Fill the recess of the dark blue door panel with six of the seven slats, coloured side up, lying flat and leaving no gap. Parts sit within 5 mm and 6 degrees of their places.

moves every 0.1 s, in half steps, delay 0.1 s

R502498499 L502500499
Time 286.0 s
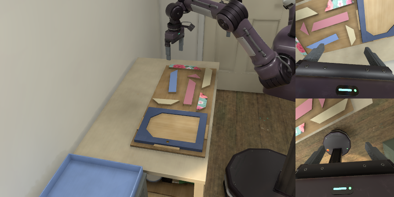C535 R612644605500600500560500580110e688578608 L524645548500600500440500420110e574581491

B500501503
L503500496 B501504513
B503507525
B504511537
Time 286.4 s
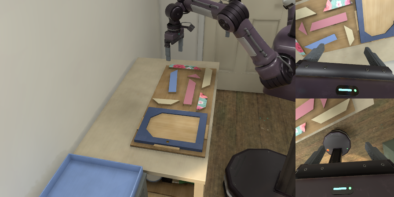C535 R609644603500600500558500582110e686578608 L523645544500600500442500418110e574581489

R496500493 B504515548
B505518558
B506520565
B506521570
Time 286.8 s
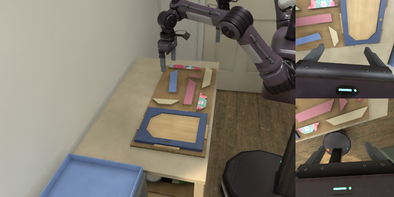C535 R589645588500600500544500590110e666578605 L512645516500600500456500410110e572581472

B506522574
B506522576
L504498498 B506522575
B506522572
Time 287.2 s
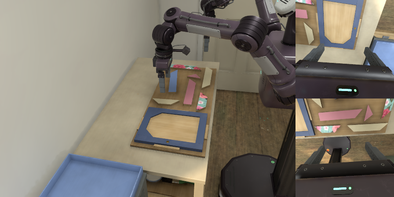C535 R565645562500600500523500597110e637578597 L507645475500600500478500403110e575581445

B506520566
B505518559
B505515550
B504512540
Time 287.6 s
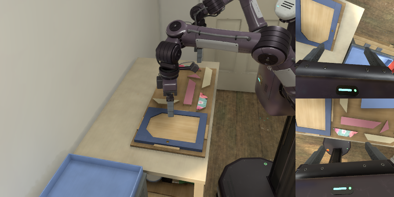C535 R550644535500600500503500600110e612578583 L510645438500600500497500400110e583581422

B503508529
B501505517
hold
hold
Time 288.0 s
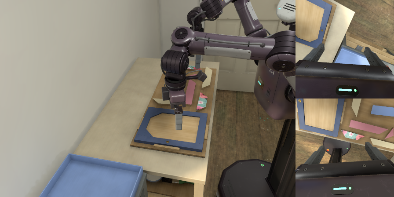C535 R545644524500600500496500600110e602578575 L513645424500600500505500400110e588581412

hold
hold
hold
hold
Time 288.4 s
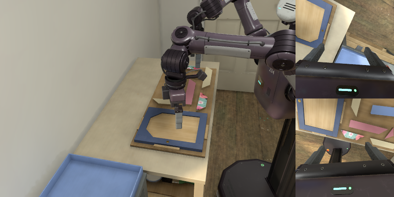C535 R545644525500600500496500600110e602578575 L513645425500600500504500400110e588581412

hold
hold
hold
R502494499 L503494501
R502482499e495482496 L502482499e494486506
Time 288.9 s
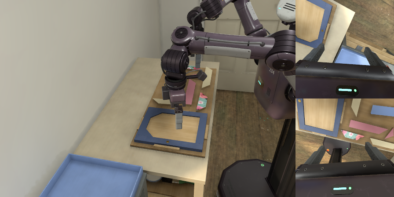C535 R545644525500600500496500600110e602578575 L513645425500600500504500400110e588581412

R503466501e495466498 L502466499e495468503
R504454500e496456497 L504454500e494460506
R504446500e498454492 L504446500e494460515
R502450499e496456493 L503452501e495460512
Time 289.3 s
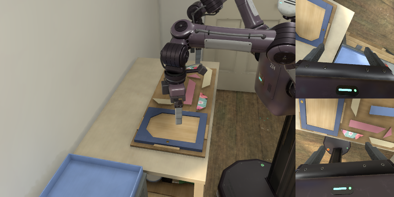C535 R545638525500600500496500600110e602572574 L513638425500600500505500400110e588575413

R502456499e495458496 L503456501e495462507
R502460499e495460496 L502460499e494464506
R502460499e495460496 L502462499e493464504
R503460501e496460497 L504460500e495464503
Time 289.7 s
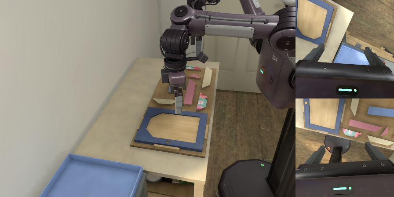C535 R545627525500600500496500600110e603562574 L513628425500600500504500400110e588566414

R503460501e496460497 L504460500e495462503
R503460501e495460496 L504460500e494462506
R502460499e494462497 L504462500e493464504
R502468499e491464500 L503468501e494466497
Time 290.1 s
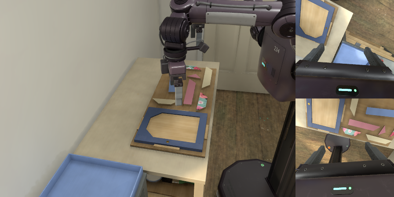C535 R545620525500600500496500600110e603553574 L513620425500600500505500400110e588557413

R504484500e492476502 L502484499e493478495
R504496500
hold
hold
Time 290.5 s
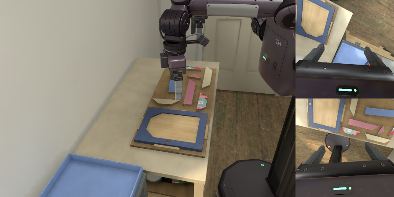C535 R545615525500600500496500600110e602548575 L513615425500600500504500400110e588551412

hold
R502498499500500500460 L505498497
R502498499500500500460 L512498480500494500500
R504498498500500500460 L521498459500488500500e515494478
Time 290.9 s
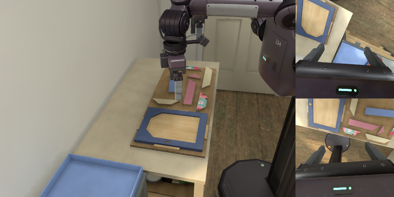C535 R545615525500600500496500600110e602548575 L513615425500600500504500400110e588551412

R504498498 L527498437500484500500
R504498498500500500460 L533500430501482502500
R504498498500500500473 L523502454501488502500
hold
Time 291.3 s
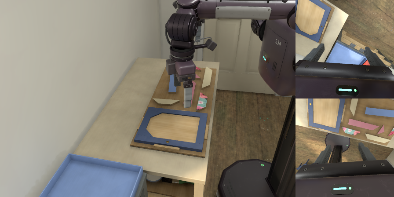C535 R545614525500600500496500600070e602548575 L517615413500600500516500401110e594550403

R502500504 L503498501498498501500
hold
hold
hold
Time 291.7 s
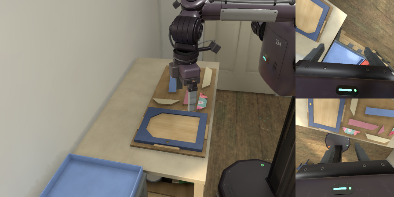C535 R545615525500600500496500600055e602548575 L518616411499600500518500402110e595550401

hold
hold
hold
hold
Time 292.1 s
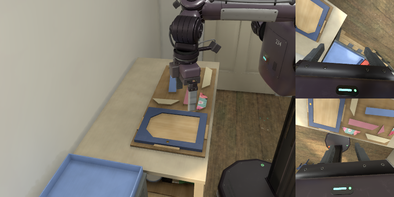C535 R545614524500600500496500600055e602548575 L518616411499600500518500402110e595550401

hold
hold
R504498500 L505498502
hold
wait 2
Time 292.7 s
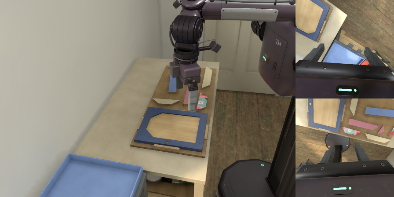C535 R546614524500600500496500600055e602548575 L519615411499600500518500402110e595550401

hold
R503500501
R501506502498498501500
R496512502496496500500
R492518502492496498500e475524516
R486526503489496497500e465534524
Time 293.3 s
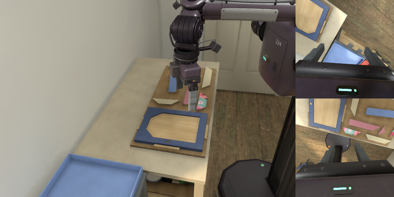C535 R545616525500600498494502600055e602549576 L519615411499600500518500402110e595550401

R482534505489494497500e463540529
R481540508487494498500e466548534
R481546510484496500500e467558540
R481550515484498500500e470568546
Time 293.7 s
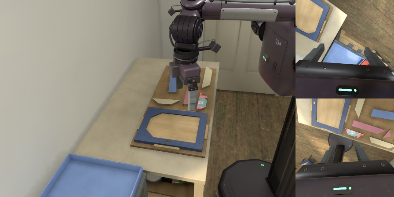C535 R541622525503600491491509599055e595558583 L518615411499600500518500402110e595550401

R479556520484500500500e475574546
R479564528482504501500e485580547
R480568538484508500500e494584549
R484574550487512500500e502588546
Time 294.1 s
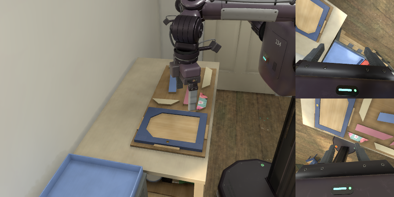C535 R536636530503597477491523597055e590574594 L519615411499600500518500402110e595550401

R487578560489514501500e516586546
R492582570491518500500e531580545
R501584581496520500500e540576540
R511584592500522500500e548566533
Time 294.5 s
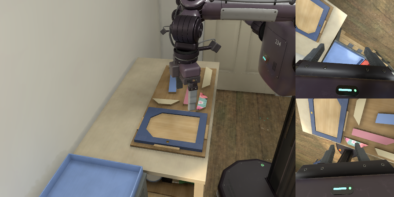C535 R532654543500595468501532595055e595593605 L519615411499600500518500402110e595550401

R522582600506524499500e556556531
R532578605511524499500e560544527
R543572609512524498500e565530519
R550562609517522498500
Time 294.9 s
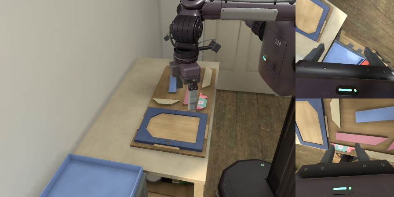C535 R536673566496596471518529594055e608606612 L519615411499600500518500402110e595550401

R555552606519520497500
R558542603519518494500
R558534594519516494500e547500507
R555524581519514494500e540490503 Le494500501
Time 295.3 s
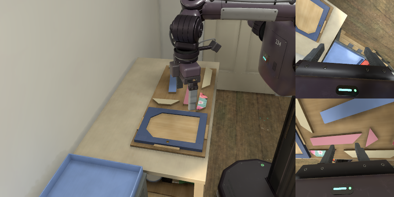C535 R548685590496599484534516593055e623610614 L519615411499600500518500402110e595551401

R552516570518510495500
R544510556513508495500
R531502540510506497500
R521502523508502498500
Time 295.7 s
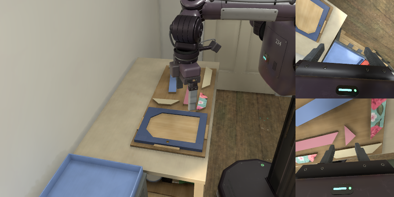C535 R559689606499600497542504591055e632608615 L519615411499600500518500402110e595550400

R510500510
hold
R501496497500502500500
hold
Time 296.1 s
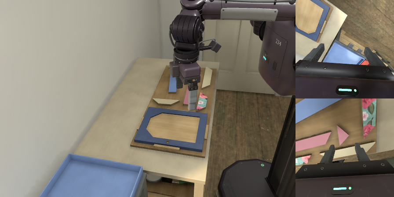C535 R562690609500600500543500590055e634608614 L519615411499600500518500402110e595550401

R504498498500500500500
R504514498
R501538497
R500560496
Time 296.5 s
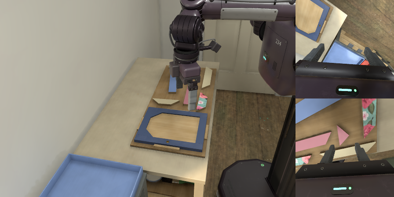C535 R562691609500600500543500590055e634608615 L519615411499600500518500402110e595550401

R500574496
R500570496
R501554497
R504532498
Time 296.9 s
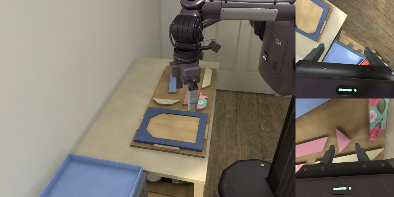C535 R561706609500600500543500590055e629608615 L519615411499600500518500402110e595550401

R504512500
hold
hold
hold
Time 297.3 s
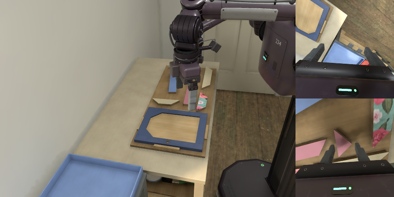C535 R562711609500600500543500590055e628609615 L519615411499600500518500402110e595550400

hold
R501496497
R500496496
hold
hold
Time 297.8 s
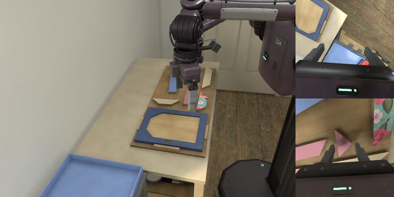C535 R561711608500600500543500590055e628609615 L519615411499600500518500402110e595550401

hold
R502506499
R500514500502500499500
R500518500
R501518497
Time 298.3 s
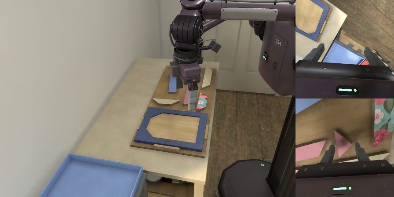C535 R561712609500600500543500590055e627609615 L519615411499600500518500402110e595550401

R504510498
hold
hold
R502498499500500500460
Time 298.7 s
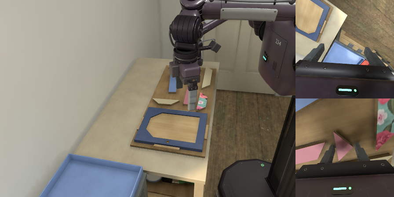C535 R561715609501600501543499590055e626610615 L519615411499600500518500402110e595550401

R502498499500500500460
R501498497500500500460
hold
R502498499500500500460
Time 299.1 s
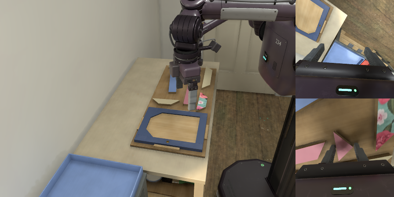C535 R561715609501600500543499590045e625610615 L519615411499600500518500402110e595550401

R502498499500500500490
R502498499500500500490
R501498497500500500490
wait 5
R502470495501498502500
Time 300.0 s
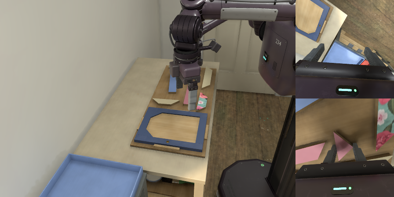C535 R561715609501600500543499590044e625610615 L519615411499600500518500402110e595550401

R501444488501492502500
R500438475500480500500
R496448459499468498500
R493466454499464498500
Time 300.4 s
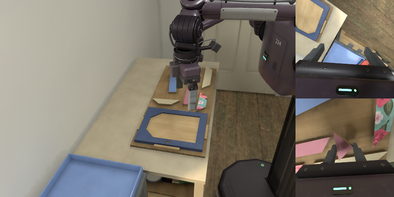C535 R561706606500600501536500593044e628608615 L519615411499600500518500402110e595550400

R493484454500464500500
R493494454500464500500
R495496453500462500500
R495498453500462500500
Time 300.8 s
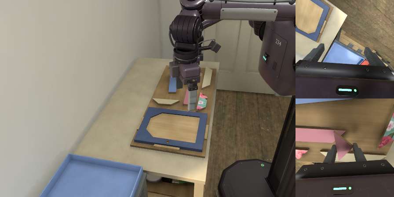C535 R559701597500600501513499599044e626609615 L519615411499600500518500402110e595550401

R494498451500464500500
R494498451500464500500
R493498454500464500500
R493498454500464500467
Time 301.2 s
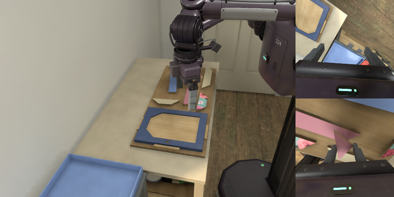C535 R557701587500600501484499599044e620610614 L519615411499600500518500402110e595550401

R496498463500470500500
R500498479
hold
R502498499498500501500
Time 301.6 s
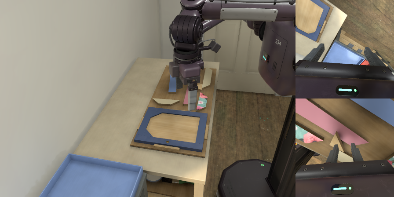C535 R555701578500600501461499592034e616611614 L519615411499600500518500402110e595550401

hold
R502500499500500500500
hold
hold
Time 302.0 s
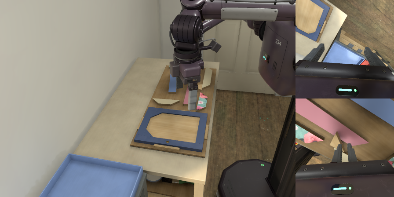C535 R555701578500600500461500592007e616611614 L519615411499600500518500402110e595550401

R510502493503496510540
R516508487506492519540
R524512482507490526540
R526512477510488531540
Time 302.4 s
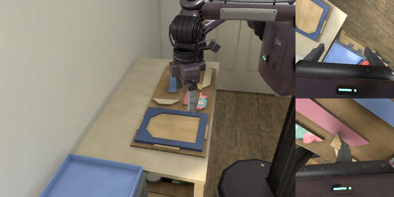C535 R557703577493600502458495591000e620611614 L518615411499600500518500402110e595550401

R526514477511488533540
R523518476511488533540
R516522482510490527532
R508522489508492519500
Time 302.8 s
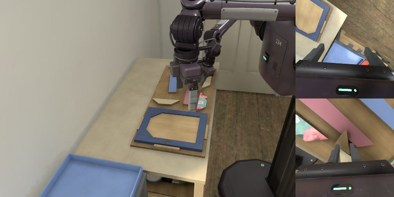C535 R562706572470595509453477585035e631607615 L519615411499600500518500402110e595550401

R503514494503496510500
R504504498
hold
hold
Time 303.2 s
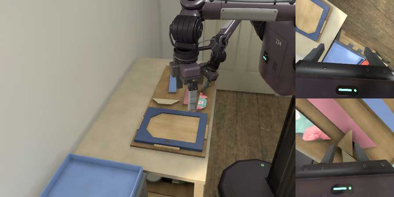C535 R563710571461592511453470583053e633606615 L519615411499600500518500402110e594550401

hold
hold
R502500499
R503500501
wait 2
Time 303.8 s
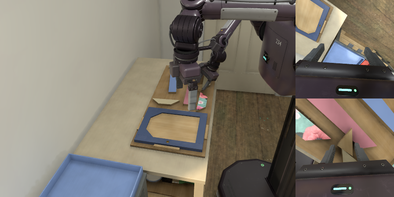C535 R563710571461592511453471583053e633606614 L519615411499600500518500402110e595550401

hold
R499506498499500503500
R496514500
R496516500
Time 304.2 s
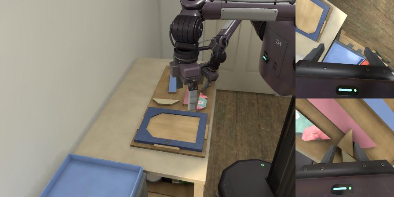C535 R563711571461591510453470583053e633606615 L519615411499600500518500402110e595550401

R495514498
R497508499
hold
hold
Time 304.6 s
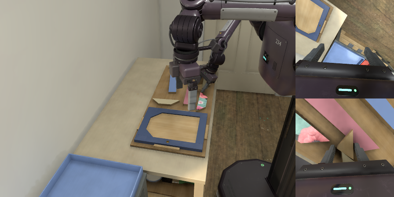C535 R561714571460591510453470583053e630607615 L519615411499600500518500402110e595550401

R502498499500500500460
R502498499500500500460
R502498499500500500460
hold
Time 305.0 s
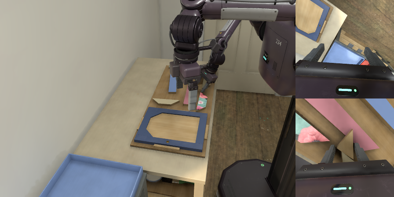C535 R561714571461591510453470583053e630607615 L519615411499600500518500402110e595550401

R502498499501500502460
R502498499501500502490
R502498499500500500490
R501500497500500500490
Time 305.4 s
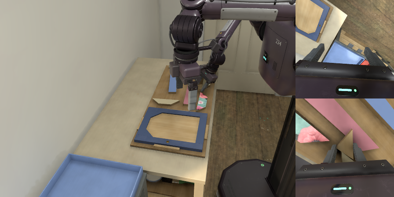C535 R561714571460591510453470583044e631607615 L519615411499600500518500402110e595550401

hold
R504498498
hold
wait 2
R499474498496498502500 L501506511505506504460
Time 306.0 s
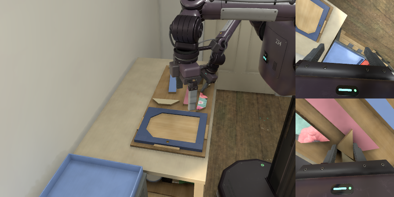C535 R561714571460591510453470583044e630607615 L519615411499600500518500402110e595550401

R495446496492496502500 L500512525509514509460
R488430486485492506500 L501516536514522513460
R482426476478488510500e557482492 L500518546518526516500
R477436467474486512500 L498518551518526517500
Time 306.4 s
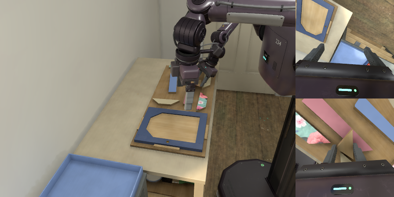C535 R559702569457590501450476583044e638603614 L518618418493599508505508401106e597552394

R474448464471484513500 L498518551518526517460
R472460461471484513500 L496520552520526516470
R474466460471484513500 L496520552520528516500e498544451
R475470459469484514500 L498520551518528517500
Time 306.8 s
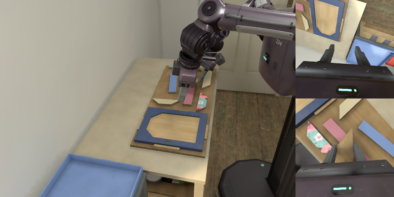C535 R553691561450583476442488581044e647601612 L517623430484596524483522404054e599559383

R476470461469484514500 L500520550518526517500
R476470461471484513500 L503518551518526517500
R476470461471482513500 L503518551518528517500
R476470461471482513500 L500518550518528517500
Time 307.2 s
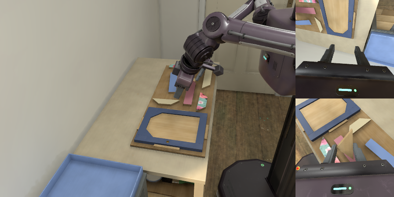C535 R547685553447570452433499574044e647601612 L517627441479589541461531413055e599568375

R476470461471484513500 L500518550520526516500
R478470460471484513500 L502518549520526516500e493528488
R479468461471484513500 L503518551518528517500
R480468463471484513500 L503516551518528517500
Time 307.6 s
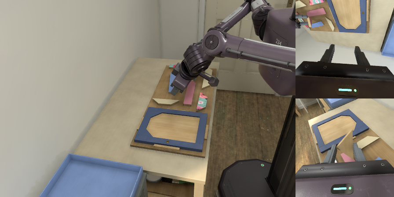C535 R542679544448551432423508564044e642604613 L516632453479579558440536429055e598575371

R478466464471484513500 L504518550518526517500
R479468461471484513500 L503518548518526517500
R479468461471484513500 L503518548518526517500
R480468463471484513500 L503516548518526516500
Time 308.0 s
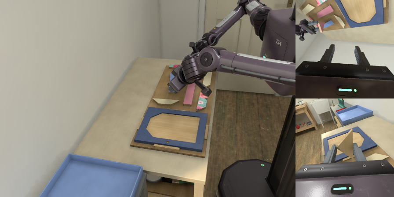C535 R537672536453529416415512551044e634607615 L517636465483567572422535448055e594581370

R481466465471484513500 L504516550518528516500e472520511
R482468467470486512500 L504518550518528517500e467522515
R482468467468486513500 L506518549520526516500e465526519
R481466465469484514500 L508516553520526516500
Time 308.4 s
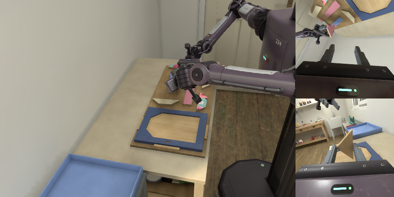C535 R532665529462505408409514538044e621612614 L517640476492555583409531471055e588586372

R481466465471484513500 L509518554518526517500
R482466467471484513500 L510518556518526516500
R486468469473484513500e428542468 L510518556517524514500
R488476474478488510500 L511516553515520515500
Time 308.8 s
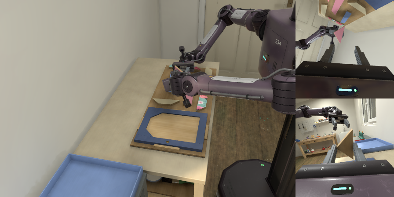C535 R527658522474483405404511525044e606620610 L518644487502544590403523491055e580592377

R491480480482492510500 L514514551514518513500
R499488489489496506500 L516514550513518511500
L514514551510516510500
L515512549509514509500
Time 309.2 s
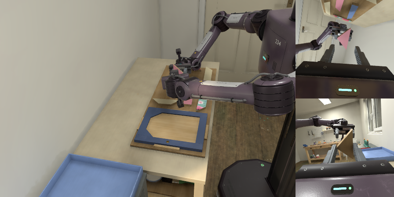C535 R525655518482469407402508517044e597626606 L521648500513534593401513510055e572598385

L513510541508510507500
L509506520505506504500
L505500504
hold
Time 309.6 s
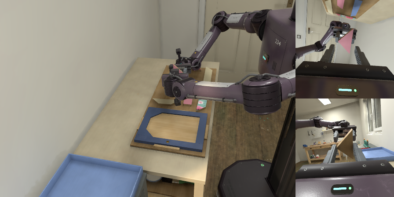C535 R525655519482469407402508517044e597626606 L523650508518531593402508517055e568602391

hold
hold
hold
L500498496
hold
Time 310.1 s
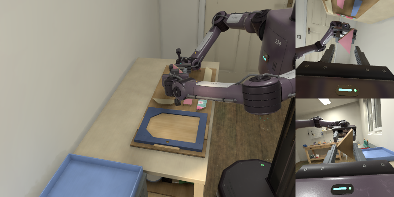C535 R525655519482469407402508517044e597626606 L523650508518531593402508517055e568602391

hold
hold
L508508514501500502500e491500516
L511516533
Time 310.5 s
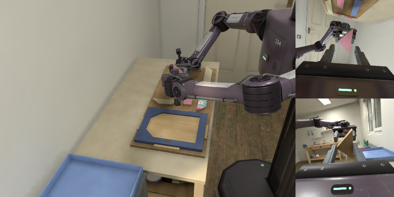C535 R525655518482470407402508517044e597626606 L523650508518531593402508516055e568602391

L512516539501498502500
L509512534
L508508523
L505504513
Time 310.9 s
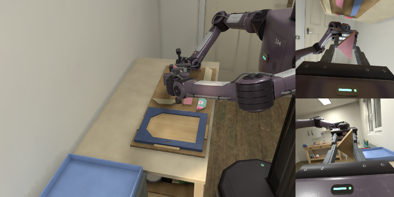C535 R525655519482469407402508517044e597626606 L525654515517530594402507516055e566604396

L504502507
L503500501
hold
hold
L503498496500500500460
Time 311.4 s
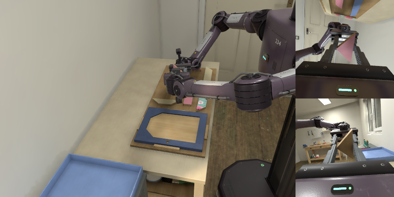C535 R525655518482469407402508517044e597626606 L525655518517530594402507516055e565605397

L504498498500500500460
L504498498500500500460
hold
L503498496503502501490
L503498496503502501490
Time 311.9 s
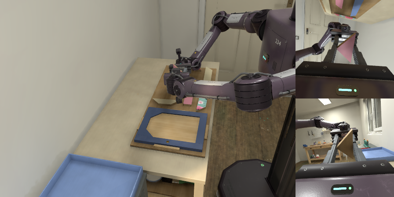C535 R525655518482469407402508517044e597626606 L525655518517530594401507516044e565605397

L504496498500500500490
hold
hold
hold
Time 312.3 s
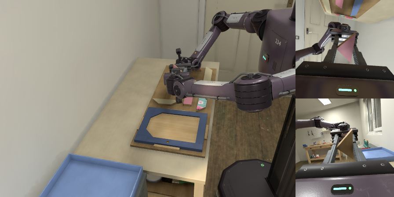C535 R525655518482469407402508517044e597626606 L525655518517530594402507516044e565605397

hold
R503498496500500500514
R504498498500500500511
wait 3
R501498497
hold
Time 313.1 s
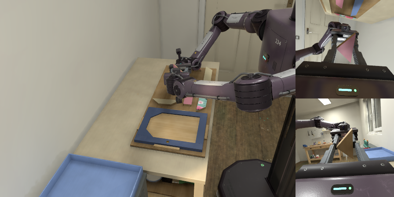C535 R525655518482469407402508517055e598626606 L525654518517530594402507516044e565605397

hold
R504498498
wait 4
R503498496
hold
hold
hold
R505506518504498503500 L498494476498502501500
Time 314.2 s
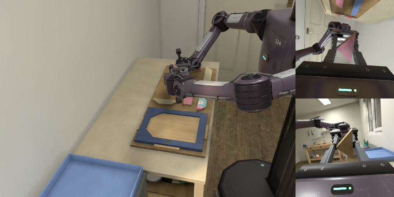C535 R525655518482469407402508517055e597626606 L525654518517530594402507516044e565605397

R508514539509494504500 L497492452497504504500
R505520538516490509500 L501502443491508509500
R500522525523486517500 L509518445483514514500
R497522515527482520500 L513530452477518517500
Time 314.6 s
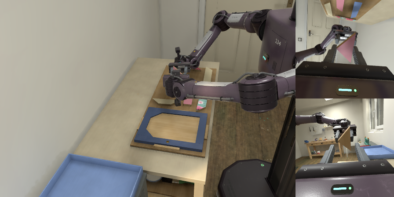C535 R526658525487475404401503513055e599626606 L524654509519534592402504519044e567602393

R496520509527482520500 L514536458476520518500
R495518507527482520500 L513538461474520519500
R494518506528482519500 L515538460474520519500
R494518506529482521500 L515536460474520519500e499466523
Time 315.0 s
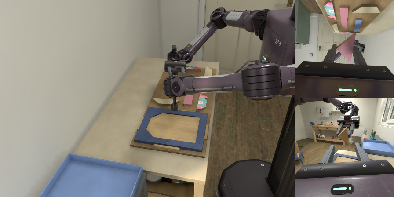C535 R524663528502494400401487499055e594620605 L526662500526553581406496533044e568592395

R493518504529482521500 L515536460475520521500e498476522
R493518504528482519500 L513538461475520521500e498478522
R494518506528482519500 L512538459476518518500e497484520
R493518508527484520500 L511534462476518518500e496488518
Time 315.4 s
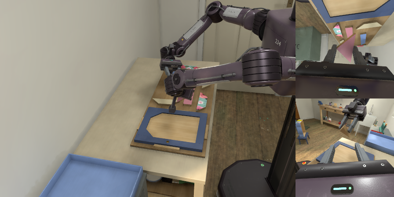C535 R522667529515517403405475481055e586610601 L529671492528571565413489548044e568585399

R492516507526484518500e470458473 L512532464477518517500e496492518
R492516507526484518500e481460478 L512532464477518517500e496492518
R493516508527484520500e484462479 L510534460476518520500e495496516
R493516508528482519500e479466473 L510534460475520521500e493500517
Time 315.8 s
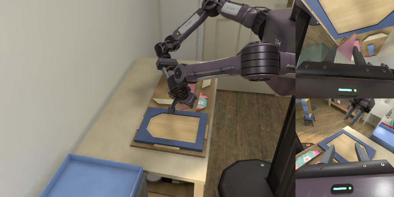C535 R520672532523538410412468464055e580600596 L531678483525584548422488561044e568583402

R491518509528482519500e472470465 L512534459474520519500e492504515
R490520510529482521500e470472462 L509534459474520519500e493500520
R490520510529482521500e472476461 L509536459476520520500e492502518
R491520509529482521500e473480462 L509540461476520520500e492508518
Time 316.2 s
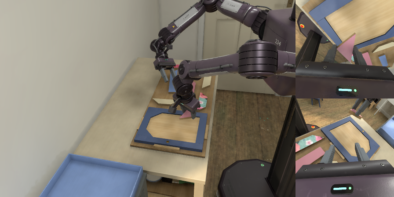C535 R517676534527559424424465446055e576592591 L533686475517595527434490575044e567583405

R491522509529482521500e475484461 L509546461474518519500e487518518
R490522510528482519500e476486463 L508552464476516518500e485526519
R490522510528482519500e478488464 L505558472481516515500e484538516
R490524510528482519500e480490468 L504558482486512512500e484542516
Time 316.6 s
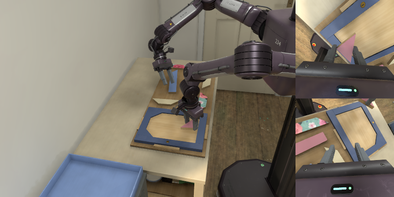C535 R515681537526578442437468429055e572588584 L534697467506600508447497585044e565586408

R491524509527482520500e482494471 L503552489490506507500
R491524509528482521500e484498475 L503534494
R492526511529482521500e486502478
R493528508528482519500e485510481 L502500499501500502500
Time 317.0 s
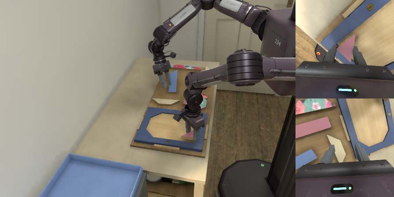C535 R512687540520591463452476415055e569585579 L534708464500600500452500588044e562593411

R493530508528484519500e485518485
R493532508527484520500e485524490
R495534507527482520500e485524490
R498532505523484517500e489522492
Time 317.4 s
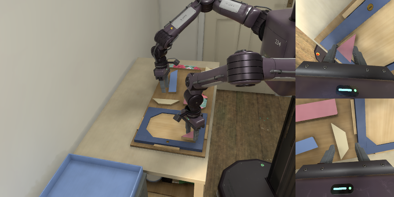C535 R510694542509599486467490406055e567588577 L534708464500600500452500588044e562593411

R499524503518488513500e489524492 L504498498
R501514502511494508500e492518493
R500504500505498504500e494508494
hold
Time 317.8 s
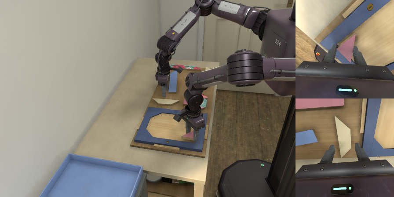C535 R509700543500600500476500403055e565592576 L534708464500600500452500588044e562593411

hold
hold
hold
L500514500
L500526500
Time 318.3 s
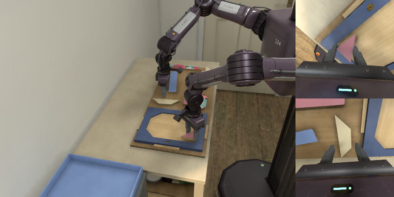C535 R509700543500600501476500403055e565592576 L534708464500600500452500588044e562593411

L502520499
L503506496
L505500493
L507500492
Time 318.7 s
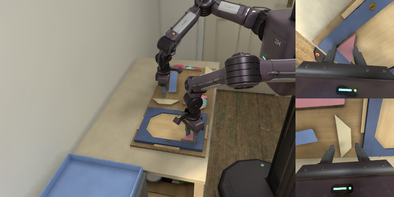C535 R509700543500600500476500403055e565592576 L534712464500600500452500588044e561595412

R504498498
hold
hold
L504500498500502500514
L504500498500502500511
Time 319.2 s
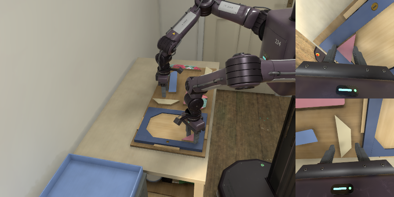C535 R509700543500600500476500403055e565592576 L534712463500600500452500588044e561595411

hold
hold
hold
hold
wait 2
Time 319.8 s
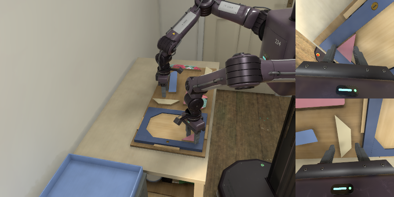C535 R509700543500600500476500403055e565592576 L535712463500600500453500588054e561595411

hold
hold
R502500499 L501474497
R502502499e496512497 L502448495
R504506498e496520500 L502432478
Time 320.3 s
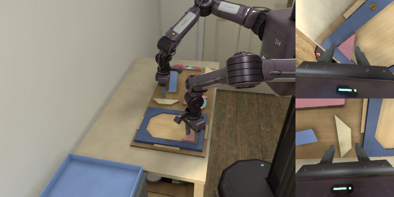C535 R509700543500600500476500403055e565592576 L534708463500600500453500588055e562594410

R504508498e495520498 L502428458
R502510499e494522497 L502444433e529478436
R502514499e494524497 L504468411e533500423
R501516497e494522497 L503480401e538514418
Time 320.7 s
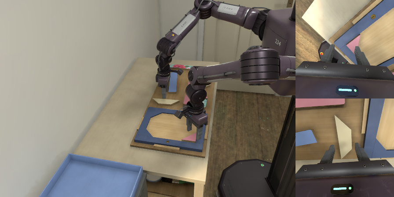C535 R509703543500600501476500403055e565596578 L535695452500600500453500588055e567586400

R501516497e493522495 L501484402e541512425
R502518499e495522496 L504484402e543512433
R503518501e495522496 L505484404e547516436
R503516501e494522494 L503484405
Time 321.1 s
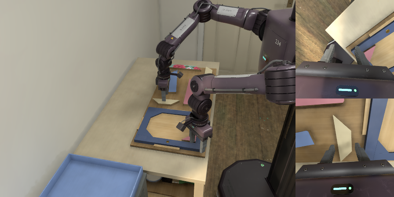C535 R508706543500600501476501403055e564601578 L534692433500600500453500588055e577588382

R502514499e495520496 L502484403
R503512501 L502484403
R503510501 L503484410
R502508499 L504488427
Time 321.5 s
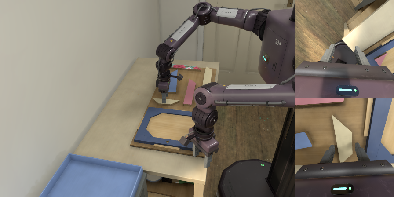C535 R509710543500600501476501403055e564604578 L534689411500600501453499588055e589589370

L504490448
R501500502 L502494474
R501500502
hold
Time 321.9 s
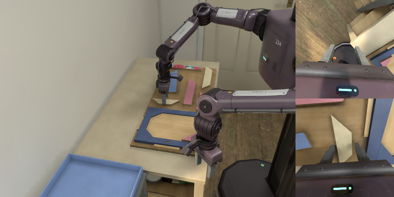C535 R508711543500600501476501403055e564605578 L535687399500600501453499588055e595590365

hold
R503498501 L503498501
hold
R504498503
hold
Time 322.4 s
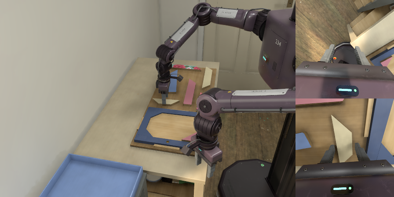C535 R509711543500600501476501403055e564605578 L535687399500600500453500588055e595590365

hold
hold
R501504502497500499500
R499512503
R501516502
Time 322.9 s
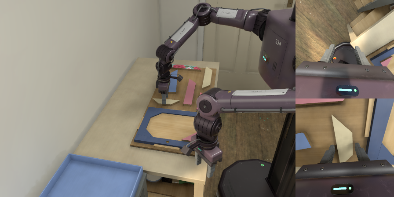C535 R508712543500600500476500403055e564605578 L535687399500600500453500588055e595590365

R503518501
R503510501
L504498503
R503498501500500500460
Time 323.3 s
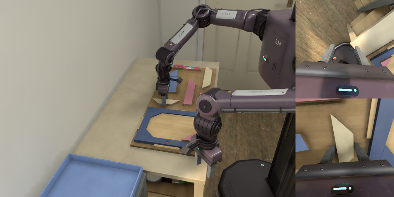C535 R508715543500600500476500403055e564607577 L535687399500600500453500588055e595590365

R503498501500500500460
R503498501500500500460
hold
hold
R503500501500500500460
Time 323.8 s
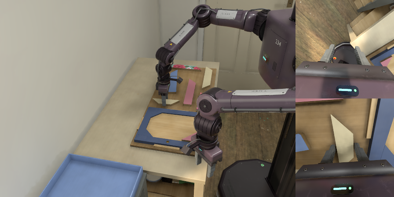C535 R508715543500600500476500403053e564607577 L535687400500600500453500588055e595590365

R503500501500500500490
R503500501500500500490
R503500501500500500490
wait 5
R501474497500506500500
R501452493500514500500
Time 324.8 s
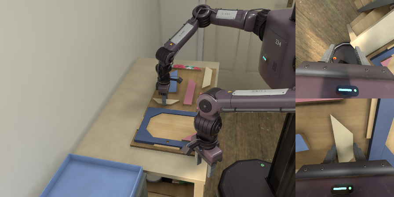C535 R509715543501600500476500403044e564607577 L535687400500600500453500588055e595590365

R498450488500524500500
R499462485500532500500
R495472482500536500500
R495480482500538500500
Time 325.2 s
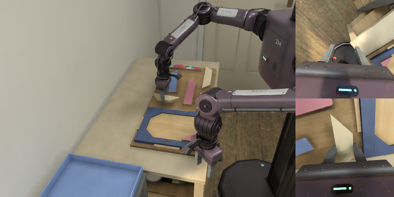C535 R508705540500600499457499410044e564604578 L535687400500600500453500588055e595590365

R498486483500538500500
R497490481500536500500
R497492481500536500500
R498494483500536500500
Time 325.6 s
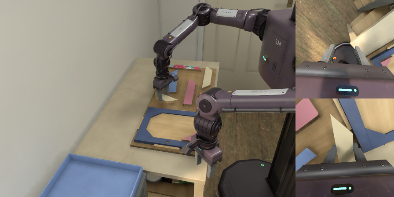C535 R506702536500600499433500426044e563605576 L535687400500600500453500588055e595590365

R498496483500536500500
R497496481500536500500
R497496481500536500500
R498500483500536500500e490504481
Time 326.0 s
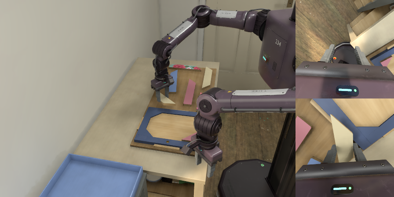C535 R505702532500600499415500448044e562606574 L535687400500600500453500588055e595590365

R498500483500536500500
R498498483500536500500
R498498483500538500500e490500478
R497498481500538500500e489492472
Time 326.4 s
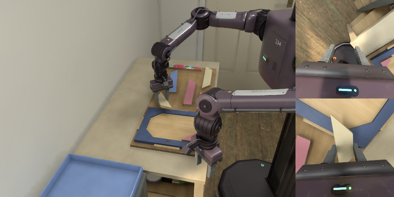C535 R504702528500600499403500474044e560608570 L535687400500600500453500588055e595590365

R497496481500536500500
R498498483500536500500
R499500485500536500500e491502480
R498498483500536500500e491498475
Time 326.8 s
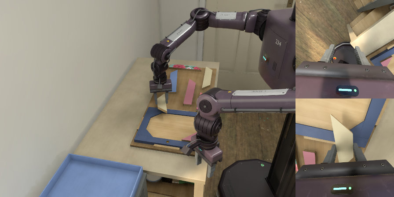C535 R503702524500600499400500502044e559607567 L535687399500600500453500588055e595590365

R495498482500536500500e490500473
R498500483500536500500e490506478
R498500483500536500500e492510477
R498500483500538500500e491500475
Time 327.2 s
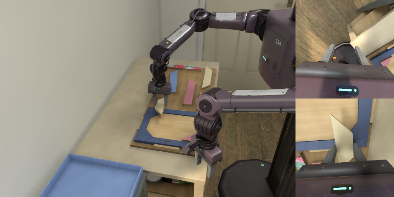C535 R501702520500600500404500527044e557607563 L535687400500600500453500588055e595590365

R497498481500538500500
R498498483501536502500
R498500483500536500500
R498502483500536500500
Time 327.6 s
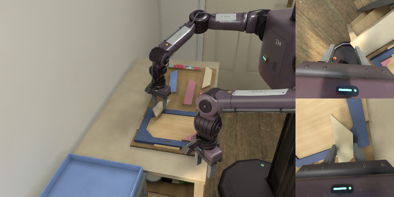C535 R500702516500600500415500553044e556608559 L535687399500600500453500588055e595590365

R498504483500536500500e492502473
R498504483498536501500e493498474
R496504484498536501500e495508473 Le494504501
R499512485500536500500 L501498502
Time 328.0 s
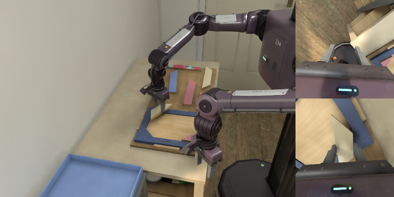C535 R499703511500600500436500577044e555608555 L535687399500600500453500588055e595590365

R501520488500528500500
R500518491500520500500
R502512499500510500500
R503502501
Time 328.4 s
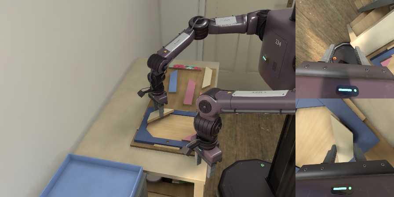C535 R498707508500600500452500588044e554612550 L535687399500600500453500588055e595591365

hold
hold
R505506502501502502500
R505514502
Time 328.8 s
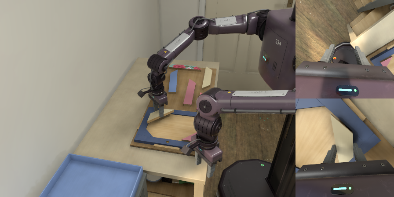C535 R498707508500600500452500588044e554612550 L535687399500600500453500588055e595591365

R505518502
R504516503
R502510504
hold
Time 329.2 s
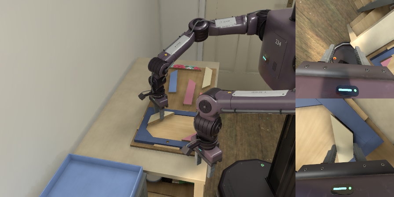C535 R498711508499600500453499588044e554614550 L535687399500600500453500588055e595591365

R500500504
R501498506
R501498506
R502498504
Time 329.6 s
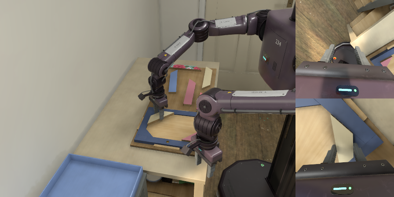C535 R498712509499600500453499588044e554615550 L535687399500600500453500588055e595591365

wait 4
R503500505
hold
hold
R503498505500500500514
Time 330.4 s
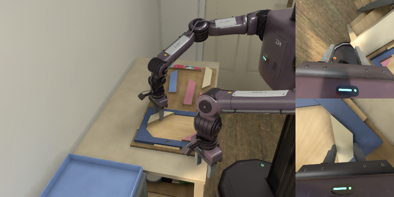C535 R498712509499600500453500588044e554615550 L535687399500600500453500588055e595591365

R502498504500500500511
hold
hold
R504500503
hold
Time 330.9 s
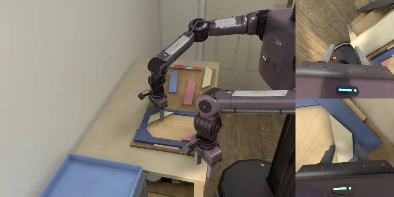C535 R498712509499600500453500588055e554615550 L535687399500600500453500588055e595591365

hold
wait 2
R507472510500502500500
R511448521500504500500
R521450552500508500500e512466555
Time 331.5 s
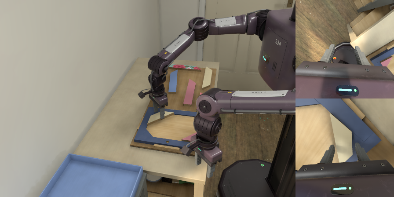C535 R499708510499600500454500589055e555614552 L534687399500600500453500588055e595591365

R535466581500514500500e520462578
R542480598500518500500e529472591
R543492600500518500500e535486586
R543500600499518498500
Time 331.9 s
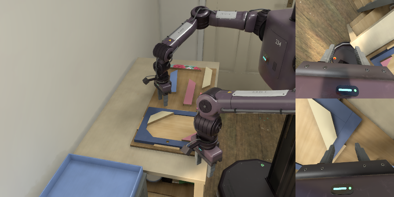C535 R505701525499600500462499593055e560606569 L535687400500600500453500588055e595591365

R542500598499518498500
R543500600500518500500
R543498600500516500500
R543498600500516500500
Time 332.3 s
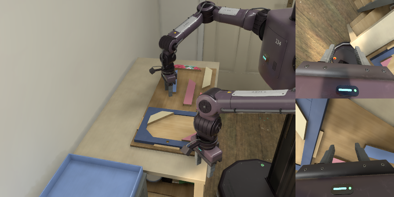C535 R514702547499600500475500597055e571606588 L535687399500600500453500588055e595591365

R542498598499518498500e554494550
R542500598501518497500
R542498598502518499500
R543498600500518500500
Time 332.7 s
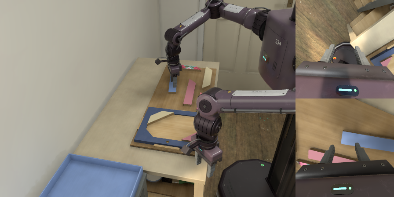C535 R524702571500600500490500599055e585605600 L535687400500600500453500588055e595591365

R543498600500518500500
R542498598500518500500
R541498596500518500500
R541500596502518499500
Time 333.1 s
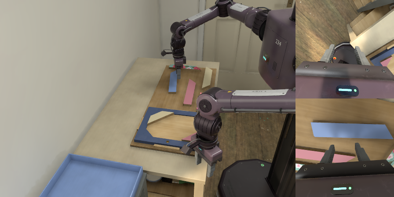C535 R532702591500600500502500600055e600607609 L535687400500600500453500588055e595591365

R542500598502518499500
R543498597500516500500
R543498597500518500500
R543498597502518499500
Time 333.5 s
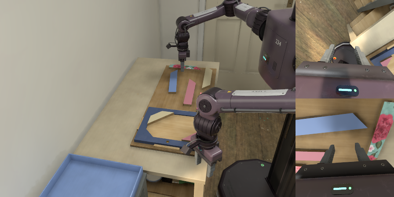C535 R543702615500600499517501599055e612609613 L535687400500600500453500588055e595591365

R540500594502516499500
R536512583500516500500
R531526570501514502500
R522536545503508501500
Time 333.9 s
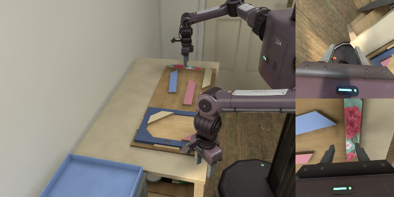C535 R550703633500600499528501596055e617610614 L535687400500600500453500588055e595591365

R511538521
R505524504
hold
hold
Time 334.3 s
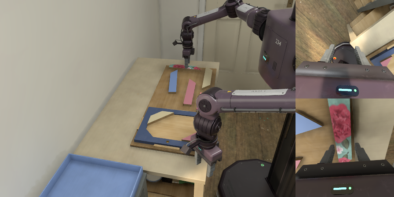C535 R553711640500600500532500595055e616611614 L535687400500600500453500588055e595591365

R502496499500502500500
hold
hold
hold
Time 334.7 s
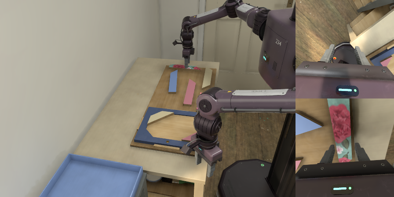C535 R553711640500600500533500595055e615611613 L535687400500600500453500588055e595591365

hold
R503498496
R501496493
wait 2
R500500500
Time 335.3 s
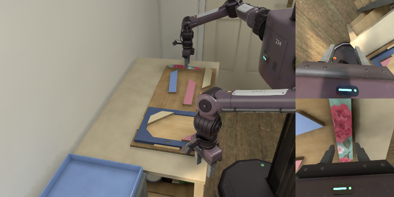C535 R553711639500600500532500595055e616611614 L535687400500600500453500588055e595591365

R482506505
R466514509501498502500
R476516506
R494512501
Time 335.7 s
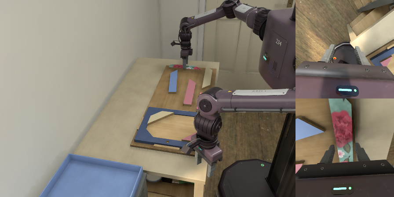C535 R549712640500600500532500595055e610611612 L535687400500600500453500588055e595591365

hold
R504500498
R504498498
R502498499500500500460
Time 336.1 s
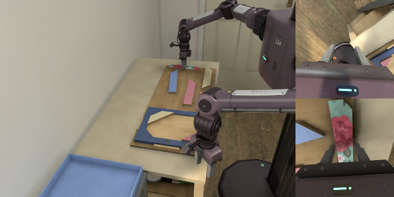C535 R548714641500600500532500595055e609612612 L535687400500600500453500588055e595591365

R502498499500500500460
R501498497500500500460
Re492494498
R504496498500500500460
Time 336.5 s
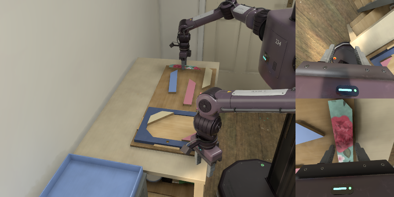C535 R548715641500600500532500595051e609612612 L535687400500600500453500588055e595591365

R504496498500500500490
R504498498502500499490
R502498499500500500490
hold
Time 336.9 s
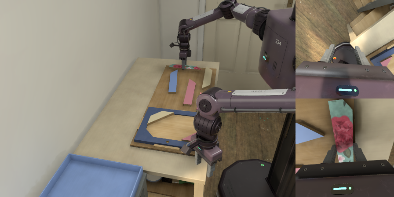C535 R548715641500600501532499595045e608611612 L535687400500600500453500588055e595591365

hold
hold
hold
R501468493
R498442483502498499500
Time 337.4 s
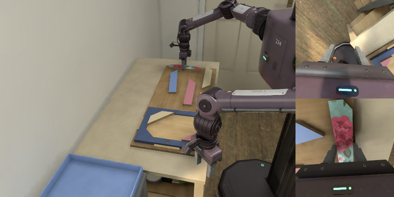C535 R548714641500600500532500595045e608611612 L535687400500600500453500588055e595591365

R488436452500494500500
R480448422500488500500
R474468402500484500500
R472488394500484500500
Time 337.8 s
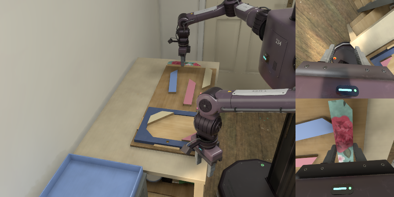C535 R544702629500600501525499597045e613609613 L535687400500600500453500588055e595591365

R471498393500484500500
R471498393499482498500
R471498393497482499500e451490486 Le498500501
R471498393498484501500e449488482
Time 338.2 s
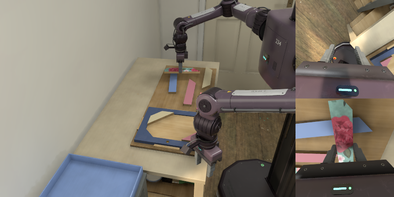C535 R538702608500600501514499599045e608609612 L535687400500600500453500588055e595591365

R472496394501484502500e444490476
R472498394500482500500
R471498393498482501500
R471498393498484501500
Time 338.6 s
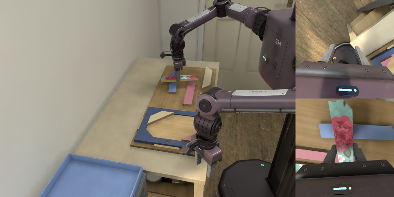C535 R530702582500600501499499600045e596607607 L535687400500600500453500588055e595591365

R472498394500484500500
R472498394500482500500
R470498394498482501500e431492444
R472498394500484500500
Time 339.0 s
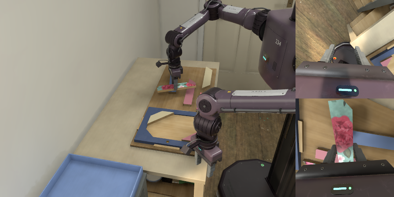C535 R524702561500600501488499599045e582607599 L535687400500600500453500588055e595591365

R472498394500484500500
R472498394498484501500
R471498395498482501500
R472498397500482500500e447500410
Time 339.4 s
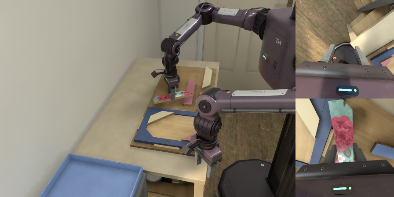C535 R516702535500600500474500597045e568606584 L535687400500600500453500588055e595590365

R471496395500484500500e451500406
R472496397498484501500e460502406
R474502398498484501500
R476510409501484502500
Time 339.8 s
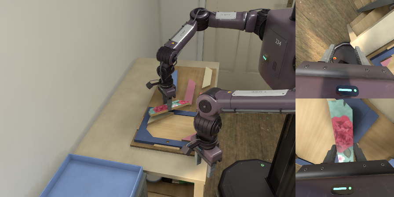C535 R509702512500600500462500592045e558607565 L535687399500600500453500588055e595590365

R483522434501488502500
R490528460498494501500
R497518486498498501500
hold
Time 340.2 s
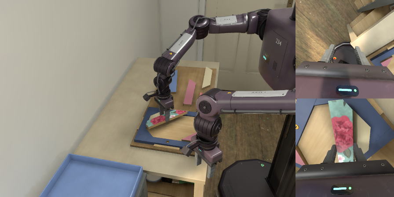C535 R505707498500600500455500589045e554610548 L535687399500600500453500588055e595590365

hold
hold
R502498499
hold
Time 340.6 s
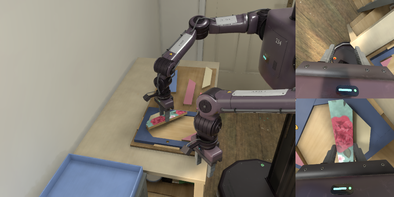C535 R505707498500600500455500589045e554611548 L535687400500600500453500588055e595590365

R504504503
R506512506
R506514506
R504510503
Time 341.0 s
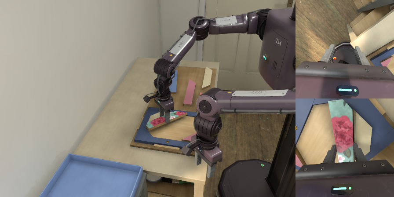C535 R505709498500600500455500589045e554611547 L535687399500600500453500588055e595590365

R501506502500498500500
R501502502
R500500504500498500500
R497500506501496502500
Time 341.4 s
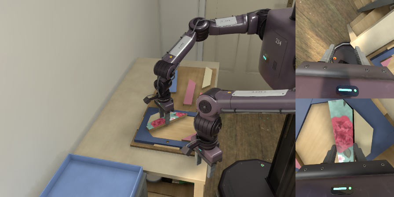C535 R505710498500600500454500589045e554613547 L535687399500600500453500588055e595590365

R497498506
R498498505500498500500
hold
hold
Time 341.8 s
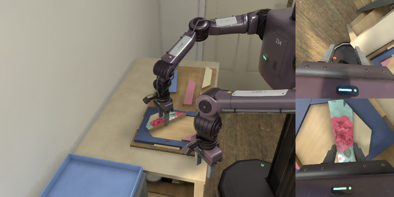C535 R504710499500600501452499588045e554612547 L535687399500600500453500588055e595590365

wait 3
R504500507
hold
hold
R503500505500500500514
R503500505500500500511
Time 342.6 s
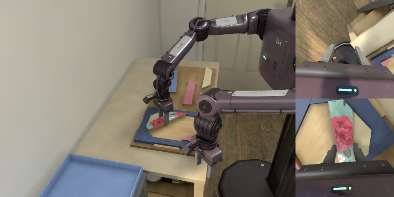C535 R504710499500600500452500588045e554612547 L535687399500600500453500588055e595590365

hold
hold
hold
hold
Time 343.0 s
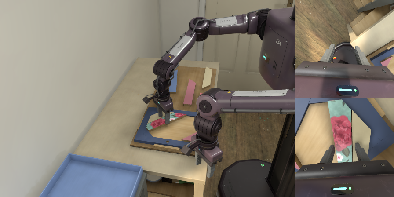C535 R504710500500600500452500588056e554612547 L535687399500600500453500588055e595590365

hold
hold
R543502520507500505500
R576502536514500508500
R557500530e506490536
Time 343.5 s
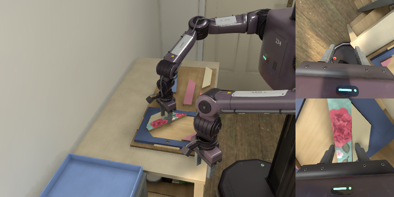C535 R510711502497600505452495588056e554612550 L534687399500600500453500588055e595590365

R518498516
R498498508
R496500505
R501500502
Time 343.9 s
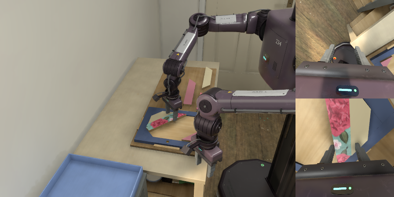C535 R514711506496600507452492588056e555610556 L535687400500600500453500588055e595591365

R504500500
R504498498
hold
hold
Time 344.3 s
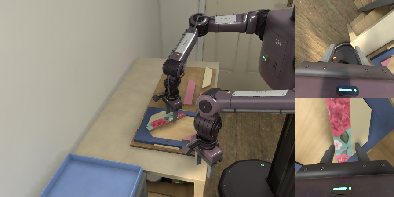C535 R514711505496600507452492588056e555611556 L535687400500600500453500588055e595591365

hold
hold
R508476507500498500500
R519456515500494500500
R539456529499482498500e511452537
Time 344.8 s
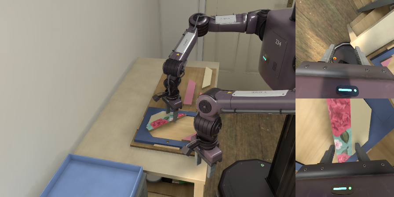C535 R514710505496600507452492588056e555610556 L535687399500600500453500588055e595591365

R560468543498472496500e519454556
R571480550498468496500e524470562
R572492552498466496500e528486564
R572500552498466496500e531492561
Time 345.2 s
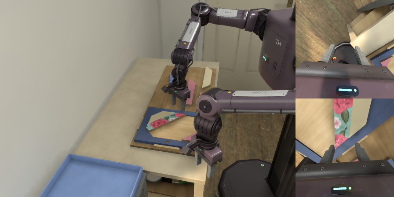C535 R526702513497600505437494577056e560601569 L535687399500600500453500588055e595591365

R571500550498468496500e534500563
R571500550498468496500e539508563
R571500550498466496500
R571500550498466496500
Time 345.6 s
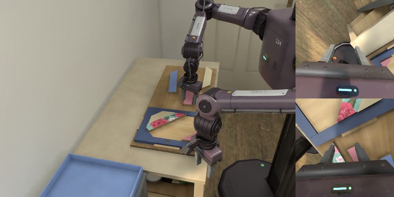C535 R541702524498600503419497558056e568600584 L535687399500600500453500588055e595591365

R570504549498468496500
R562518544498472496500
R549532535499478498500
R530540522499486498500
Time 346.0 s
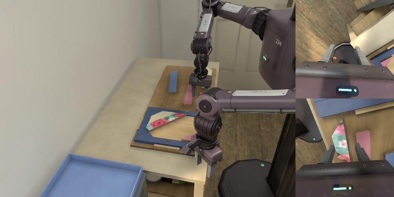C535 R556704534499600501407499537056e579602596 L535687400500600500453500588055e595591365

R516540512499494498500
R507524505500498500500
hold
hold
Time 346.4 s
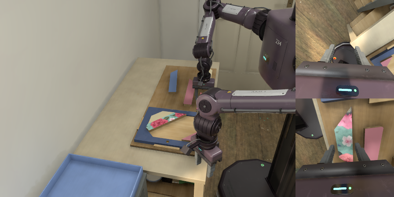C535 R560711538500600500405500530056e582606598 L535687400500600500453500588055e595591365

hold
hold
hold
R499500498
hold
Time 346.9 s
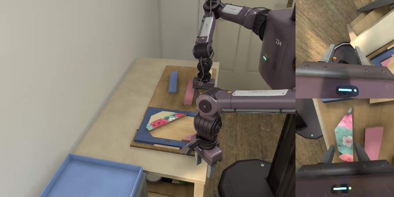C535 R560711538500600500405500530056e582606598 L535687400500600500453500588055e595591365

hold
hold
R501504502
R501508502
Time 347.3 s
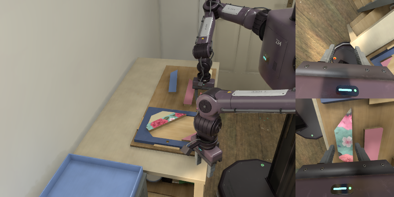C535 R560711537500600500405500530056e581606598 L535687400500600500453500588055e595591365

R503512501
R503512501
hold
R500502500
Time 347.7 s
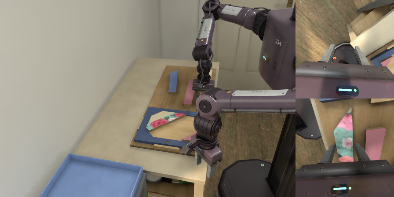C535 R560714537500600500405500530056e581607597 L535687400500600500453500588055e595591365

R502500499499500503460
R503500501499500503460
R503498501500500500460
R501498502500500500460
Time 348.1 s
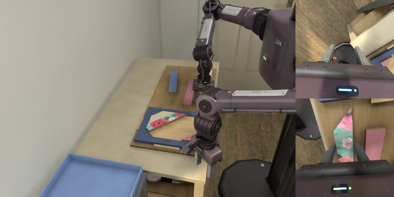C535 R560714537499600500405499530046e581607598 L535687400500600500453500588055e595591365

R501498502500500500490
R503500501500500500490
R502500499500500500490
hold
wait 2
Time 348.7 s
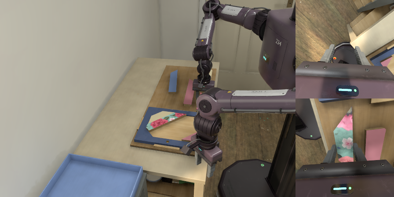C535 R560714537500600500405500530044e581607598 L535687400500600500453500588055e595591365

R501498502
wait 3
R500474496
R495448487500504500500
R484440461500514500500
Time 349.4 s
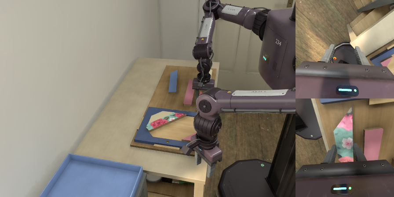C535 R559710537499600500405499531044e581606598 L535687400500600500453500588055e595591365

R472448436500522500500
R460468417500528500500
R455490408500532500500
R457498407500532500500e436500412
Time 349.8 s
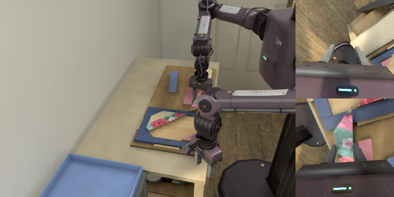C535 R552702522500600500412499548044e572603589 L535687400500600500453500588055e595591365

R457498407498532501500
R457498407498532501500
R458500407498534501500
R457500407500534500500e468500399
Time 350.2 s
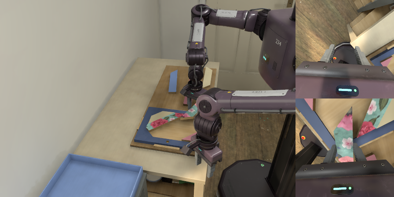C535 R543702504500600500424500566044e560604569 L535687399500600500453500588055e595591365

R456500410500532500500e475488400
R457500412499530503500e483502407
R462508421498528501500e491514412
R472520445498520501500e496524434
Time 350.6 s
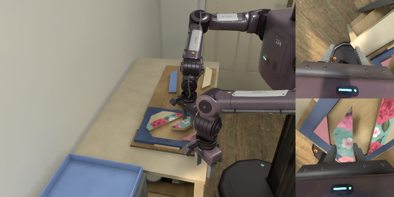C535 R533702483500600500443500582044e554604548 L535687399500600500453500588055e595591365

R485526467498512501500e498526458
R495516487
hold
R502500504501500502500
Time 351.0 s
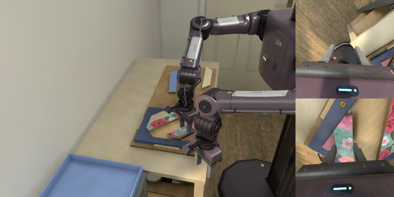C535 R528707474500600500453500588044e553608538 L535687399500600500453500588055e595591365

hold
hold
hold
hold
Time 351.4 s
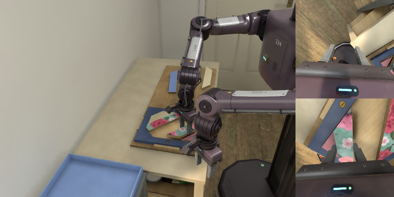C535 R528707474500600500453500588044e553608537 L535687399500600500453500588055e595591365

hold
R503498505
hold
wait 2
R504504503
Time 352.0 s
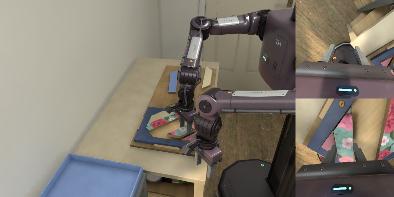C535 R528707474500600500453500588044e553608538 L535687399500600500453500588055e595591365

R505512502
R505514502
R504510503
R503506501
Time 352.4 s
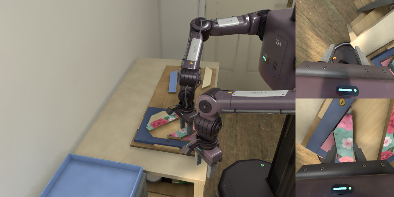C535 R529709474500600500453500588044e553610537 L535687399500600500453500588055e595591365

hold
R504500498
R505500497
hold
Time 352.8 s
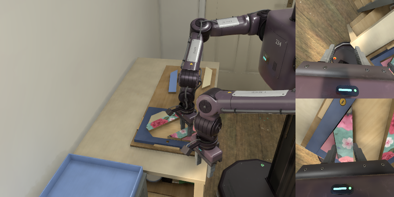C535 R529710474500600500453500588044e553610537 L535687399500600500453500588055e595591365

R504498500
hold
hold
R503498501499500498514
R503498501499500498511
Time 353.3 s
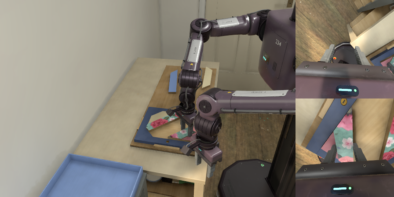C535 R529710474499600500453499588044e554610537 L535687399500600500453500588055e595591365

hold
hold
hold
hold
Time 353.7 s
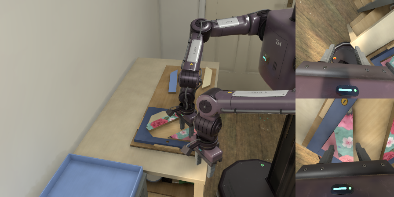C535 R529710473500600500453500588058e554611537 L535687399500600500453500588055e595591365

hold
hold
R506474515
R512452530500496500500
R523456560500490500500
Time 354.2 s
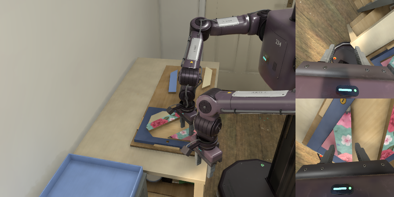C535 R530707475500600500452500588055e553609538 L535687399500600500453500588055e595591365

R537474589500486500500e508472587
R540488603500484500500
R540496603500484500500
R540500603500484500500
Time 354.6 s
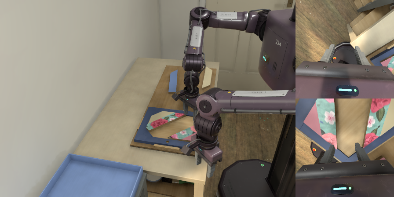C535 R537702494500600500443500582055e556603557 L535687400500600500453500588055e595591365

R540500603500482500500e538488591
R540498603500482500500e545486587
R542498602500484500500
R541500605502484499500
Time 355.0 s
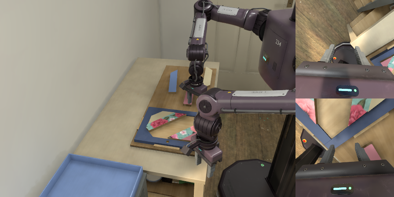C535 R546701517499600500433500574055e565601578 L535687399500600500453500588055e595591365

R539500606502484499500
R540498603500484500500
R540500603500484500500
R540500603502482499500e597506566
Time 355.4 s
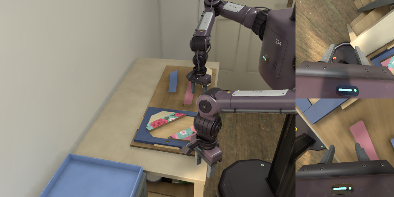C535 R555702539499600500424500565055e582602598 L535687400500600500453500588055e595591365

R540498603502482499500
R540498599500484500500
R541500601500484500500
R544500601502484499500
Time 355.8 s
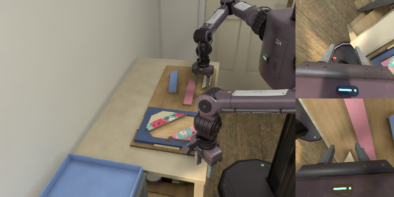C535 R564702562500600499416500554055e608606612 L535687400500600500453500588055e595591365

R542500602502484499500e611532512
R539500602500482500500e599512503
R539500602500482500500e587492496
R540498603503484501500e571478493
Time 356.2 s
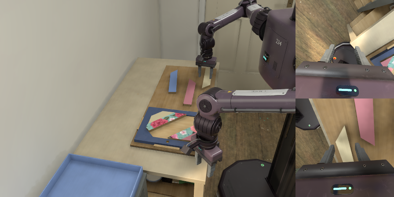C535 R573702584500600499410501543055e634612614 L535687400500600500453500588055e595591365

R538500600503484501500e556466490 Le498498501
R536512592502484499500e539468492
R530524577500486500500e522480495
R520536550501492502500
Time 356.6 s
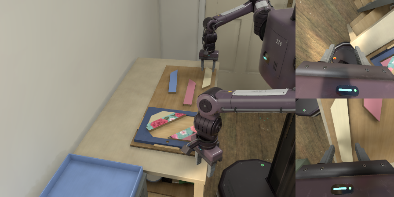C535 R581704606500600500405500532055e648607612 L535687400500600500453500588055e595591365

R512540526503496501500
R507524508
hold
R501498497
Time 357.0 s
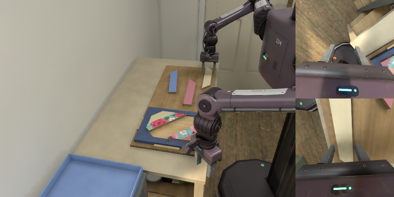C535 R583710611500600500404500529055e648605612 L535687400500600500453500588055e594590365

hold
R500500496
R495504478
R490508460
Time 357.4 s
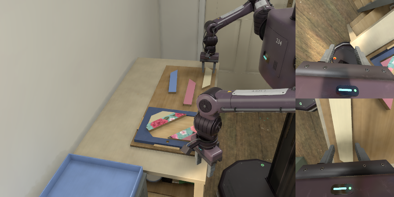C535 R583711610500600500404500529055e648605612 L535687400500600500453500588055e595590365

R491508457
R492508464498498501500
R496510480
R501510493
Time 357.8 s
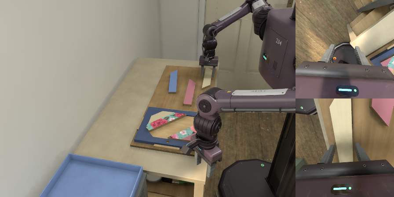C535 R580713602500600500404500528055e644606613 L535687400500600500453500588055e595590365

R502506499
hold
hold
R502498499500500500460
R502498499500500500460
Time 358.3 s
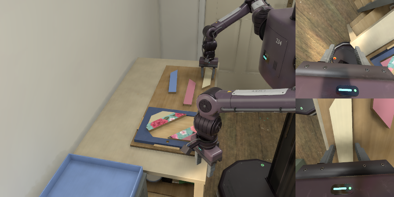C535 R580714602500600500404500528055e643606613 L535687400500600500453500588055e595590365

R502500499501500502460
R502500499501500502460
R503500501500500500490
R503500501500500500490
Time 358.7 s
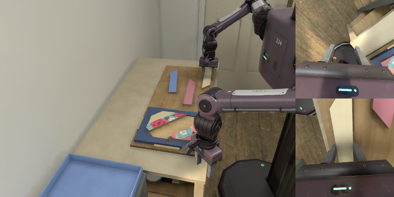C535 R580714602499600500404499528045e643606613 L535687400500600500453500588055e595590365

R502500499500500500490
hold
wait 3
R500472496500502500500
R495446487500504500500e514504497
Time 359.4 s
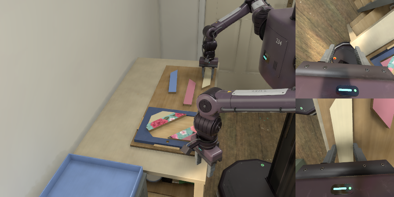C535 R580714602500600500404500528045e643606613 L535687400500600500453500588055e595590365

R483440459500508500500e498510501
R470448432500512500500
R460468414500516500500
R456488406500518500500
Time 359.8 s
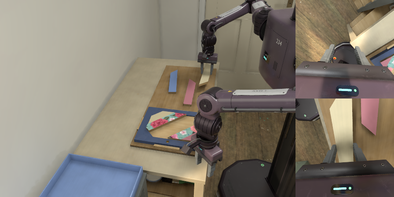C535 R575702591499600500406499535045e642607613 L535687400500600500453500588055e595591365

R455498404500520500500
R457500403500520500500
R457498403500518500500
R457496403498518501500
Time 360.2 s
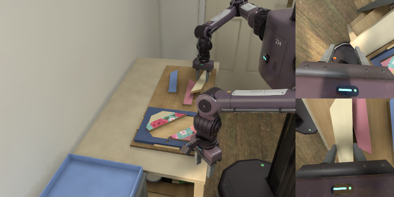C535 R564702570499600500413499549045e622610614 L535687400500600500453500588055e595591365

R457498405498520501500
R456500406500520500500e389512458
R455498404500518500500e386500446
R457498403498518501500e393484437
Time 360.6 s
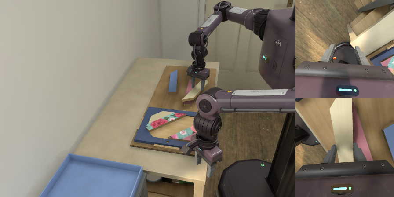C535 R554702549500600500421500561045e598613608 L535687400500600500453500588055e595591365

R457498403498520501500e396470426
R456496406500520500500e404474420
R456496406500518500500e418478412
R457498405498518501500e428480409
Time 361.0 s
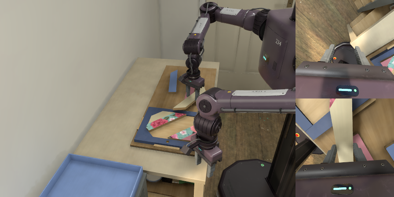C535 R543701528500600500431500572045e575609593 L535687400500600500453500588055e595590365

R456498406498520501500e439492408
R456498406498520501500e448500408
R458500407500518500500e454494398
R457498407500518500500e462490396
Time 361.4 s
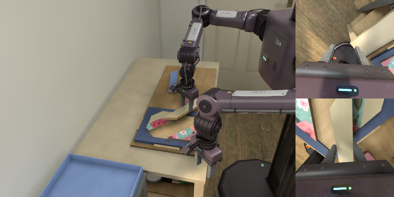C535 R533702507500600500442500582045e561606573 L535687399500600500453500588055e595591365

R456502410499518503500
R460508417499516503500
R472518440498512501500
R486526466498508501500
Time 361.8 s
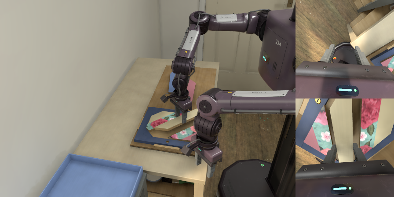C535 R524703489500600500452500588045e554606551 L535687399500600500453500588055e595591365

R496518488
hold
hold
R501498502
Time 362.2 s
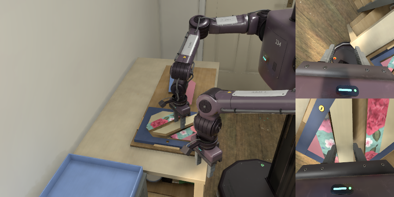C535 R522707484500600500455500589045e554610546 L535687399500600500453500588055e595591365

hold
hold
R503506501
R503514501
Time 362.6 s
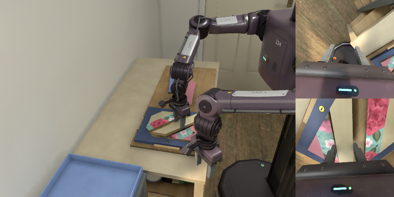C535 R522707484499600500455500589045e554610546 L535687399500600500453500588055e595591365

R503516501
R504512503
R504506503500498500500
R505502502
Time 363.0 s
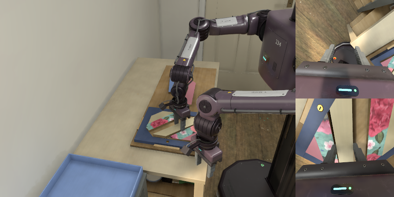C535 R522710484499600500455500589045e554612545 L535687399500600500453500588055e595591365

R508498498500496500500
R511498499
R509498500501496502500
R504498500500498500500
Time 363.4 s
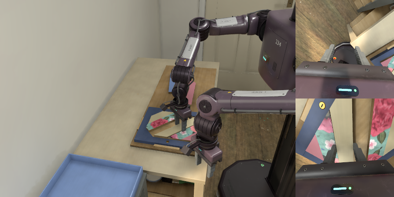C535 R523710483500600500453500588045e554612545 L535687399500600500453500588055e595591365

hold
R503498501500500500500
hold
R503500501500500500514
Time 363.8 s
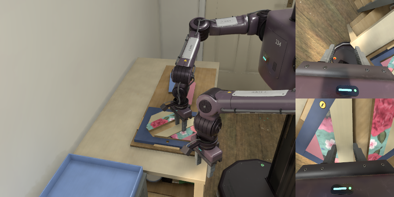C535 R523710483499600500453499588045e554612544 L535687399500600500453500588055e595591365

R503500501500500500511
hold
hold
hold
hold
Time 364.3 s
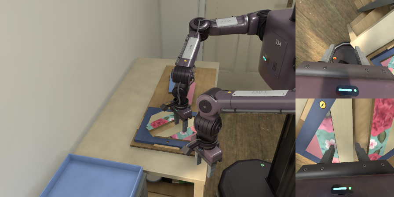C535 R523710483499600501452499588055e554612544 L535687399500600500453500588055e595591365

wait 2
R502476512500498500500
R503456526500494500500e500470525
R501456556498488501500e506466553
R502470588500482500500e512470573
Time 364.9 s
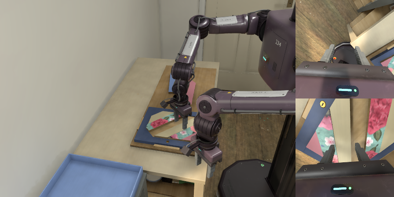C535 R523706485500600500451499587056e554608547 L535687399500600500453500588055e595591365

R503484603500480500500
R503494603500478500500
R504500605502478499500
R503498603502478499500
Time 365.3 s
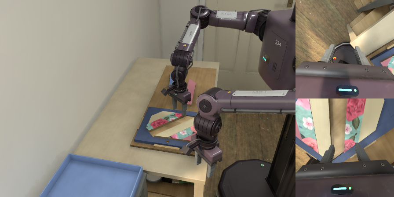C535 R524702503499600500440499580056e558603565 L535687400500600500453500588055e595591365

R503498603500478500500e534486568
R503498603500478500500e538484561
R502500604500480500500e540488558
R504500605500480500500
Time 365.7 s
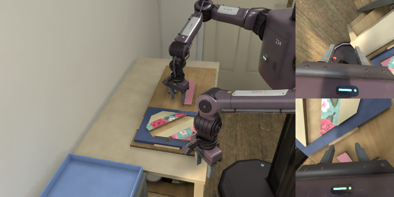C535 R524701529499600500426499567056e567600581 L535687399500600500453500588055e595591365

R503498603500478500500
R505500602502478499500
R503498603502478499500
R502498601500478500500
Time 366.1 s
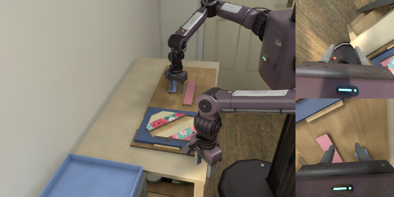C535 R525702549499600500417500555056e577600594 L535687400500600500453500588055e595591365

R503500603500478500500
R503498603500478500500
R503498603500478500500
R502498601500478500500
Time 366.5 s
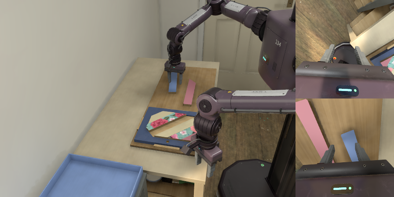C535 R526702574500600500408500539056e588601602 L535687400500600500453500588055e595591365

R504498600503478501500
R504502600503478501500e518518513
R503512589500482500500e508516507
R504526575500484500500e498514501
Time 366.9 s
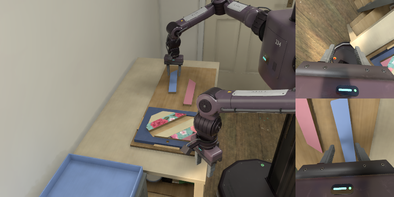C535 R526702594500600500403500524056e594603606 L535687400500600500453500588055e595591365

R502534546e492520498
R502536521503496501500
R501522506
R503504501500498500500
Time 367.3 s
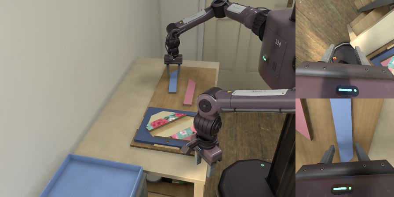C535 R527709609500600500401500515056e594607606 L535687400500600500453500588055e595591365

hold
hold
R501498497
hold
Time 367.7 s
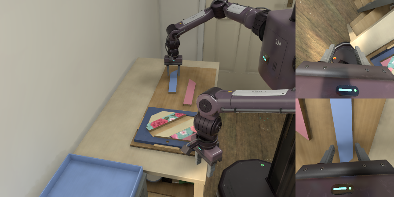C535 R527710609500600500401500514056e594607606 L535687400500600500453500588055e595591365

R500502484
R496508459
R495510444501500502500
R495508448
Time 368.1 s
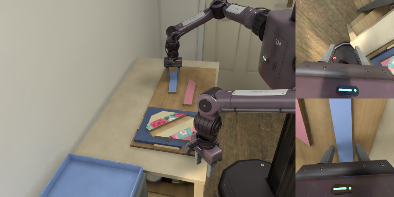C535 R526712603500600500401500514056e592608605 L535687400500600500453500588055e595591365

R498508462
R499512482
R501510497
R503504501
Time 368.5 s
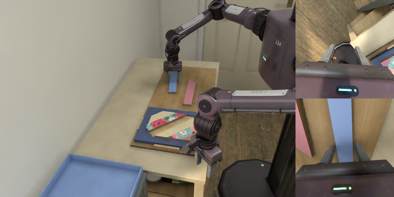C535 R525714597500600500401500514056e590609604 L535687400500600500453500588055e595591365

hold
R503498501500500500460
R502496499500500500460
R502498499502500499460
R502498499
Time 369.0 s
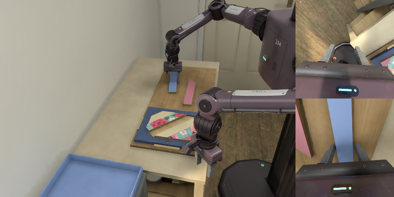C535 R525714597500600500401500514056e590609604 L535687400500600500453500588055e595591365

R502498499501500502460
R502498499501500502490
R502498499500500500490
R502498499500500500490
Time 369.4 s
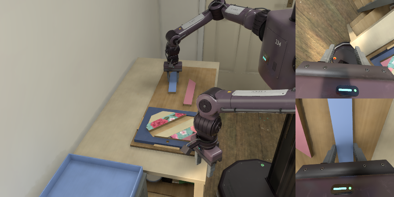C535 R525714597499600501401499514045e590609604 L535687400500600500453500588055e595591365

hold
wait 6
R503498496
hold
hold
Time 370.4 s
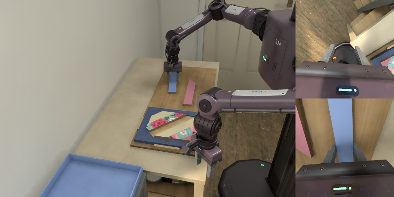C535 R525714597499600501401499514045e590609604 L535687400500600500453500588055e595591365

hold
R502472495500502500500
R501446486500504500500
R499434460500510500500
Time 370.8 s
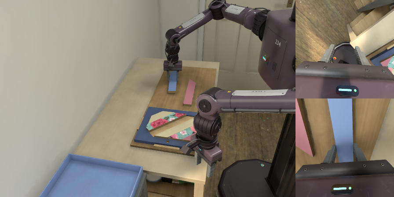C535 R524711596499600501401499515045e591608604 L535687400500600500453500588055e595591365

R497440431500518500500
R492464409500522500500e469486480
R490488398500524500500e458490473
R490496394498526501500
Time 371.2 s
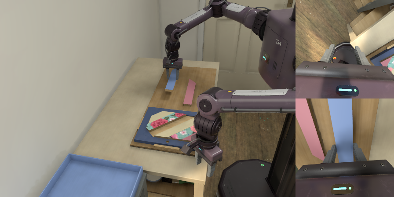C535 R523701580499600501404499529045e590605604 L535687400500600500453500588055e595591365

R492498393498526501500
R493498395498526501500
R494498396497528499500
R493498395498528501500e447500449
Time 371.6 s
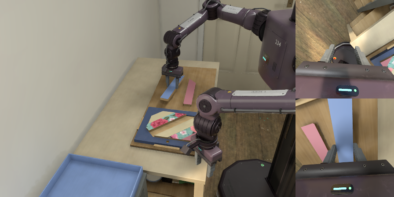C535 R520701556499600500412499548045e580605596 L535687400500600500453500588055e595591365

R491498396498526501500
R491498396498526501500
R491500396498526501500e450502429
R492498397498526501500e452492419
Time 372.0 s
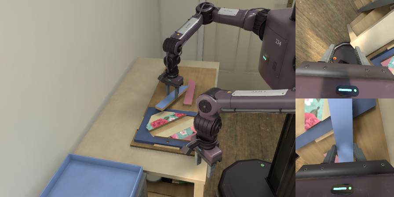C535 R518701533498600500424499565045e569606585 L535687400500600500453500588055e595590365

R492496397498526501500e456500419 Le495500503
R492496397498526501500e461506416
R492500397498528501500e466500407
R494504401498526501500e471504409 Le494498506
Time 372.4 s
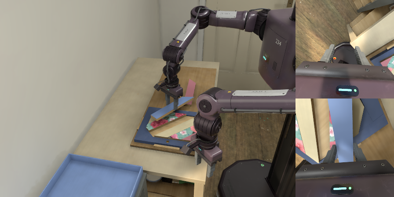C535 R515701510498600499439499579045e559606568 L535687399500600500453500588055e595590365

R492506409498522501500e479516416
R494516435498516501500e485520435
R501528463500510500500e492520452
R501518486498506501500
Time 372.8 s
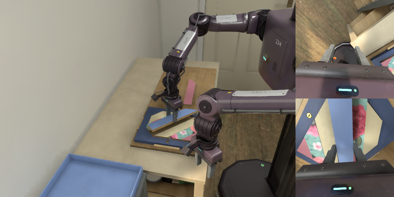C535 R513703493498600499451500587045e554608551 L535687399500600500453500588055e595590365

hold
hold
hold
R501498502
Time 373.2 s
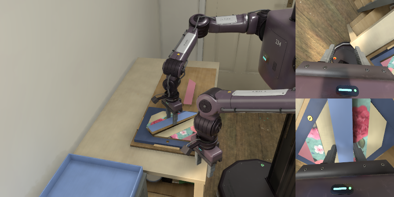C535 R513706491498600499453500588045e554609549 L535687400500600500453500588055e595590365

hold
R504502503
R504506503502498499500
R505510504
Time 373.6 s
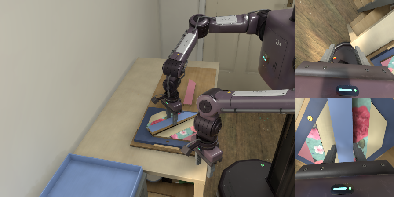C535 R513706491498600499453500588045e554609549 L535687399500600500453500588055e595590365

R504512503
R503512501
R503512501
R504514503498500501500
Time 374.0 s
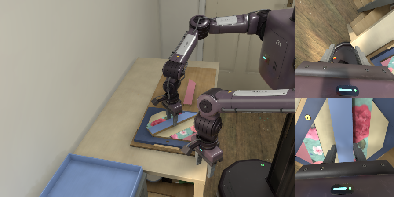C535 R513708491498600500452499588045e554610547 L535687399500600500453500588055e595590365

R507514505
R509514504
R509516504499500494500
R509516504501500493500
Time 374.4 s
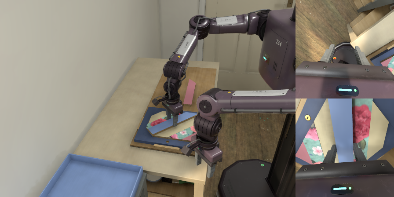C535 R513708491497600500452498588045e554610548 L535687399500600500453500588055e595590366

hold
hold
R507510505
R505504504499500498500
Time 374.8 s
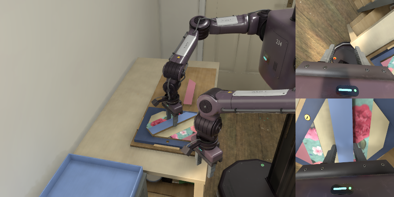C535 R513708491498600501452498588045e554611546 L535687399500600500453500588055e595590366

R504500503
R502494504503500501500
R502492504507500505500
R501490502511500508500
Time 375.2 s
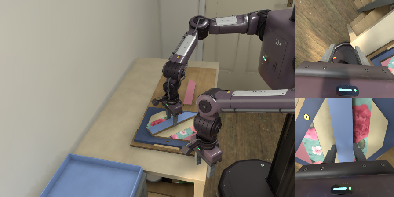C535 R513708491498600503452496588045e554610546 L534687400500600500453500588055e595590365

R503492501509500504500
hold
hold
hold
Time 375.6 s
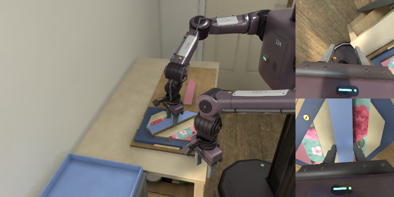C535 R513707491495600508452491587045e554609543 L535687399500600500453500588055e595590365

hold
hold
R504498503
R503500505
hold
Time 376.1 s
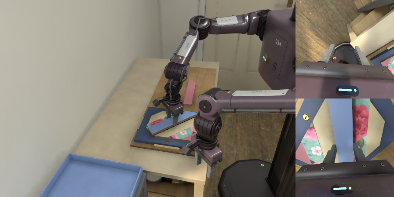C535 R513707491495600508452491587045e554609543 L535687399500600500453500588055e595590365

hold
hold
R503502501
R504506500
R504506500
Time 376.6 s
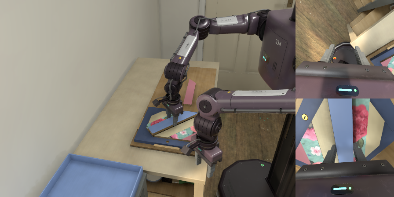C535 R513707492495600508452491587045e554610544 L535687399500600500453500588055e595590365

R504502498
R504498498
R504498498498500501500
R503500501495500498500
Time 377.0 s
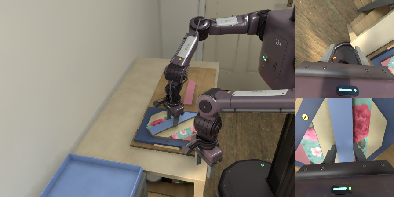C535 R514708491495600508452491587045e554610543 L535687399500600500453500588055e595590365

R504502503491500496500
R504504503489500497500
R504504503489500497500
R501500502
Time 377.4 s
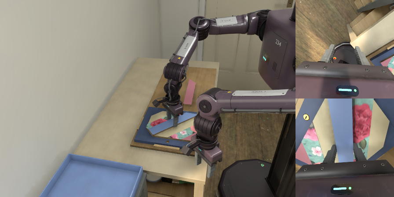C535 R514709491497600503453495588045e554611546 L535687399500600500453500588055e595590365

hold
hold
hold
R503500501498500501500
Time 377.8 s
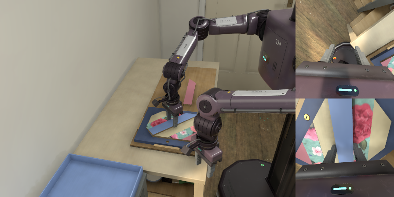C535 R514710491498600500452499588045e554612548 L535687399500600500453500588055e595590365

R504502503496500502500
R506502503
R507500505
R506500503502500499500
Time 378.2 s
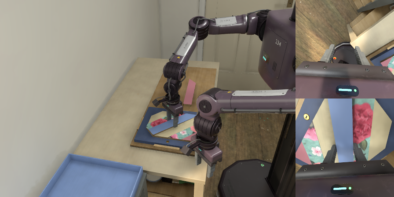C535 R514710491497600499452500588045e554612549 L535687399500600500453500588055e595590365

R504500503503500496500
hold
hold
hold
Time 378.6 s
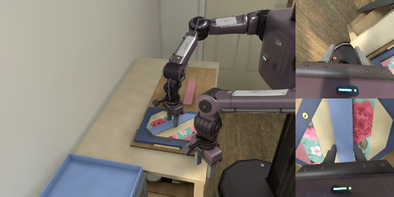C535 R514710491499600499453500588045e554612548 L535687399500600500453500588055e595590365

R503500501500500500514
R503500501500500500510
hold
hold
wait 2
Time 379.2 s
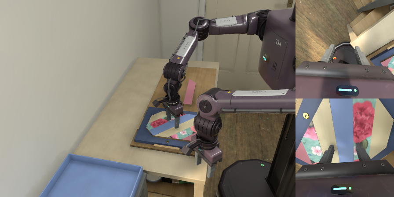C535 R515710491499600499452500588057e554612548 L535687399500600500453500588055e595590365

hold
hold
R502474504
R502446504e498468505
R508422502e502438504
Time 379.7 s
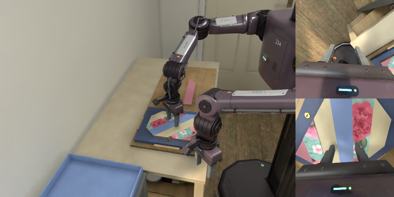C535 R515708491499600500452500588055e554611549 L535687399500600500453500588055e595590365

R517408502e506426506
R525402500e510422506
R532410501e514430508
R529428503e514442504
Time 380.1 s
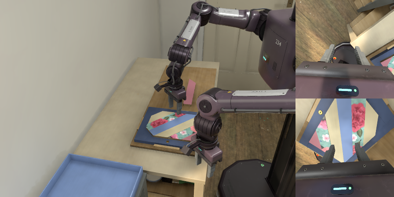C535 R518687491498600499452500588055e556596551 L535687399500600500453500588055e595590365

R522450502e510464501
R513474500e505482497
Re500498496
hold
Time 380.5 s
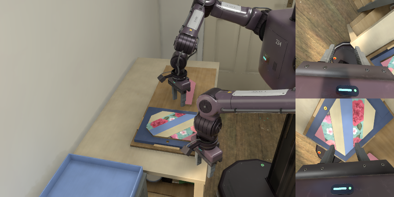C535 R522678491498600500453500588055e558586553 L535687399500600500453500588055e595590365

hold
R502498504
hold
hold
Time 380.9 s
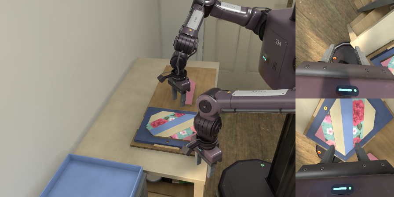C535 R522678491499600500453500588055e558587553 L535687399500600500453500588055e595590365

hold
hold
hold
hold
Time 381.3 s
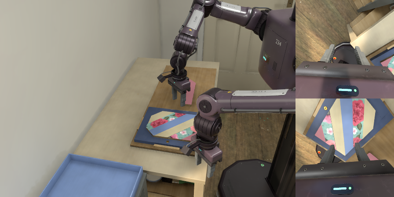C535 R522678491499600500453500588055e558586553 L535687399500600500453500588055e595590365

done
